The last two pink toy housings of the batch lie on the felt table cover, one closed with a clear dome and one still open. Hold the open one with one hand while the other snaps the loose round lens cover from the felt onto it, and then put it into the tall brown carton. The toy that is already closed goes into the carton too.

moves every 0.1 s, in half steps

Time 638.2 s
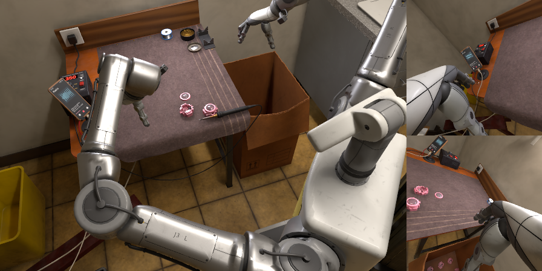C552 R536686501500600500411500546104t509490633i525612635m507613635r489613631e629605449 L432682412500600500589500454104t509510633i525388635m506387635r489387631e444642314

R502498497 L501498498
Ri499500500m500498500
Ri497500500m499479498r500489501
Ri494500500m498453484r499455493
Ri493500499m500441458r499437468
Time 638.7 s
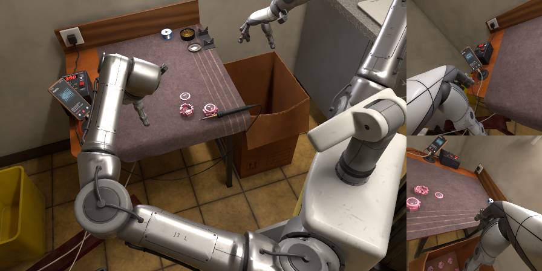C552 R536686501500600500411500546088t509490633i520612635m505577627r488583630e629605449 L432682412500600500589500454104t509510633i525388635m506387635r489387631e444642314

Rm501458454r500446443
Rm502482466r501475449
Rr501494476
Rm500499493r501499493
Rm500500495r501500497
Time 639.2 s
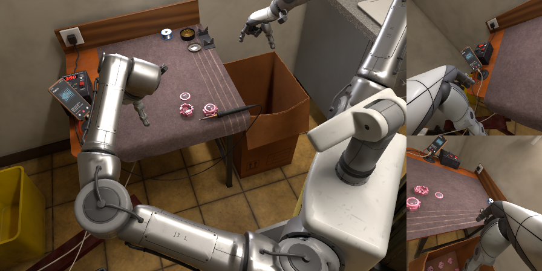C552 R536686501500600500411500546073t509490633i517612634m506547583r489542574e629605449 L432682412500600500589500454104t509510633i525388635m506387635r489387631e444642314

hold
Rr500501498
hold
Li499500500m500502500
Li497500500m499521498r500511501
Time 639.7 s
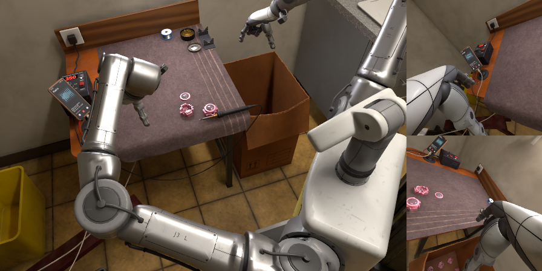C552 R536686501500600500411500546074t509490633i517612634m507547580r489543571e629605449 L432682412500600500589500454104t509510633i524387635m506389635r489387631e444642314

Li494500500m499547484r499545493
Li493500500m500558458r499563468
Lm501542454r500554443
Li497500500m501518467r501525449
Lm501504487r501505473
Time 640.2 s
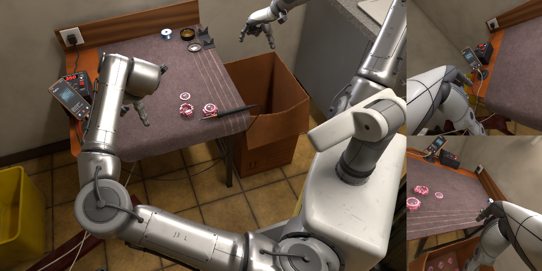C552 R536686501500600500411500546074t509490633i517612634m507547580r489543571e629605449 L432682412500600500589500454074t509510633i517389635m506452588r488457580e444642314

Lm500502493r501500492
Lm500500495
Lm500500496r500500498
hold
Rt500502501i499498501 Lt500498501i500503501
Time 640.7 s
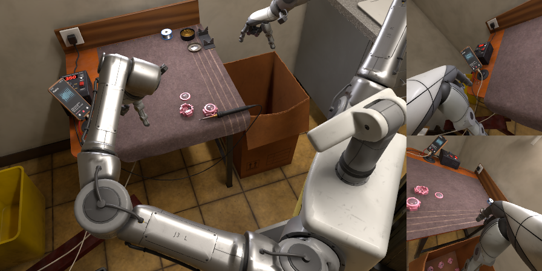C552 R536686501500600500411500546074t509490633i517612634m507547580r489543571e629605449 L432682412500600500589500454074t509510633i516388634m507453581r489457571e444642314

R491504499498498503500t501506501i499491502 L503504502504502498500t501494501i500508501
R478516501494496510500t501509501i499487502 L510512511509504493500t501491501i500511501
R463534504490494517500t501510500i500486500 L514520523514506488500t502490500i500511500
R453548505488492523500i500490499 L520528533519508483500t501493500i500504500
R444558504487492530500i501492496 L521534538523508481500i500504500
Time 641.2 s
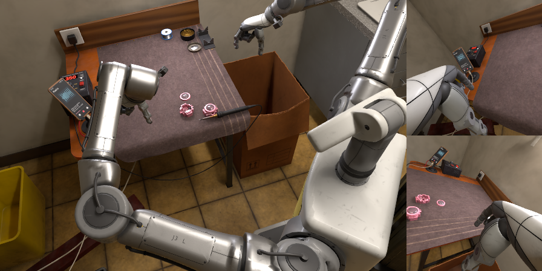C552 R527694501487599492410491542052t511502635i516594635m507547580r489543571e631615459 L436687419510599510586497449055t511498635i516401635m507453580r489457571e443648314

R442568500489496533500t500502499i500492493 L523538539524510479500t501498499
R439574494492500533500t501505500i500496495 L524538542525510478500
R437572488494506529500t502509496i500496495 L523540539525510478500t500499500i500501500
R446556489496508523500t502510493i500497496 L518532532522508483500t500492500i500509500m500500498r500500499
R467532489499506513500t502507493i500497497 L511518516513504489500t500499500i500501500m500500499r501500500
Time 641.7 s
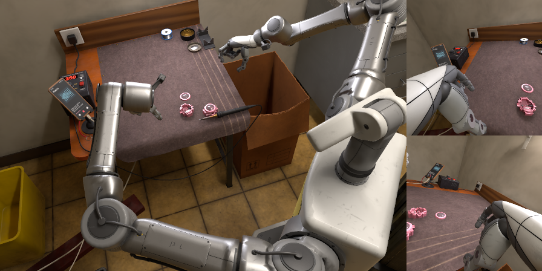C552 R511711500463592485415473545037t513513629i516585626m507547580r489543571e630640475 L442696430528592528581493442047t511493634i516408636m507453579r489456571e441663314

R486510492501504505500t501504495 L508506507508502495500t500496500i500504500
R493504491501504503500t500503500i500498500 L507504504505502499500t500502500i500495500m500500501r500500501
R491504492501504503500t500505501i501494499m500500498r500500498 L504504505504502498500
R490506494t501501498i500501500m500499500r501500500 L504506505505502496500
R490506497502504501500t500502499i500498500r500500499 L502506504
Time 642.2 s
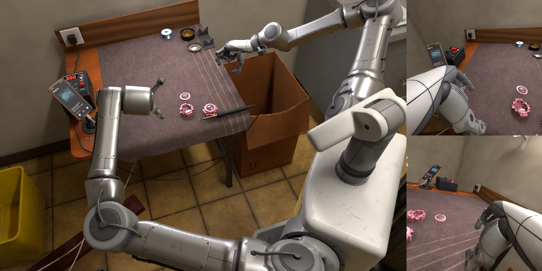C552 R507713499460591487417470547031t514517626i517583626m507547579r490543571e628644477 L443698432531590531580493440050t511494634i516404636m507453580r489456571e441666315

R490506497500504500500t500499498i499504501m500500501r500500501e485518514 L503504502504500498500e501516503
R489506496500504500500t500499499e485516510 L505502503504502498500e501520505
R494512499500504500500e485510505 L505510503505502496500e501522505
R488498497e483496506 L504500505505502496500e502510504
R487504490499502502500e479496508 L505504503505500496500
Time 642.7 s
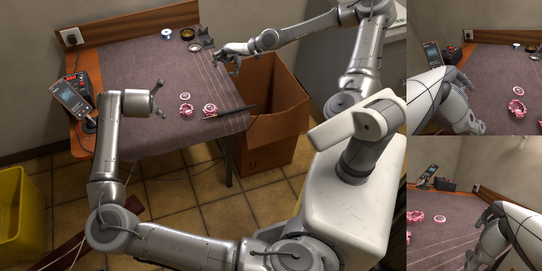C552 R504715498458590488419469549033t514516625i516585626m507547580r489544571e625645479 L444699433534588533579492439050t511494634i516404636m507453580r489456571e441670315

R486506492499504502500e474492508 L504504505504500498500
R488506493e471488506 L504506505504502498500
R483504490500504500500e464476506 L506506506505502496500
R481500489501504498500e457468505 L508508507506502494500
R478494487503504499500e462472505 L507508509508502495500
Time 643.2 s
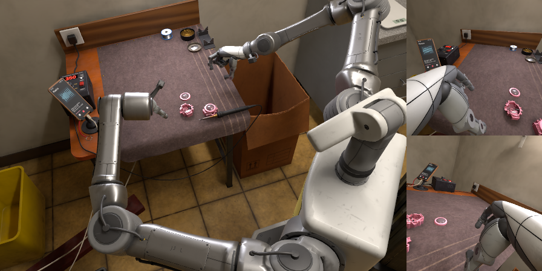C552 R499716496457590489421469552034t514516625i516585626m507547580r489544571e618641480 L445702436538585536578492437050t511494634i516404636m507453580r489456571e441673315

R481496489501506498500e469484505 L506508506508502495500
R483504490e470492508 L508508507507502497500
R480504490501506498500e468492507 L507508509505502496500
R479502488e464490506 L507508509506502494500
R479500488501506498500e466490506 L507510509506502494500
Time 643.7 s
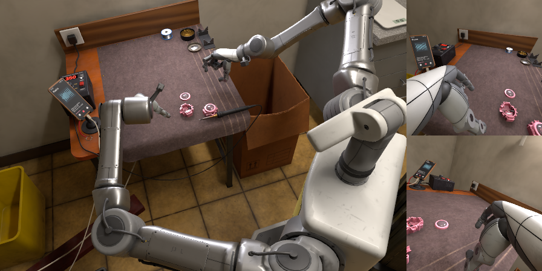C552 R494718494458590491422470555034t514516625i516585626m507547580r489544571e611637481 L447704439543581540576492435050t511494634i516404636m507453580r489456571e441678316

R465496481501508498500e449484507 L511514513510504492500
R435496468500512493500e410472507 L520526528517506487500
R410492460498514485500e376458501 L526538539525508482500
R398490456497516477500e354446487 L530542544527508479500
R407488456497516475500e356442472 L531538542527508479500
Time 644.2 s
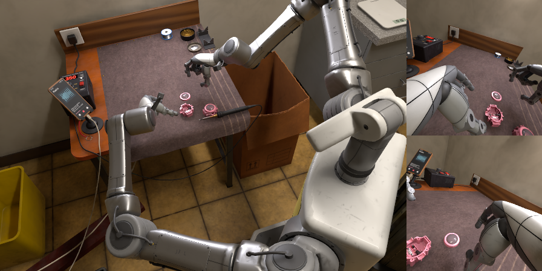C552 R474717486469595492426481565034t514516625i516585626m507547580r489544571e587629481 L453712448556566549570493429050t511494634i516404636m507453580r489456571e445692319

R425492462497512475500e369444461 L534534537523506481500
R445498472497510477500e394460462 L529528529520504486500
R467504485499508483500e426478472 L522518518515502490500
R485508491500504488500e454492484 L512512507510500492500
Re476498493 L506504501
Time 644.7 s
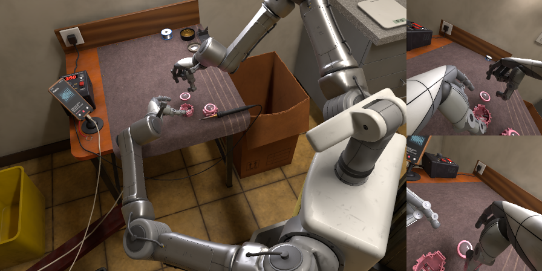C552 R465719481484598491429495570034t514516625i516585626m507547580r489544571e565619474 L459717455564553555568495426050t511494634i516404636m507453580r489456571e451707323

hold
L501498498
hold
hold
hold
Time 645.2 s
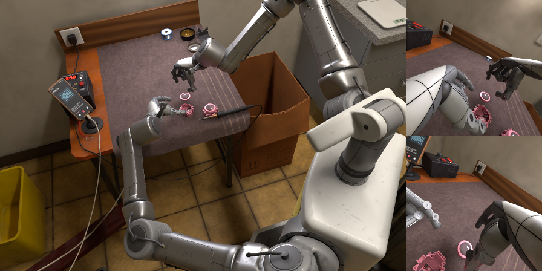C552 R464718481484598492429495570034t514516625i516585626m507547580r489544571e564619474 L459718455564553556568495427050t511494634i516404636m507453580r489456571e452707323

R502496497 L503496495
R502494497
L502496497
hold
hold
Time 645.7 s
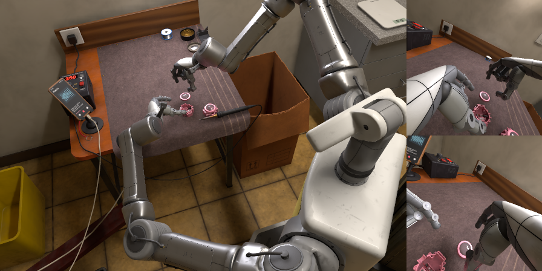C552 R465718481484598492429495570034t514516625i516585626m507547580r489544571e565619473 L459717455564553556568495427050t511494634i516404636m507453580r489456571e451707323

R501520498e495526513 L512514507502500501500
R502540497e496550526 L523528516
R503550499e497558528 L525536520
R503544499499500502500e501554526 L523532516
R504532498e499546521 L518526509
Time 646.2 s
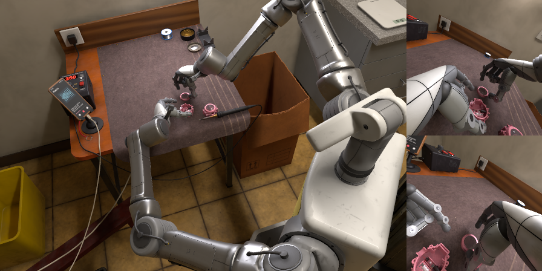C552 R465728481484598491429495570034t514516625i516585626m507547580r489544571e565629479 L464725459564553556568496426050t511494634i516404636m507453580r489456571e454711326

R502522497e498538515 L515520506
R501516498500500500500e497528510 L512516507
R501514498e496524507 L510516506
R501508498
L503502499
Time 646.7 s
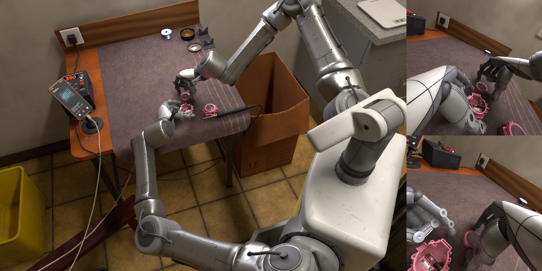C552 R465732481484598491429495570033t514516624i516585626m507547580r489544571e566635481 L466729461564553556568496427050t511494634i516404636m507453580r489456571e457713328

hold
hold
R501506498
R501508498t500500501e499518506
Re499518506
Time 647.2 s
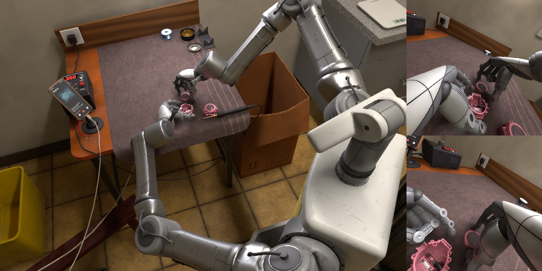C552 R465732481484598491429495570033t514516624i516585626m507547580r489544571e566636482 L466729461564553556568496427050t511494634i516404636m507453580r489456571e457713328

L501498498500502500500
Rt500500502
hold
hold
R501510498
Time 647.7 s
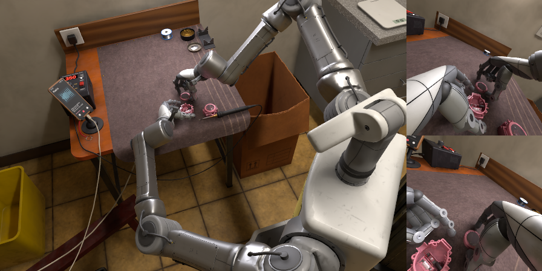C552 R465732481485598491429496570033t514517624i516585626m507547580r489544571e566636482 L467729460564553555567496426050t511494634i516404636m507453580r489456571e457713328

R501514498e496524507
Rt500500502e498526508
hold
hold
hold
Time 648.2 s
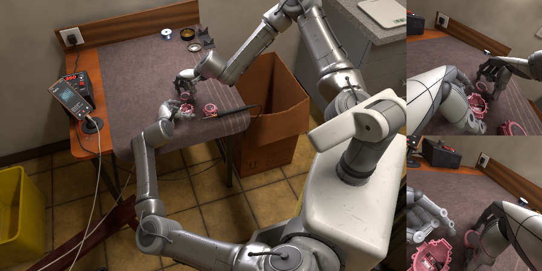C552 R465732481485598490429496570033t514517624i516585626m507547580r489544571e566638482 L467729460564553555567496426050t511494634i516404636m507453580r489456571e457713328

R500508500t501503499i501497497 L500502500t500499500i500503500
R499502502t501505498i501495497e501516505 L500506500t501497500i500504500
R498502503e503520507 Li500504500
R499502502i500496499e501518505 Li500504500
Rt500501500i500495500e500514504 L501502498500500500500t501497500i500504500
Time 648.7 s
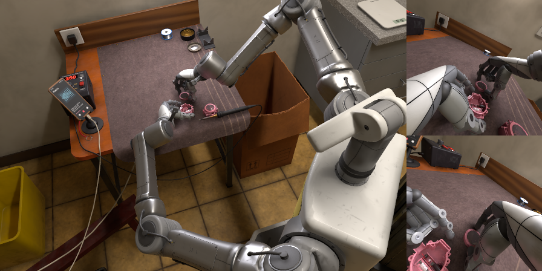C552 R465733482484598491429495570026t515521622i517579623m507547580r489544571e567640483 L466729461564553556567496426044t512492634i516409636m507453580r489457571e457713328

R499502497t500502500i500495500 Li500505500
Ri500495500 Li500505500
R501504498t500500501i500499500 Lt501498500i500505500
Rt500503500i501497499m500500498r500500498 Li500505500
Ri501496498m500500496r500500497 Lt501498500i500505500
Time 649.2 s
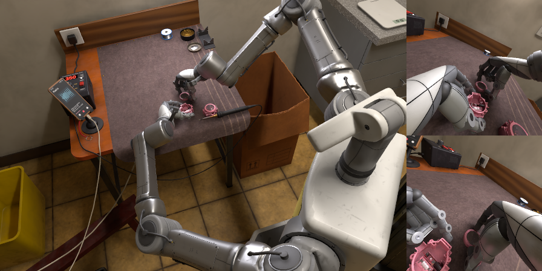C552 R465733482484598491429495570024t515521621i517576623m507547579r489544570e568641484 L466729461564553556567497426038t512488634i517416636m507453580r489457571e457713328

Rt500505500i501495499r500500497 Li500505500
Rt500505500m500500497r500500497 Lt501497500i500505500
R501496498m500500497r500500497 Lt500501500i500501500
R501488498t500504500m500500497r500500497 Lt500496500i500505499m500500499r500500499
R499480497t500505500i500495499m500500497r500500497 Lt500493500i500507499m500500496r500500497
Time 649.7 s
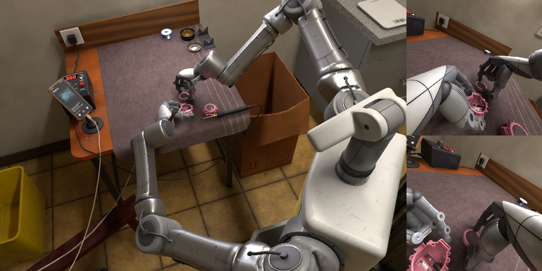C552 R465732482484598491429495570022t515523622i518575623m507547574r489544565e568640484 L466729461564553556567496426035t512488634i516420635m507453580r489457570e457713328

R499474497t500503500i500497499m500500497r500501498 Lt500493500
R499466497500502500500 Lt500492499i500507499m500500497r500500497
R501458494500504500500m500501500r500501500e508490498 Lt501492499i501507499m500500497r500500497
R504454481500508500500m500500501e507488497 Lt500492499m500500497r500500497
R506458466500514500500m500500502r500500501e499484495 Lt500492500m500500497r501499497
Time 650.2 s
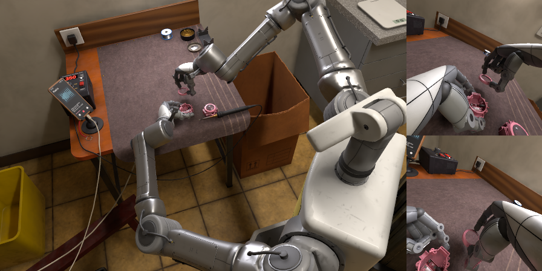C552 R465722480484598491432495573022t515523622i517574623m507548572r489545564e571637483 L466730461564553555567496426034t512487634i517421635m507453574r489457566e457713328

R506470448500518500500 Lt500493500m500500497r501499497
R509484433501522498500 Lt500492500m500500497
R510492429501522498500t500504499 Lt500492499r500499498
R509496431500520500500i500496499m500500499 Lt500492499m500499498
R507504449500516500500t500505499r500501499
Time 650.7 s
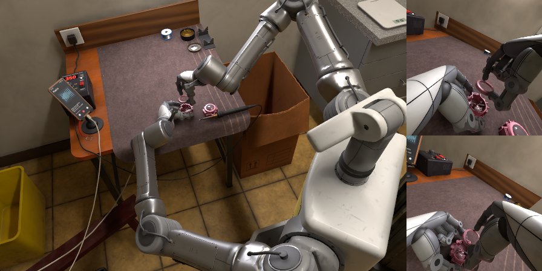C552 R467719464482598495447495584021t515523622i517575623m507547573r489545565e565634481 L466730461564553555567496426035t512487634i517420635m507452570r489455563e457713328

R506510466501510498500i500495499m500500498r500501498 Lt500493500r500499499
R503508483i501495499m500501498
Rt500503500i500496499
Rt500502500m500500501r500500501 Lt500492500
hold
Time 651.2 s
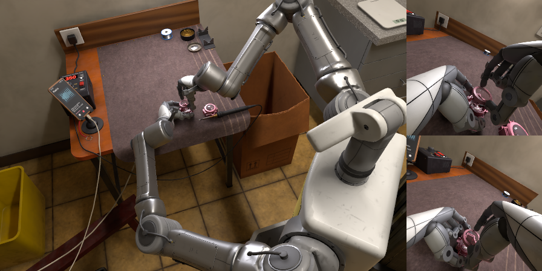C552 R468721461483598495449495586021t515523622i517574624m507548571r489546563e561634480 L466730461564553555567496426035t512487634i517421635m507452570r489454562e457713328

R501500498m500499502r500499502
R501508498e492502498
R503516499e491506499
R503518499
R504518500
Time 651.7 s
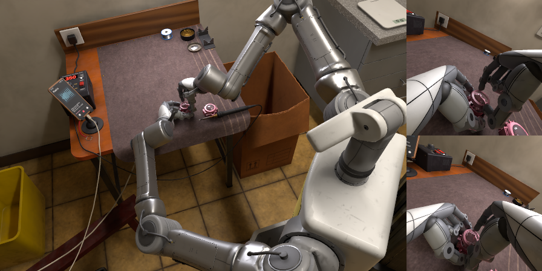C552 R468724461483598495449495586021t515523622i517574624m507547573r489545565e560635480 L466730461564553555567496426035t512487634i517421635m507452570r489454562e457713328

R503514499
R501512498
R499512497
R501512498
R502516497
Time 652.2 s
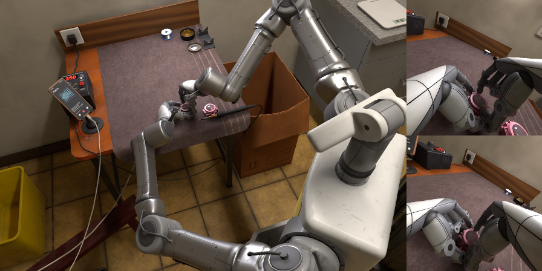C552 R468727461482598496449494586022t515523622i517574623m507547573r489545565e560638480 L466730461564553555567496426035t512487634i517420635m507452570r489454562e457713328

R502520497
R502524497t500505500i500497500
R501528498t500505500i500496500r500500499 Lt500493499
R502532497i500495501m500501499r500501499
R502534497t500506500m500501498r500501498
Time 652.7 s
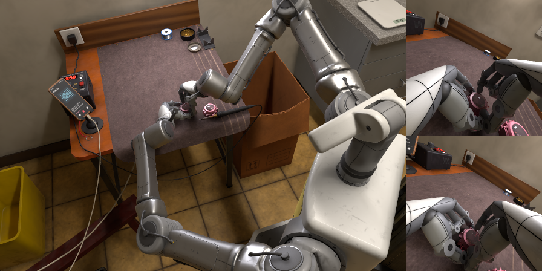C552 R468728461481598497449493586023t515522621i518574620m507548572r489545564e559639481 L466730461564553556567497426034t513486634i517420635m507452570r489454562e457714328

R502534497t500506500
Rm500500498r500500498
hold
hold
R503522495
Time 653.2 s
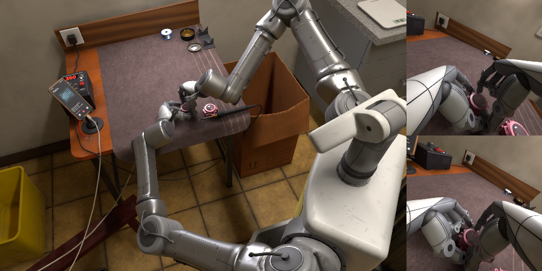C552 R468728462481598497449493586023t515522621i518574620m507548570r489545562e559640481 L466730461564553556567497426034t513486634i517420635m507452570r489454562e457714328

R503510495e493494496
R502502497
R500496496
R500492496
R500488496i501495499
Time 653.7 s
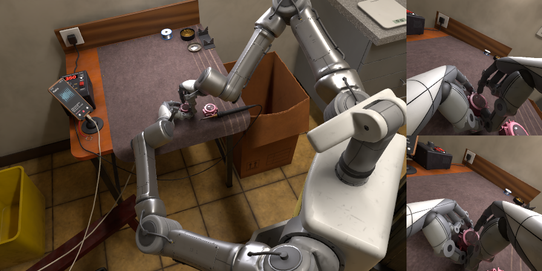C552 R468726461482598496449495586021t515524622i517574624m507548570r489545562e559637480 L466730461564553555567496426035t512487634i517420635m507452570r489454562e457714328

Rt500505499i501494498
Rt500503499i501495498r500500501
R501496498t500504499i500498500m500500501 L502500497
Rt500505499
Rt500504500i500498501
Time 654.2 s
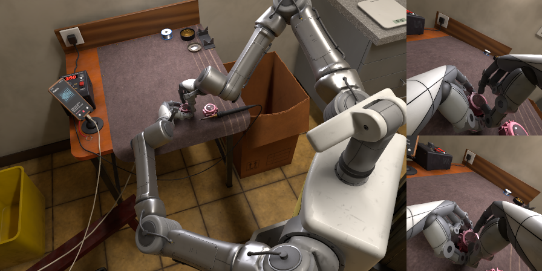C552 R468726461483598495449495586013t516529621i518568622m507548571r489545563e560637480 L466730461564553555567496426035t512487634i517420635m507452570r489454562e457713328

Rt500500501i500501502m500499510r500498509
Rt500502501i500498502
Rt500504501i500496501 L501498498
hold
Rt501505500i500499499
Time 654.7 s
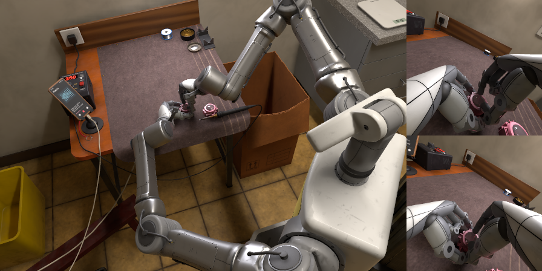C552 R468725461483598495449495586008t517532623i518566625m507547580r489543572e560636480 L466730461564553555567496426035t512487634i517420635m507452570r489454562e457713328

Rt501506500
R501500498t501506500
Rt500499500i500503500
Rt499494499i499507500
Rt498489499i498510500
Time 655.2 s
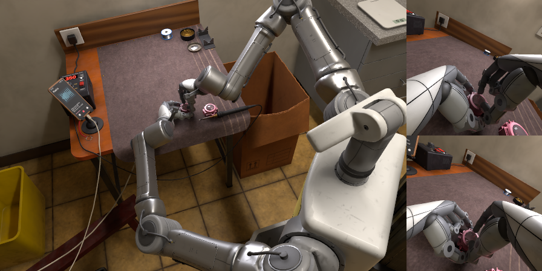C552 R468726461483598495449495586012t516531622i518571624m507547580r489543572e560636480 L466730461564553555567496426035t513487634i517420635m507452570r489454562e457713328

Rt498485499i499510500 L502498497
Rt498489500i499509500
Rt499495500
hold
hold
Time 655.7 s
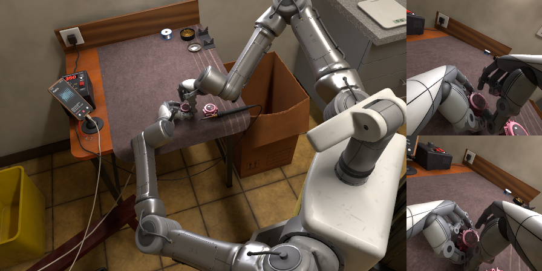C552 R468726461483598495449495586028t515520622i517582624m507547581r489543572e560636480 L466730461564553555567496426035t513487634i517420635m507452570r489454562e457713328

hold
R501502498 Lt500493500
R501506498 Lt500493500
R501508498 Lt500493500
R499506497 Lt500493500
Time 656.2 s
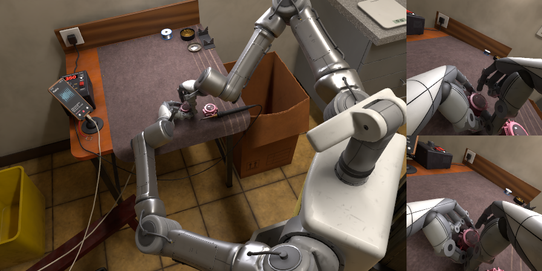C552 R468727461483598495449495586028t515520622i517582624m507547581r489543572e560637480 L466730461564553555567496426035t512487634i517420635m507452570r489454562e457713328

Lt500493499
Lt500493499
Lt500493499
R501500498t500499501 Lt500493500
Rt500502501i500497500
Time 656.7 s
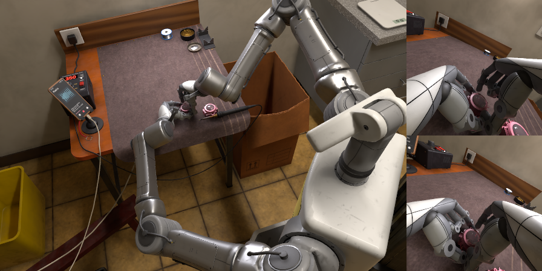C552 R468727461483598495449495586028t515520622i517582624m507547581r489543572e559638480 L466730461564553555567496426035t512487634i517420635m507452570r489454562e457713328

Rt501505501i501495500
Rt501505500i501495500
Rt500499500i501495500
Ri500495500
Rt500503499i500498499m500500499r500500499
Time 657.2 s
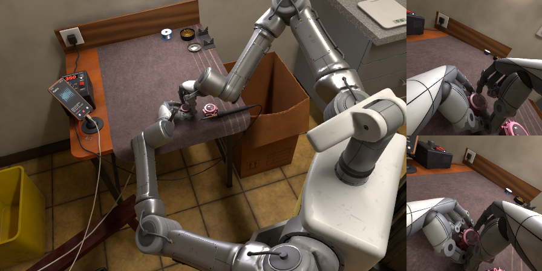C552 R468727461483598495449495586024t515521622i517576624m507547580r489543572e559638480 L466730461564553555567496426035t512487634i517420635m507452570r489454562e457713328

Rt500507499i500497498m500500497r500500497
Rm500500496
Ri500496499r500500497 Lt500493499
R501498498t500505499m500500497r500500497 Lt500492499
R501496498t500505499m500500497r500500497 Lt500493499
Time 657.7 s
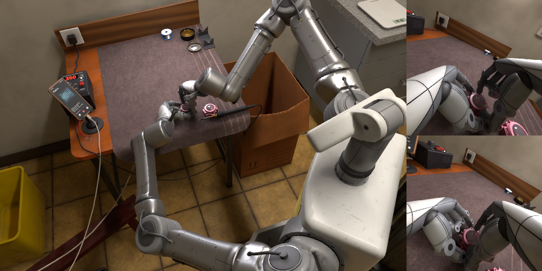C552 R468727461483598495449495586022t515523622i517576623m507547576r489543567e559638480 L466730461564553555567496426035t512487634i517420635m507452570r489454562e457713328

Rt500505499m500500497r500500497 Lt500493500
R501496498t500505499m500500497r500501497 Lt500493500
R499496497t500506499i500496499m500500497r500501497 Lt500493500
R499494497 Lt500493500
Rt500505500m500501498r500501498 Lt500493499
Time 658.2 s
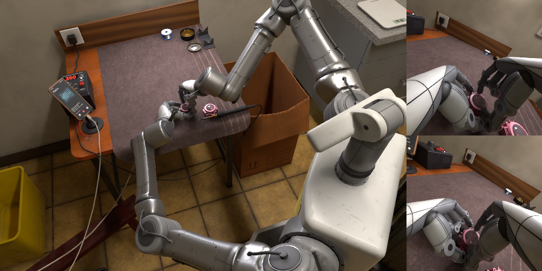C552 R468727461483598495449495586020t515525622i517575623m507547571r489544563e560637480 L466729461564553555567496426035t512487634i517420635m507452570r489454562e457713328

R501494498 Lt500493499
R501494498 Lt500493499
R501494498 Lt500493500
Rt500505499i501495499m500500499r500501500 Lt500493500
Lt500493500
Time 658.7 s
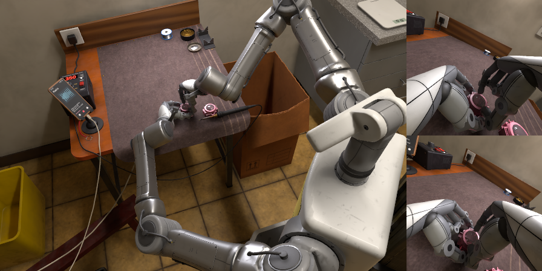C552 R468726461483598495449495586017t516526622i518571622m507548570r489546562e560637480 L466729461564553555567496426034t513486634i517420636m507452570r489454562e457713328

Rt500506499i500497500 Lt500494500
Lt500494500
Rt500506499i500498500 Lt500494500
Rt500505499 Lt500496499i500506499
R498500499t499500504i499505505m500499503r500499503 Lt500499500i500501500
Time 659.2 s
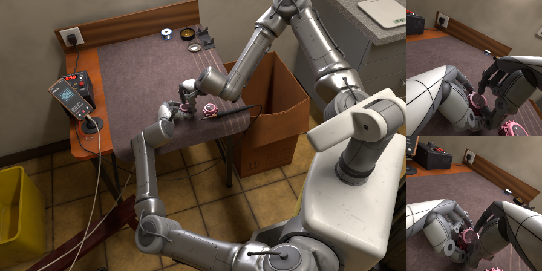C552 R468726461483598495449495586016t516527623i518569623m507548569r489546562e560637480 L466729461564553555567496426034t513486634i516419636m507452570r489454562e457713328

Rt497489509i498517510m500500506r500499506 Lt500501500i500499500
Rt496482510i498522511m500501508
Rt496481506i499520507m500500507r500499506 Lt500501500
Ri500512503m500499505r500498505 Lt500501500i500499500
R503502495t498487499i500504501 L496494495t500499500i500496500
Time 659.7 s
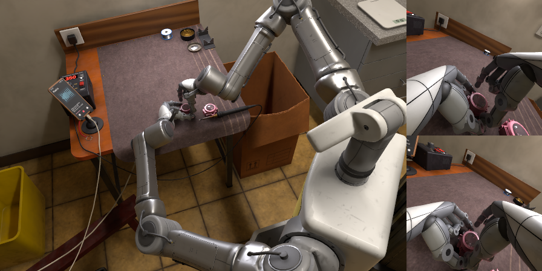C552 R468725461483598495449495586040t513514633i516594635m507547579r489543571e560637480 L467730461564554555567497426043t511494634i516417636m507452570r489454562e457713328

R503500495t498487498 L487484487t500501500i500490500m500501504r500501502
R502498497t498486498i500499500 L474474477t500503500i500487500m500500506r500504505
Rt498487498 L465462470t500503500m500500507r500502508
Rt498489498 L459454464m500500506
R502502497502500497500t500503501 L457446458t500499500m500501504r500499504
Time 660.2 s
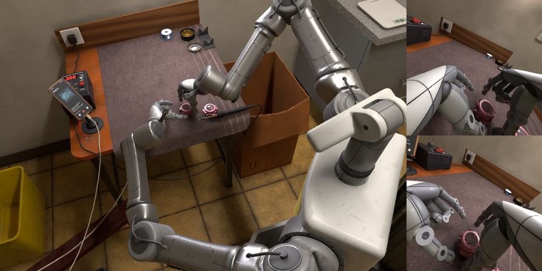C552 R468726461483598495449495586056t510498630i516594635m507547580r489543572e560637480 L459722454564553556567496426054t511499634i516404636m507452578r489457569e453711323

R499504497503500495500t501509502 L457440455m500501503r500500502
R499504497501500494500t501510503 L461442460t501497500
R498504499501502494500 L467452466t501497500m500500501r500500501
R498504499502502492500t500501501 L475462476
R499504497502500492500 L483474481
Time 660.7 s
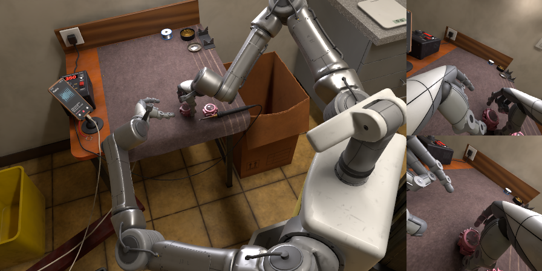C552 R468727461489599497450497586046t512508633i516594635m507547580r489543572e556636479 L449710446564553556567496426050t511495634i516404636m507453580r489457571e448704316

R499504497502500492500 L494486490
R498504499501500494500
R498504499501500494500 L501498498
R499504497501500494500
R499504497504500493500
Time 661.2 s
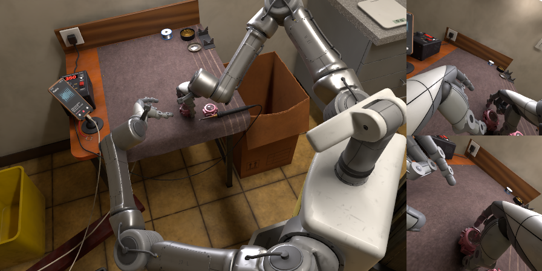C552 R468729461495600498449499586046t512508633i516594635m507547580r489543572e553636477 L449709445564553555567496426050t511495634i516404636m507453580r489456571e447704315

R499504497504500493500
R498502496501500494500
R499502497501500494500
hold
R501500498
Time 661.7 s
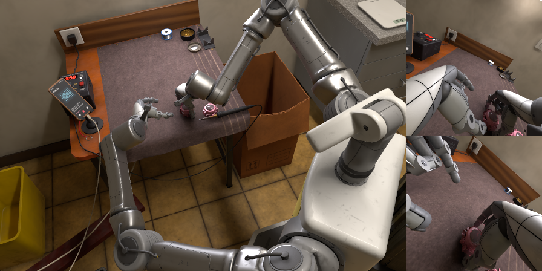C552 R467730461500600500449500586046t512508633i516594635m507547580r489543572e550635476 L449709445564553555567496426050t511495634i516404636m507453580r489456571e447704315

hold
hold
Rt501503498i500498498
R500502500t501505495i500495495
Ri500495495e493498496
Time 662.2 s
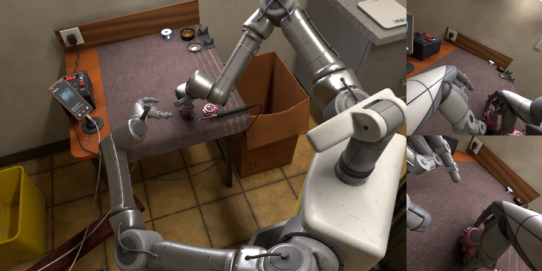C552 R467731461500600500449500586040t513511630i516589631m507547580r489543572e550635476 L449709445564553555567496426050t511495634i516404636m507453580r489456571e447704315

R501500498t501504495i500496495
R502498497t501504495i500496495
R502500497t501505495i500496495
R501502498t501504496i500496496
R501502498t500502499i500499500
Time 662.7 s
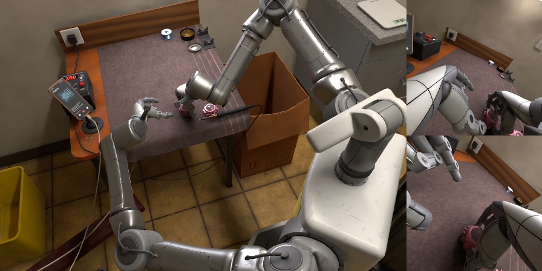C552 R467731461500600500449500586033t514516624i516584624m507547580r489543572e549635475 L449709445564553555567496426050t511495634i516404636m507453580r489456571e447704315

R501502498t499501503i500497501r500500499
Rt500505503i501494500m500500497r500500497
R501502498t500508502i501491499
R501500498t500508500m500500496r500500497
R501492498t500509498i501492498m500500497r500500497
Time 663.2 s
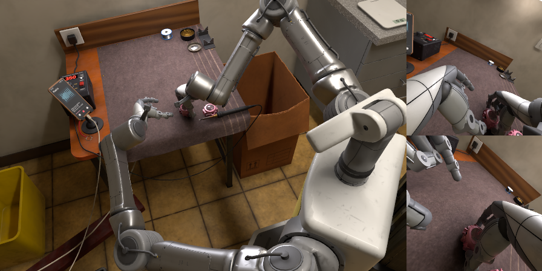C552 R467731461500600500449500586032t514517627i516583625m507547576r489543568e549635475 L449709445564553555567496426050t511495634i516404636m507453580r489456571e447704315

R501486498t500509498m500500497r500500497
R501478498t500509498m500500497r500500497
R501472498t500509498m500500497r500500497
R501462498t500508498m500500497r500501497
R501456498t500508498m500500497r500501497
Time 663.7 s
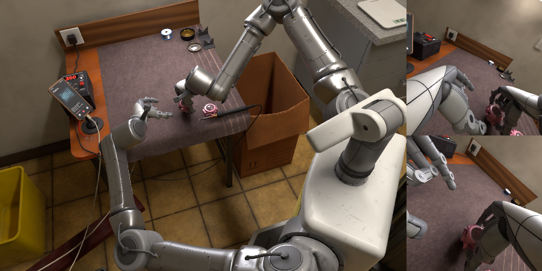C552 R467725461500600500449500586031t514517625i516583625m507547571r489544563e551632475 L449709445564553555567496426050t511495634i516404636m507453580r489456571e447704315

R501458498t500508499m500500497
R499464497t500508499m500501498r500501498e502480492
R499480497t500508499m500501498
R501492498t500509499m500502499r500501499
Rt500509499r500502499
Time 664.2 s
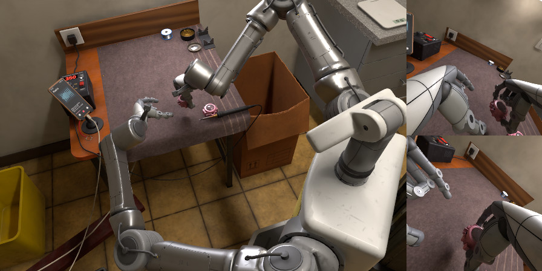C552 R467719461500600500449500586032t514517625i516582625m507548568r489545561e553628474 L449709445564553555567496426050t511495634i516404636m507453580r489456571e447704315

Rt500509499
R503496499t500508499 L501496498
R518496513498500499500t500508499 L497488493
R536494529496500495500t500509499 L493476491
R557490546496500495500t500509499 L491466488502502501500
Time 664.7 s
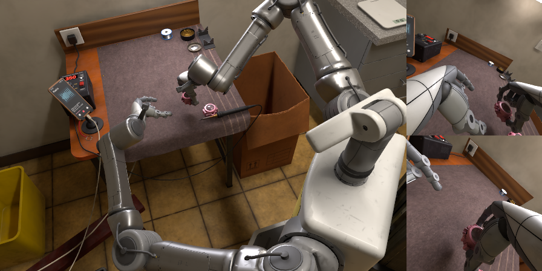C552 R472718466502600498449503586033t514517625i516582625m507549568r489547560e558628476 L448706444564553555567496426050t511495634i516404636m507453580r489456571e447703315

R568486557495500497500t500509499e580498522 L488458486
R577486567495500497500t500509499e593500520 L484452484
R580486569495500497500t500509499e598506519 L483446481501502498500
R582486570497500498500t500509499e600512516 L483442481
R582490570497500498500t500508499e601524514 L483440481
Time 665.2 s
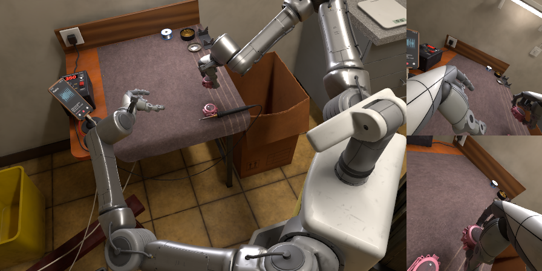C552 R493715484504600494449507586032t514517625i516582625m507549568r489547560e584629481 L443693440565552555566497425050t511495634i516404636m507453580r489456571e444696313

R581494572497500498500t500508499e599532510 L483438481
R581500572497498498500t500509499 L482438480
R579508571495498497500t500509499 L482438480
R576518571495500497500t500509499 L485438479
R572532571495500497500t500509499 L485440479503502499500
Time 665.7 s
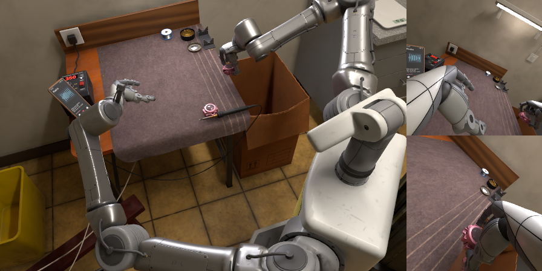C552 R513718503506599489448513585032t514517625i516582625m507549568r489547560e608637482 L439677435565552555566497425050t511495634i516404636m507453580r489456571e442687312

R568546566496500495500t500509499 L483438481
R561558562497500493500t500509499 L482440483
R554568558497498493500t500509499 L483438481
R548578552497500493500t500509499 L483440481
R543584549498500492500t500509499 L483438481502502501500
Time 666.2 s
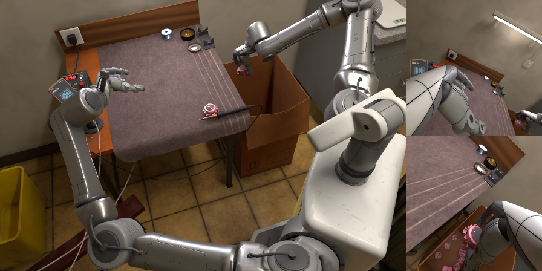C552 R528736519512598485449519584032t514517625i516583625m507549568r489547560e614641482 L434662431566551555565497424050t511495634i516404636m507453580r489456571e440678311

R536588545498500492500t500509499e469528517 L485444482
R532592540498500492500t500509499 L486450485
R529594538498500492500t500509499 L488458486500502500500
R525594536499500490500t500509499 L489464487
R523596535499500490500t500509499 L493474489
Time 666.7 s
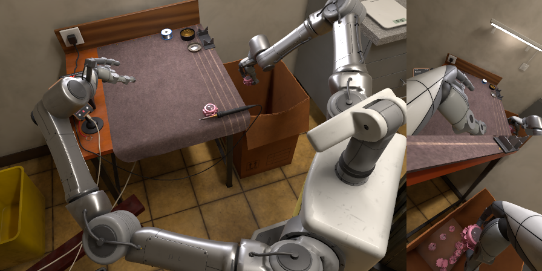C552 R536762529521596482451526583032t514517625i516583625m507549568r489547560e604649486 L431651428567551554564498423050t511495634i516404636m507453580r489456571e440671312

R523596535499500490500t500509499i501493499 L495480492502500501500
R523596535501500491500t500509499
R521594536501502491500t500509498 L500494496
R522594537499502490500t500508498
R523592539501500491500t500508498
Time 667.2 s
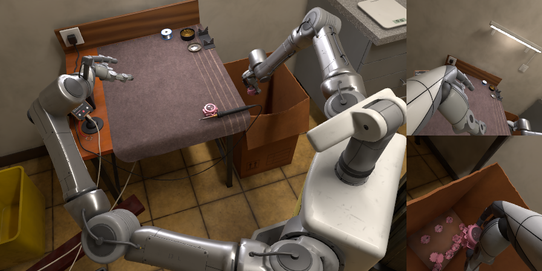C552 R543788539529593479454533582032t514517625i517583625m507549568r489547560e589665490 L430649428566551554564498423050t511495634i516404636m507453580r489456571e440669312

R524584538501500491500t500508499i501492498 L501500498
R522572534501500491500t500508499
R516552528501500494500t500508499
R511534521t500508499
R506514510t500508499
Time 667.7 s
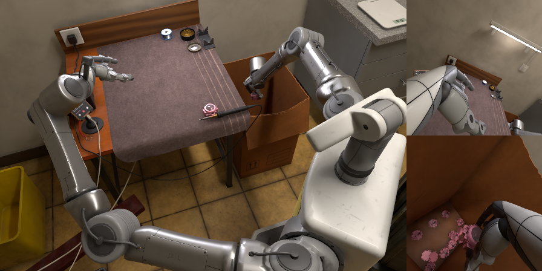C552 R548803547534592479456536582032t514517625i517583625m507549568r489547560e579681489 L430649428566551554564498423050t511495634i516404636m507453580r489456571e440669312

R503502502503500499500t500508499
Rt500508499
R499496497t500508499
Rt500508499
R499502497t500508499 L502504497
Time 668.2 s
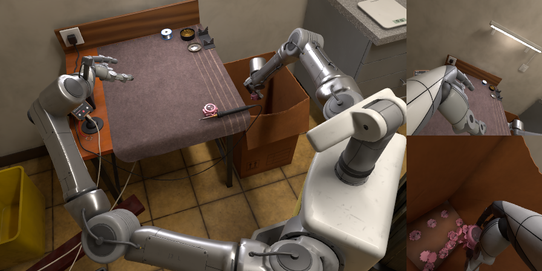C552 R548804548534592479456535582032t514517625i517583625m507549568r489547560e579682489 L430649428566551554564498423050t511495634i516404636m507453580r489456571e440669312

R499512497t500508499e489520498 L502512497e502518508
R499522497t500508499e491530499 L500524496e502530508
R501532498t500508499i501493499e496542500 L501534498e502538508
R501540498t500508499e495550497 L501540498e500544507
R502540497t500508499e492550498 L502542497e501542503
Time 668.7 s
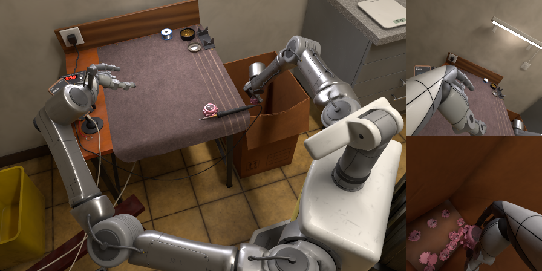C552 R548812548534592479456535582032t514517625i517583625m507549568r489547560e578690489 L430658428566551554564498423050t511495634i516404636m507453580r489456571e440677312

R500536496t500508499e492544498 L502538497e501536503
R502528497t500508499e496538500 L502530497e501532505
R502526497t500508499e497536501 L502526497e502530508
R503530499t500508499e496540500 L502532497e501534505
R501532498t500508499e496544500 L502534497e500538507
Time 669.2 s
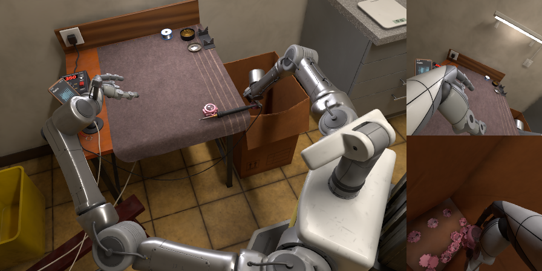C552 R548822548534592479456535582032t514517625i517583625m507549568r489547560e577699488 L430667428566552554564498423050t511495634i516404636m507453580r489456571e440686312

R501530498t500508499e496540500 L499532497e501534505
R501532498t500508499e496542500 L501534498e501536505
R501536498t500508499e496546500 L502536497e501540505
R500540496t500508499e498548499 L502540497e500546507
R500538496t500508499e498546499 L500538496e501542505
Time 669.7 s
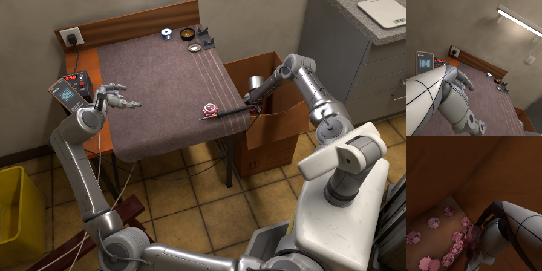C552 R548831547534592479456535582032t514517625i517583625m507549568r489547560e577709489 L430676428566551554564498423050t511495634i516404636m507453580r489456571e440696312

R501534498t500508499e496546500 L501538498e501540505
R501534498t500508499e494544499 L501536498e501536505
R501530498t500508499e496540500 L502532497e501534505
R501530498t500508499e496540500 L502530497e501534505
R501530498t500508499e496540500 L502532497e501534505
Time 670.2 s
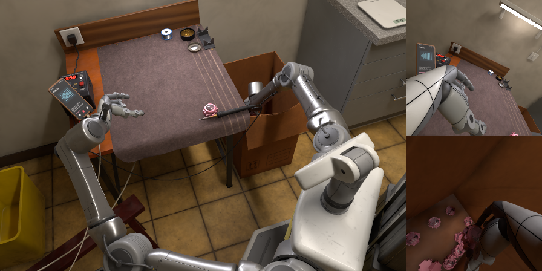C552 R548841548534592479456535582032t514517625i517583625m507549568r489547560e577719488 L430687428566551554564498423050t511495634i516404636m507453580r489456571e440706312

R500534496t500508499e496544500 L501536498e501538505
R499530497t500508499e498540499 L499532497e501534505
R501526498t500508499e497536501 L502528497e501532505
R501532498t500508499e496542500 L502532497e501536505
R501534498t500508499e496542500 L501534498e501538505
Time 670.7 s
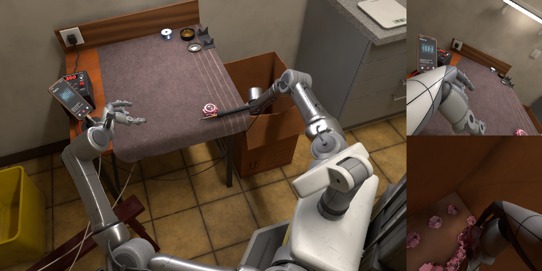C552 R548851547534592479456535582032t514517625i517583625m507549568r489547560e577728488 L430696428566551554564498423050t511495634i516404636m507453580r489456571e440715312

R501536498t500508499e496546500 L501538498e501540505
R501532498t500508499e498542499 L502536497e500540504
R499526497t500508499e498536499 L502530497e499534506
R499518497t500508499e499528502 L499520497e502526508
R501508498t500508499e499518502 Le502514508
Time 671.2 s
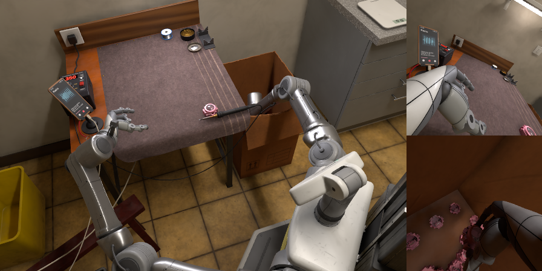C552 R548859547534592479456535582032t514517625i517583625m507549568r489547560e578737489 L430704428567551554564498423050t511495634i516404636m507453580r489456571e440724312

Rt500508499
R499496497500500500500t500508499
R499498497
L501502498
Rt500508499
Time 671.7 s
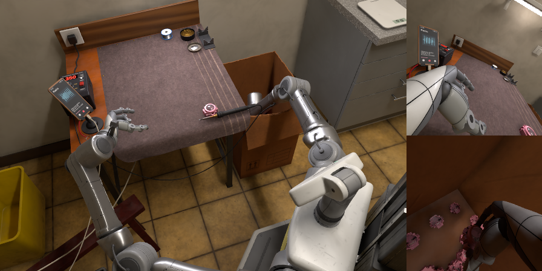C552 R548859547535592479456535582032t514517625i517583625m507549568r489547560e578737489 L430704428566551554564498423050t511495634i516404636m507453580r489456571e440725313

Rt500508499i500495501
Rt498499506i499505508m500499502r500500501
Rt496486510i499518510m500499506r500498504
Rt495475508i499524507m500497509r500497507
Rt496476502i501522501m500499509r500499507
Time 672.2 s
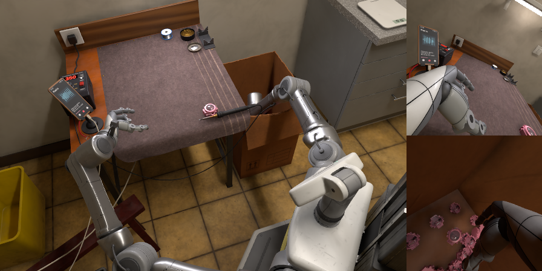C552 R548859547534592479456535582061t510499635i515606636m507547575r489544565e578737489 L430704428566551554564498423050t511495634i516404636m507453580r489456571e440725313

Rm500500506r500499506
Rt499494498m500501504r500499505
hold
R501496498t500502500i500499500m500500501
R500480496499496502500t501506501i500496501
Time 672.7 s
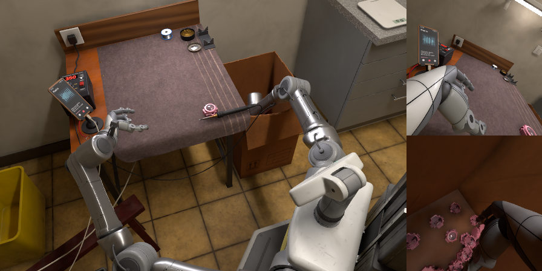C552 R548858547535592479455535582071t509492633i516611635m507547581r489543571e578737489 L430704428566551554564498423050t511495634i516404636m507453580r489456571e440725313

R499456495500490504500t502509501i500493501
R497428489499484506500t502510501i500491501
R497410482498480508500t502510500i500490500
R497398475495478509500t501504500i500495500
R496394467495478509500t501504500i500496500
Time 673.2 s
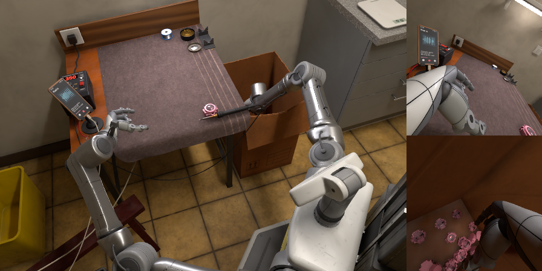C552 R547838544532593483441533573052t511504634i517599635m507547581r489543571e590721490 L430704428567551554564498423050t511495634i516404636m507453580r489456571e440725313

R492394463495480509500e557426490
R491394460495480509500t500506500i500494500m500500498r500500498
R491394457495480509500t500501500i500499500m500500499r500501500
R493396456495480509500t500501500i500499500
R493396454495480509500t500498500m500500501r500500501
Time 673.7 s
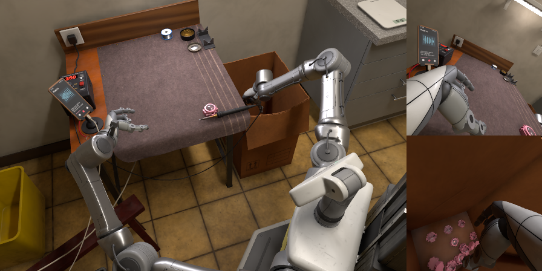C552 R544811534527595486426530560048t512508634i517596636m507547579r489544571e608704486 L430704428567551554564498423050t511495634i516404636m507453580r489456571e440725313

R491396453496480507500
R491398453496480507500
R493398454496480507500
R493398454496480507500
R493398454495480509500
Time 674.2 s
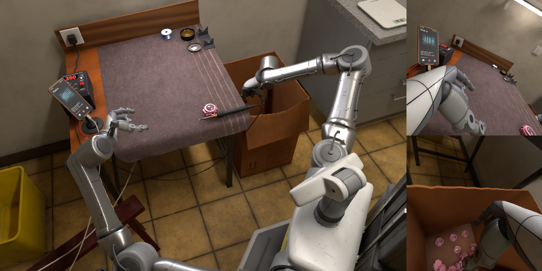C552 R542785522522597489414525545049t511506634i517596636m507547580r489543571e624698479 L430704428567551554564498423050t511495634i516404636m507453580r489456571e440725313

R494396452497480510500
R494398452498480508500
R493398454498480508500
R493398454496480507500e524504487
R492398451498478508500
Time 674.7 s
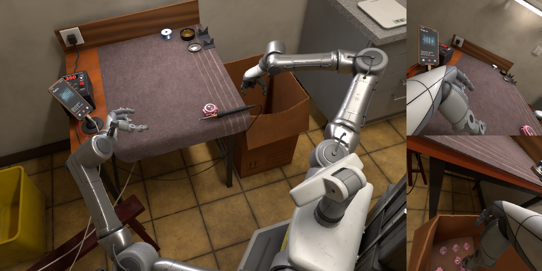C552 R540759510516598492406518528049t511506634i517596636m507547580r489543571e635696473 L430704428567551554564498423050t511495634i516404636m507453580r489456571e440725313

R490398450498476508500
R488398451498476508500
R485398451499476509500
R478402447499474509500
R469408442499474509500
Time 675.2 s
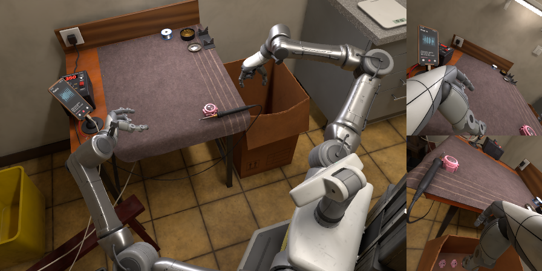C552 R535734498509599495401510507049t511506634i517596636m507547580r489543571e637696471 L430704428567551554564498423050t511495634i516404636m507453580r489456571e440725313

R455420438499474509500
R441432435502474508500
R432446431502474508500
R425460430500476507500
R421470429500480504500
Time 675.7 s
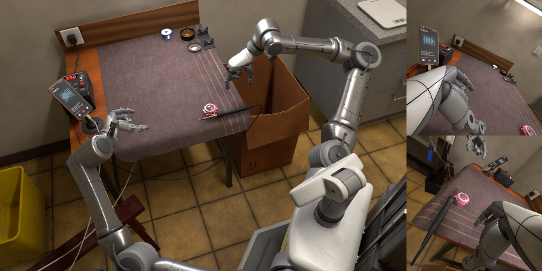C552 R518719481504600498401503484049t511506634i517596636m507547580r489543571e626691475 L430704428566551554564498423050t511495634i516404636m507453580r489456571e440725313

R419478428501482503500e430464516
R418482427501482505500
R420484427501484505500
R426488433500484504500
R432492438501484503500
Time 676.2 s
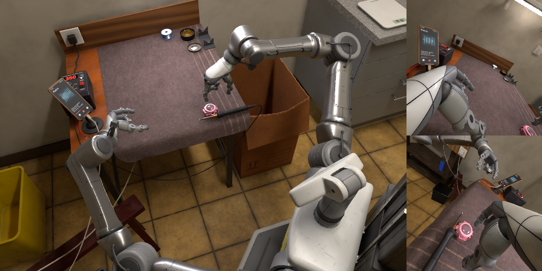C552 R497716463501600500405501469049t511506634i517596636m507547580r489543571e607683479 L430704428566551554564498423050t511495634i516404636m507453580r489456571e440725313

R448494450501486503500
R465498465501488503500e462484498
R485500482499492502500
R495498492499496502500
hold
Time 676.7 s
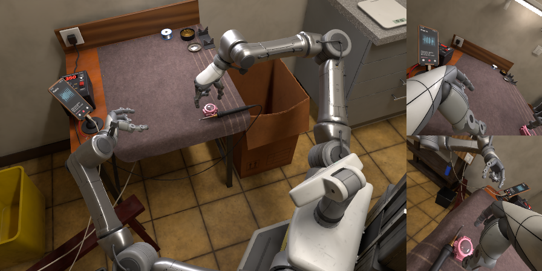C552 R490716457500600500408500462049t511506634i517596636m507547580r489543571e598679479 L430704428566551554564498423050t511495634i516404636m507453580r489456571e440725313

hold
R500516504
R498532508
R498540508
R498536503
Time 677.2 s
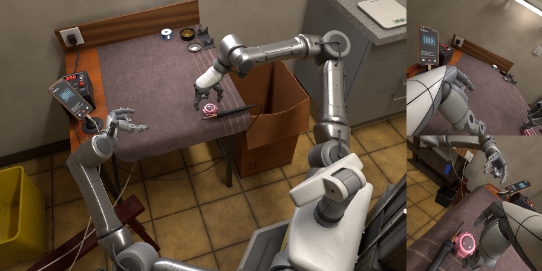C552 R490722458500600500407500462049t511506634i517596636m507547580r489543571e599681479 L430704428566551554564498423050t511495634i516404636m507453580r489456571e440725313

R500532500
R501526498
R501524498
R501520498
R501512498
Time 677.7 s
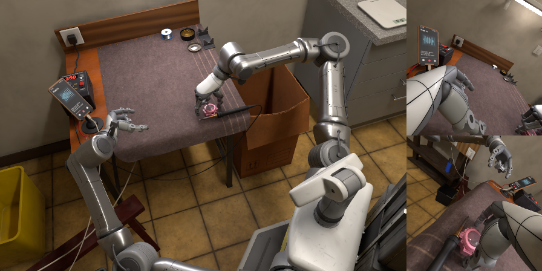C552 R490729459500600500408500462049t511506634i517596636m507547580r489543571e599683480 L430704428566551554564498423050t511495634i516404636m507453580r489456571e440725313

hold
hold
hold
Rt500502500i499497500
Rt501503500i500496500
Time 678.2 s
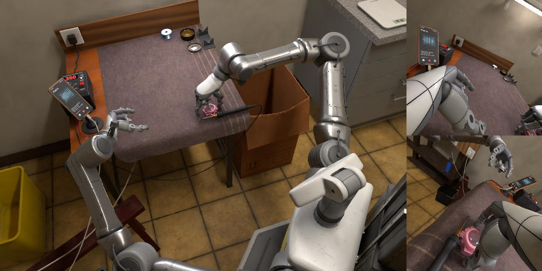C552 R490730459500600500407500462048t511507634i516595636m507547580r489543571e599683480 L430704428566551554564498423050t511495634i516404636m507453580r489456571e440725313

Ri500496500
Rt500503500i500496500
Rt501503500i500496500
Ri500496500
Rt500503500i500495500
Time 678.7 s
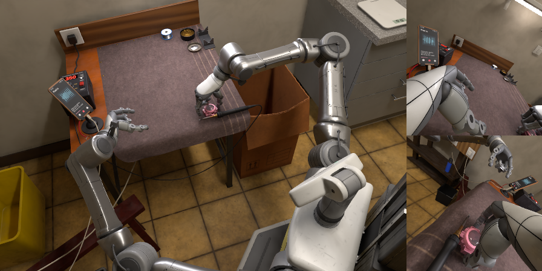C552 R490730459500600500407500462040t512511634i516588636m507547580r489543571e599683480 L430704428566551554564498423050t511495634i516404636m507453580r489456571e440725313

Ri500495500
Rt500502500i500495500
Rt500502500i500495500
Rt500502500i500495500
Rt501503500i500494500
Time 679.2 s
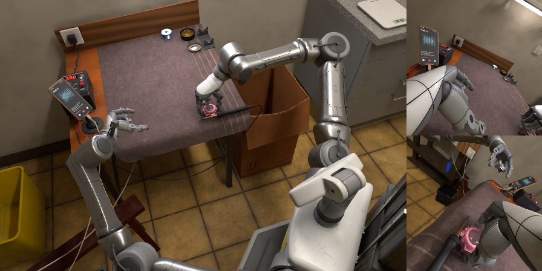C552 R490730459500600500407500462035t512513634i516581636m507547580r489543571e599683480 L430704428566551554564498423050t511495634i516404636m507453580r489456571e440725313

Rt500501500i500497500
Rt500505500i501494499m500500498r500500498
Rt500510499i501490498m500500496r500500497
Rt500512499i501489498r500500497
R501492498t501514499i501488498m500500497r500500497
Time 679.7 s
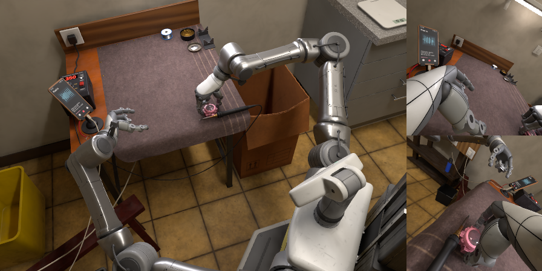C552 R490729459500600500407500462033t513514634i517579635m507547576r489543568e599683480 L430704428566551554564498423050t511495634i516404636m507453580r489456571e440725313

R501480498t501513499m500500497r500500497
R501466498t501513499m500500497r500500497
R501456498t501513499m500500497r500500497
R499452497t501513499m500500497r500501497
R499454497t501513499m500500497r500501497
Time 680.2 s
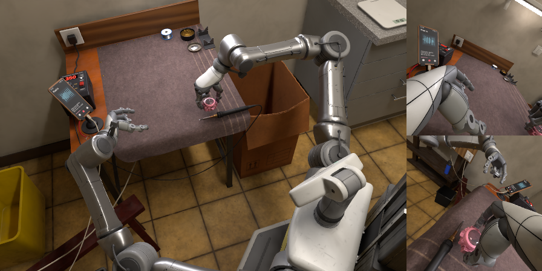C552 R490720459500600500407500462033t513514634i517579635m507547572r489544564e599682480 L430704428566551554564498423050t511495634i516404636m507453580r489456571e440725313

R501466498t501513499m500500497r500501497e494486494
R502482497t501513499m500500497
Rt501513499m500501498r500501498
Rt501513499m500501498
Rt501513498r499502499
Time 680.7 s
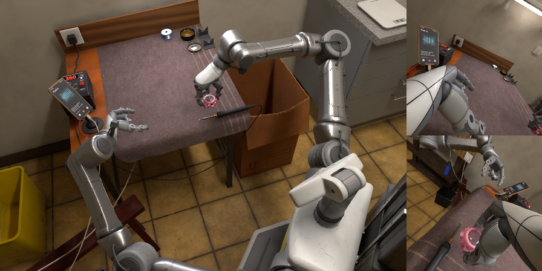C552 R490717459500600500407500462033t513514634i517580636m507548568r489545560e598680479 L430704428566551554564498423050t511495634i516404636m507453580r489456571e440725313

R509492505t501513498
R525486517t501512499
R546482532497502501500t501512499
R563486547t501512499
R576492557496502502500t501513499
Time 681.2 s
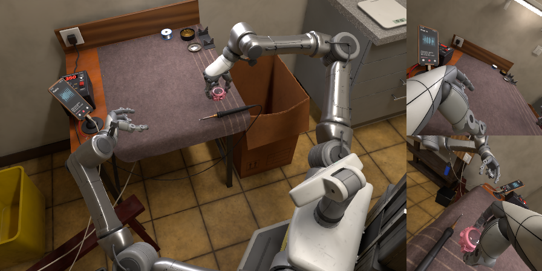C552 R500714467499600498407499463033t513514634i517580636m507548568r488547560e606683479 L430704428567551554564498423050t511495634i516404636m507453580r489456571e440725313

R581498563495502504500t501513499
R583508564495502504500t501512499
R583518564493502503500t501512499
R580526562493502503500t501512499
R577534562495504504500t501512499
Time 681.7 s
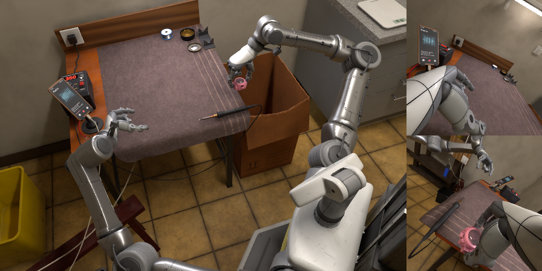C552 R521719484494600493407492465033t513514634i517580636m507548568r488547560e626691475 L430704428566551554564498423050t511495634i516404636m507453580r489456571e440725313

R572544562495504504500t501512499
R567554559493502503500t501512499
R561562558493502503500t501512499
R556568554495504501500t501512499
R550576549496504500500t501512499e517516494
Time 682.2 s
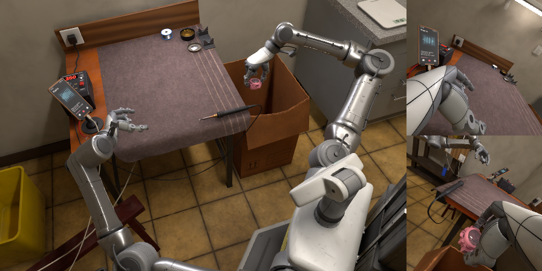C552 R538736499491599487406487469033t513514634i517580636m507548568r488547560e638696471 L430704428566551554564498423050t511495634i516404636m507453580r489456571e440725313

R543582545497504498500t501512499
R537586543499504497500t501512499
R532588540499504495500t501512499
R527592537500502493500t501512499
R523594535500502493500t501512499
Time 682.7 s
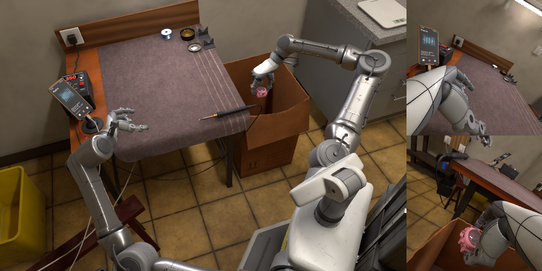C552 R547760510494599485405490472033t513514634i517580636m507548568r488547560e637698471 L430704428566551554564498423050t511495634i516404636m507453580r489456571e440725313

R520596533501504491500t501512499
R518596529502504489500t501512499
R512592526502504489500t501512499
R508584521502502489500t501512499
R506568517503502490500t501512499
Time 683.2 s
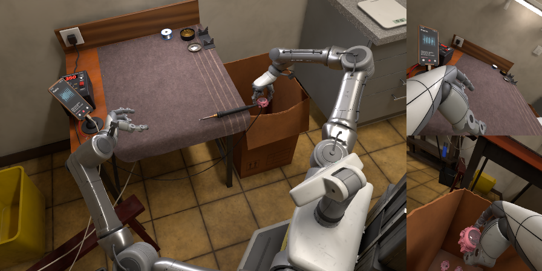C552 R550784518503599485403498474033t513514634i517580636m507548568r488547560e627697477 L430704428566552554564498423050t511495634i516404636m507453580r489456571e440725313

R504548512504502493500t501512499
R503528507t501512499
R500510500501500498500t501512499
Rt501512499
Rt501512499
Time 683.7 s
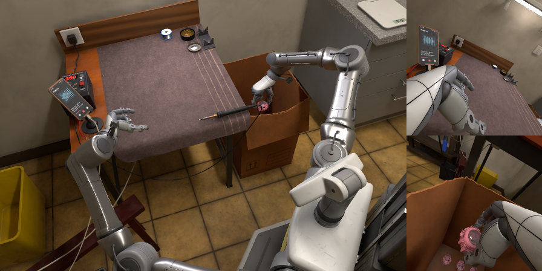C552 R551790519505599486403501475033t513514634i517580636m507548568r488547560e622698480 L430704428566551554564498423050t511495634i516404636m507453580r489456571e440725313

Rt501512499
Rt501512499
R500500500t501512499
R499522502501500494500t501512499
R496548507502502489500t501512499
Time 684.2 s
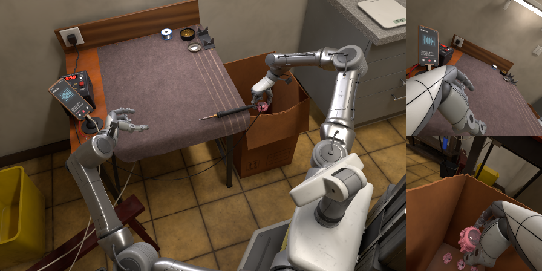C552 R551793520508599486403504475033t513514634i517580636m507548568r488547560e621698480 L430704428566551554564498423050t511495634i516404636m507453580r489456571e440725313

R495574513501502482500t501512499
R494594515502502478500t501512499
R494604515504502474500t501512499e422548530
R495610516505502475500t501512499e424560527
R497612517506504474500t501512499
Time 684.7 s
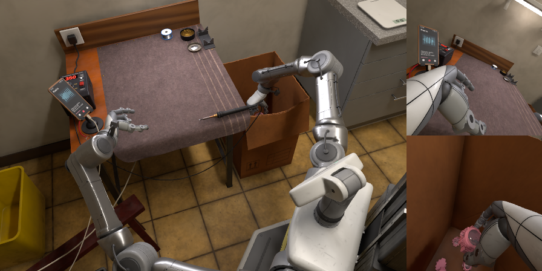C552 R550820524528595487406524477033t513514634i517580636m507548568r488547560e602708487 L430704428566551554564498423050t511495634i516404636m507453580r489456571e440725313

R495610516508504475500t501512499
R496610514509506473500t501512499
R500610516511508474500t501512499
R501604514513508475500t501512499
R502592513513508478500t501512499
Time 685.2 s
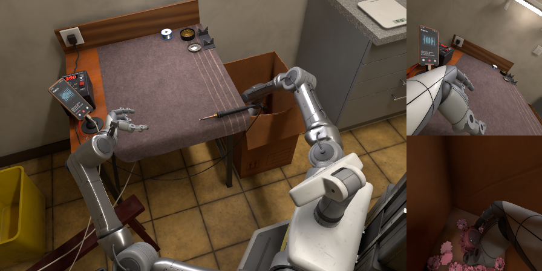C552 R551848528549587490413547485033t513514634i517580636m507548568r488547560e582728490 L430704428566552554564498423050t511495634i516404636m507453580r489456571e440725313

R502570508513506482500t501512499
R503546507512506488500t501512499
R502520504509504493500t501512499
Rt501512499
Rt501512499
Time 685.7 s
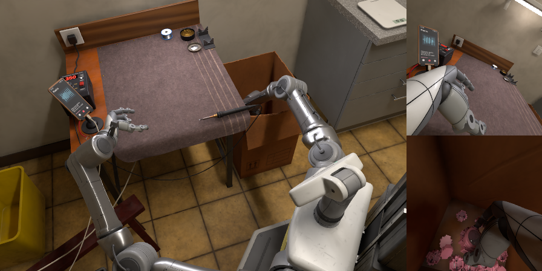C552 R551857530555583494417555491033t513514634i517580636m507548568r488547560e574737488 L430704428566551554564498423050t511495634i516404636m507453580r489456571e440725313

Rt501512499
Rt501512499
R500498500t501512499
Rt500506499i500494499
R501496498t500501500i500499500
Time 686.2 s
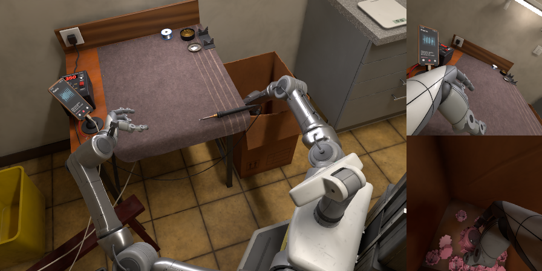C552 R551857530555583494417555492034t513514634i516580636m507548568r488547560e574737488 L430704428566551554564498423050t511495634i516404636m507453580r489456571e440725313

R499494497t500499500i500501500
R500492500
R500482500t500499500i500501500
R500464500t500499500i500501500
R499436502t499495500i500505500m500500501e509452505
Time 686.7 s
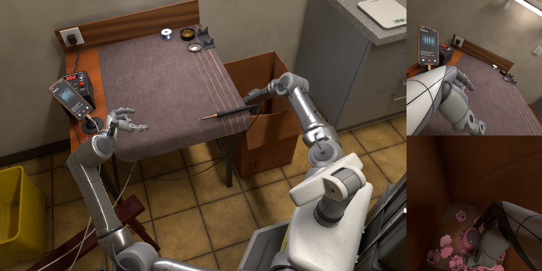C552 R551852530555583494417555492037t512512634i516582636m507548568r488547560e576733489 L430704428567551554564498423050t511495634i516404636m507453580r489456571e440725313

R499412506t499493500i500511500m500499506r500498505e513436505
R498396508t499493500i500511500m500498508r500499505e522426502
R499390506498500499500t500497500m500498508r500499506e537434501
R498386508t500501500m500500506r501499506e543440498
R498388508m500501504
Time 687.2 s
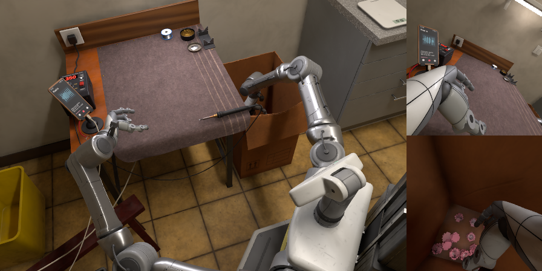C552 R550825532555583494417555491048t511506634i516594636m507546578r489545568e584714489 L430704428567551554564498423050t511495634i516404636m507453580r489456571e440725313

R497384510m500501503r501498504
R498386508t500501500r500499502
R497388505e525454489
R496388502e521458489
R496384502e523462488
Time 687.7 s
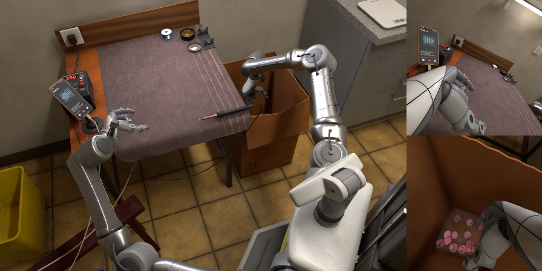C552 R549796534555583494417554491047t511507634i516594636m507547580r489543571e595700487 L430704428567551554564498423050t511495634i516404636m507453580r489456571e440725313

R498386499e523466488
R498386496e517470491
R497386498e512474491
R497390501e507478492
R497400501e500480493
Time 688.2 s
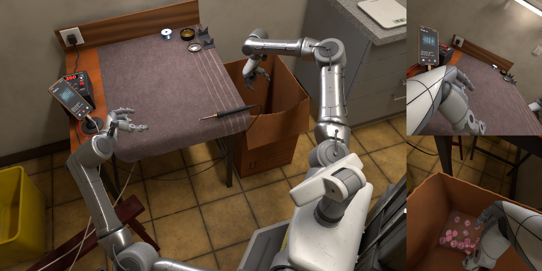C552 R549767534555583494416554491047t511507634i516594636m507547580r489543571e602692483 L430704428567551554564498423050t511495634i516404636m507453580r489456571e440725313

R499418502e493484496
R499438502e489488498
R500462500e488492500
R498482499
R501494498
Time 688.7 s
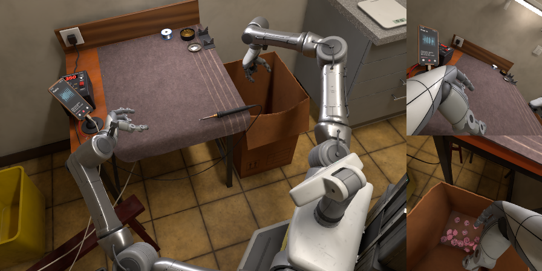C552 R549756535555583494417555491047t511507634i516594636m507547580r489543571e603689482 L430704428566551554564498423050t511495634i516404636m507453580r489456571e440725313

hold
hold
hold
hold
hold
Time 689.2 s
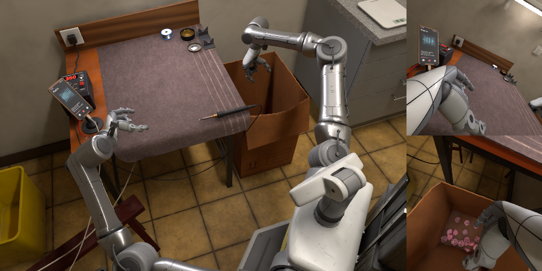C552 R549756535555583494417555491047t511507634i516594636m507547580r489543571e603689482 L430704428566551554564498423050t511495634i516404636m507453580r489456571e440725313

hold
hold
hold
hold
hold
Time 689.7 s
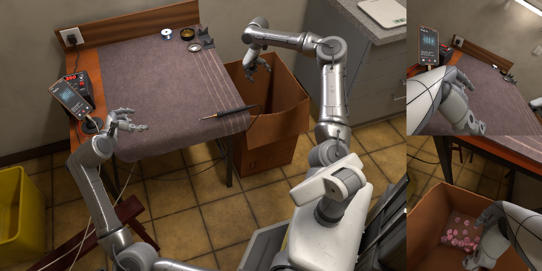C552 R549756535555583494417555491047t511507634i516594636m507547580r489543571e603689482 L430704428566551554564498423050t511495634i516404636m507453580r489456571e440725313

hold
hold
hold
hold
hold
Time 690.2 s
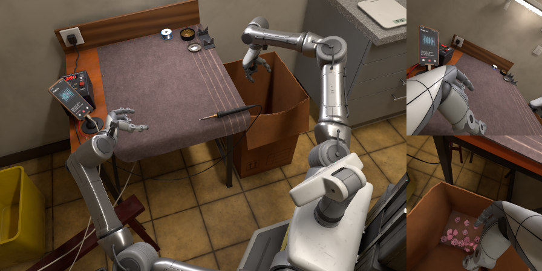C552 R549756535555583494417555491047t511507634i516594636m507547580r489543571e603689482 L430704428566551554564498423050t511495634i516404636m507453580r489456571e440725313

done
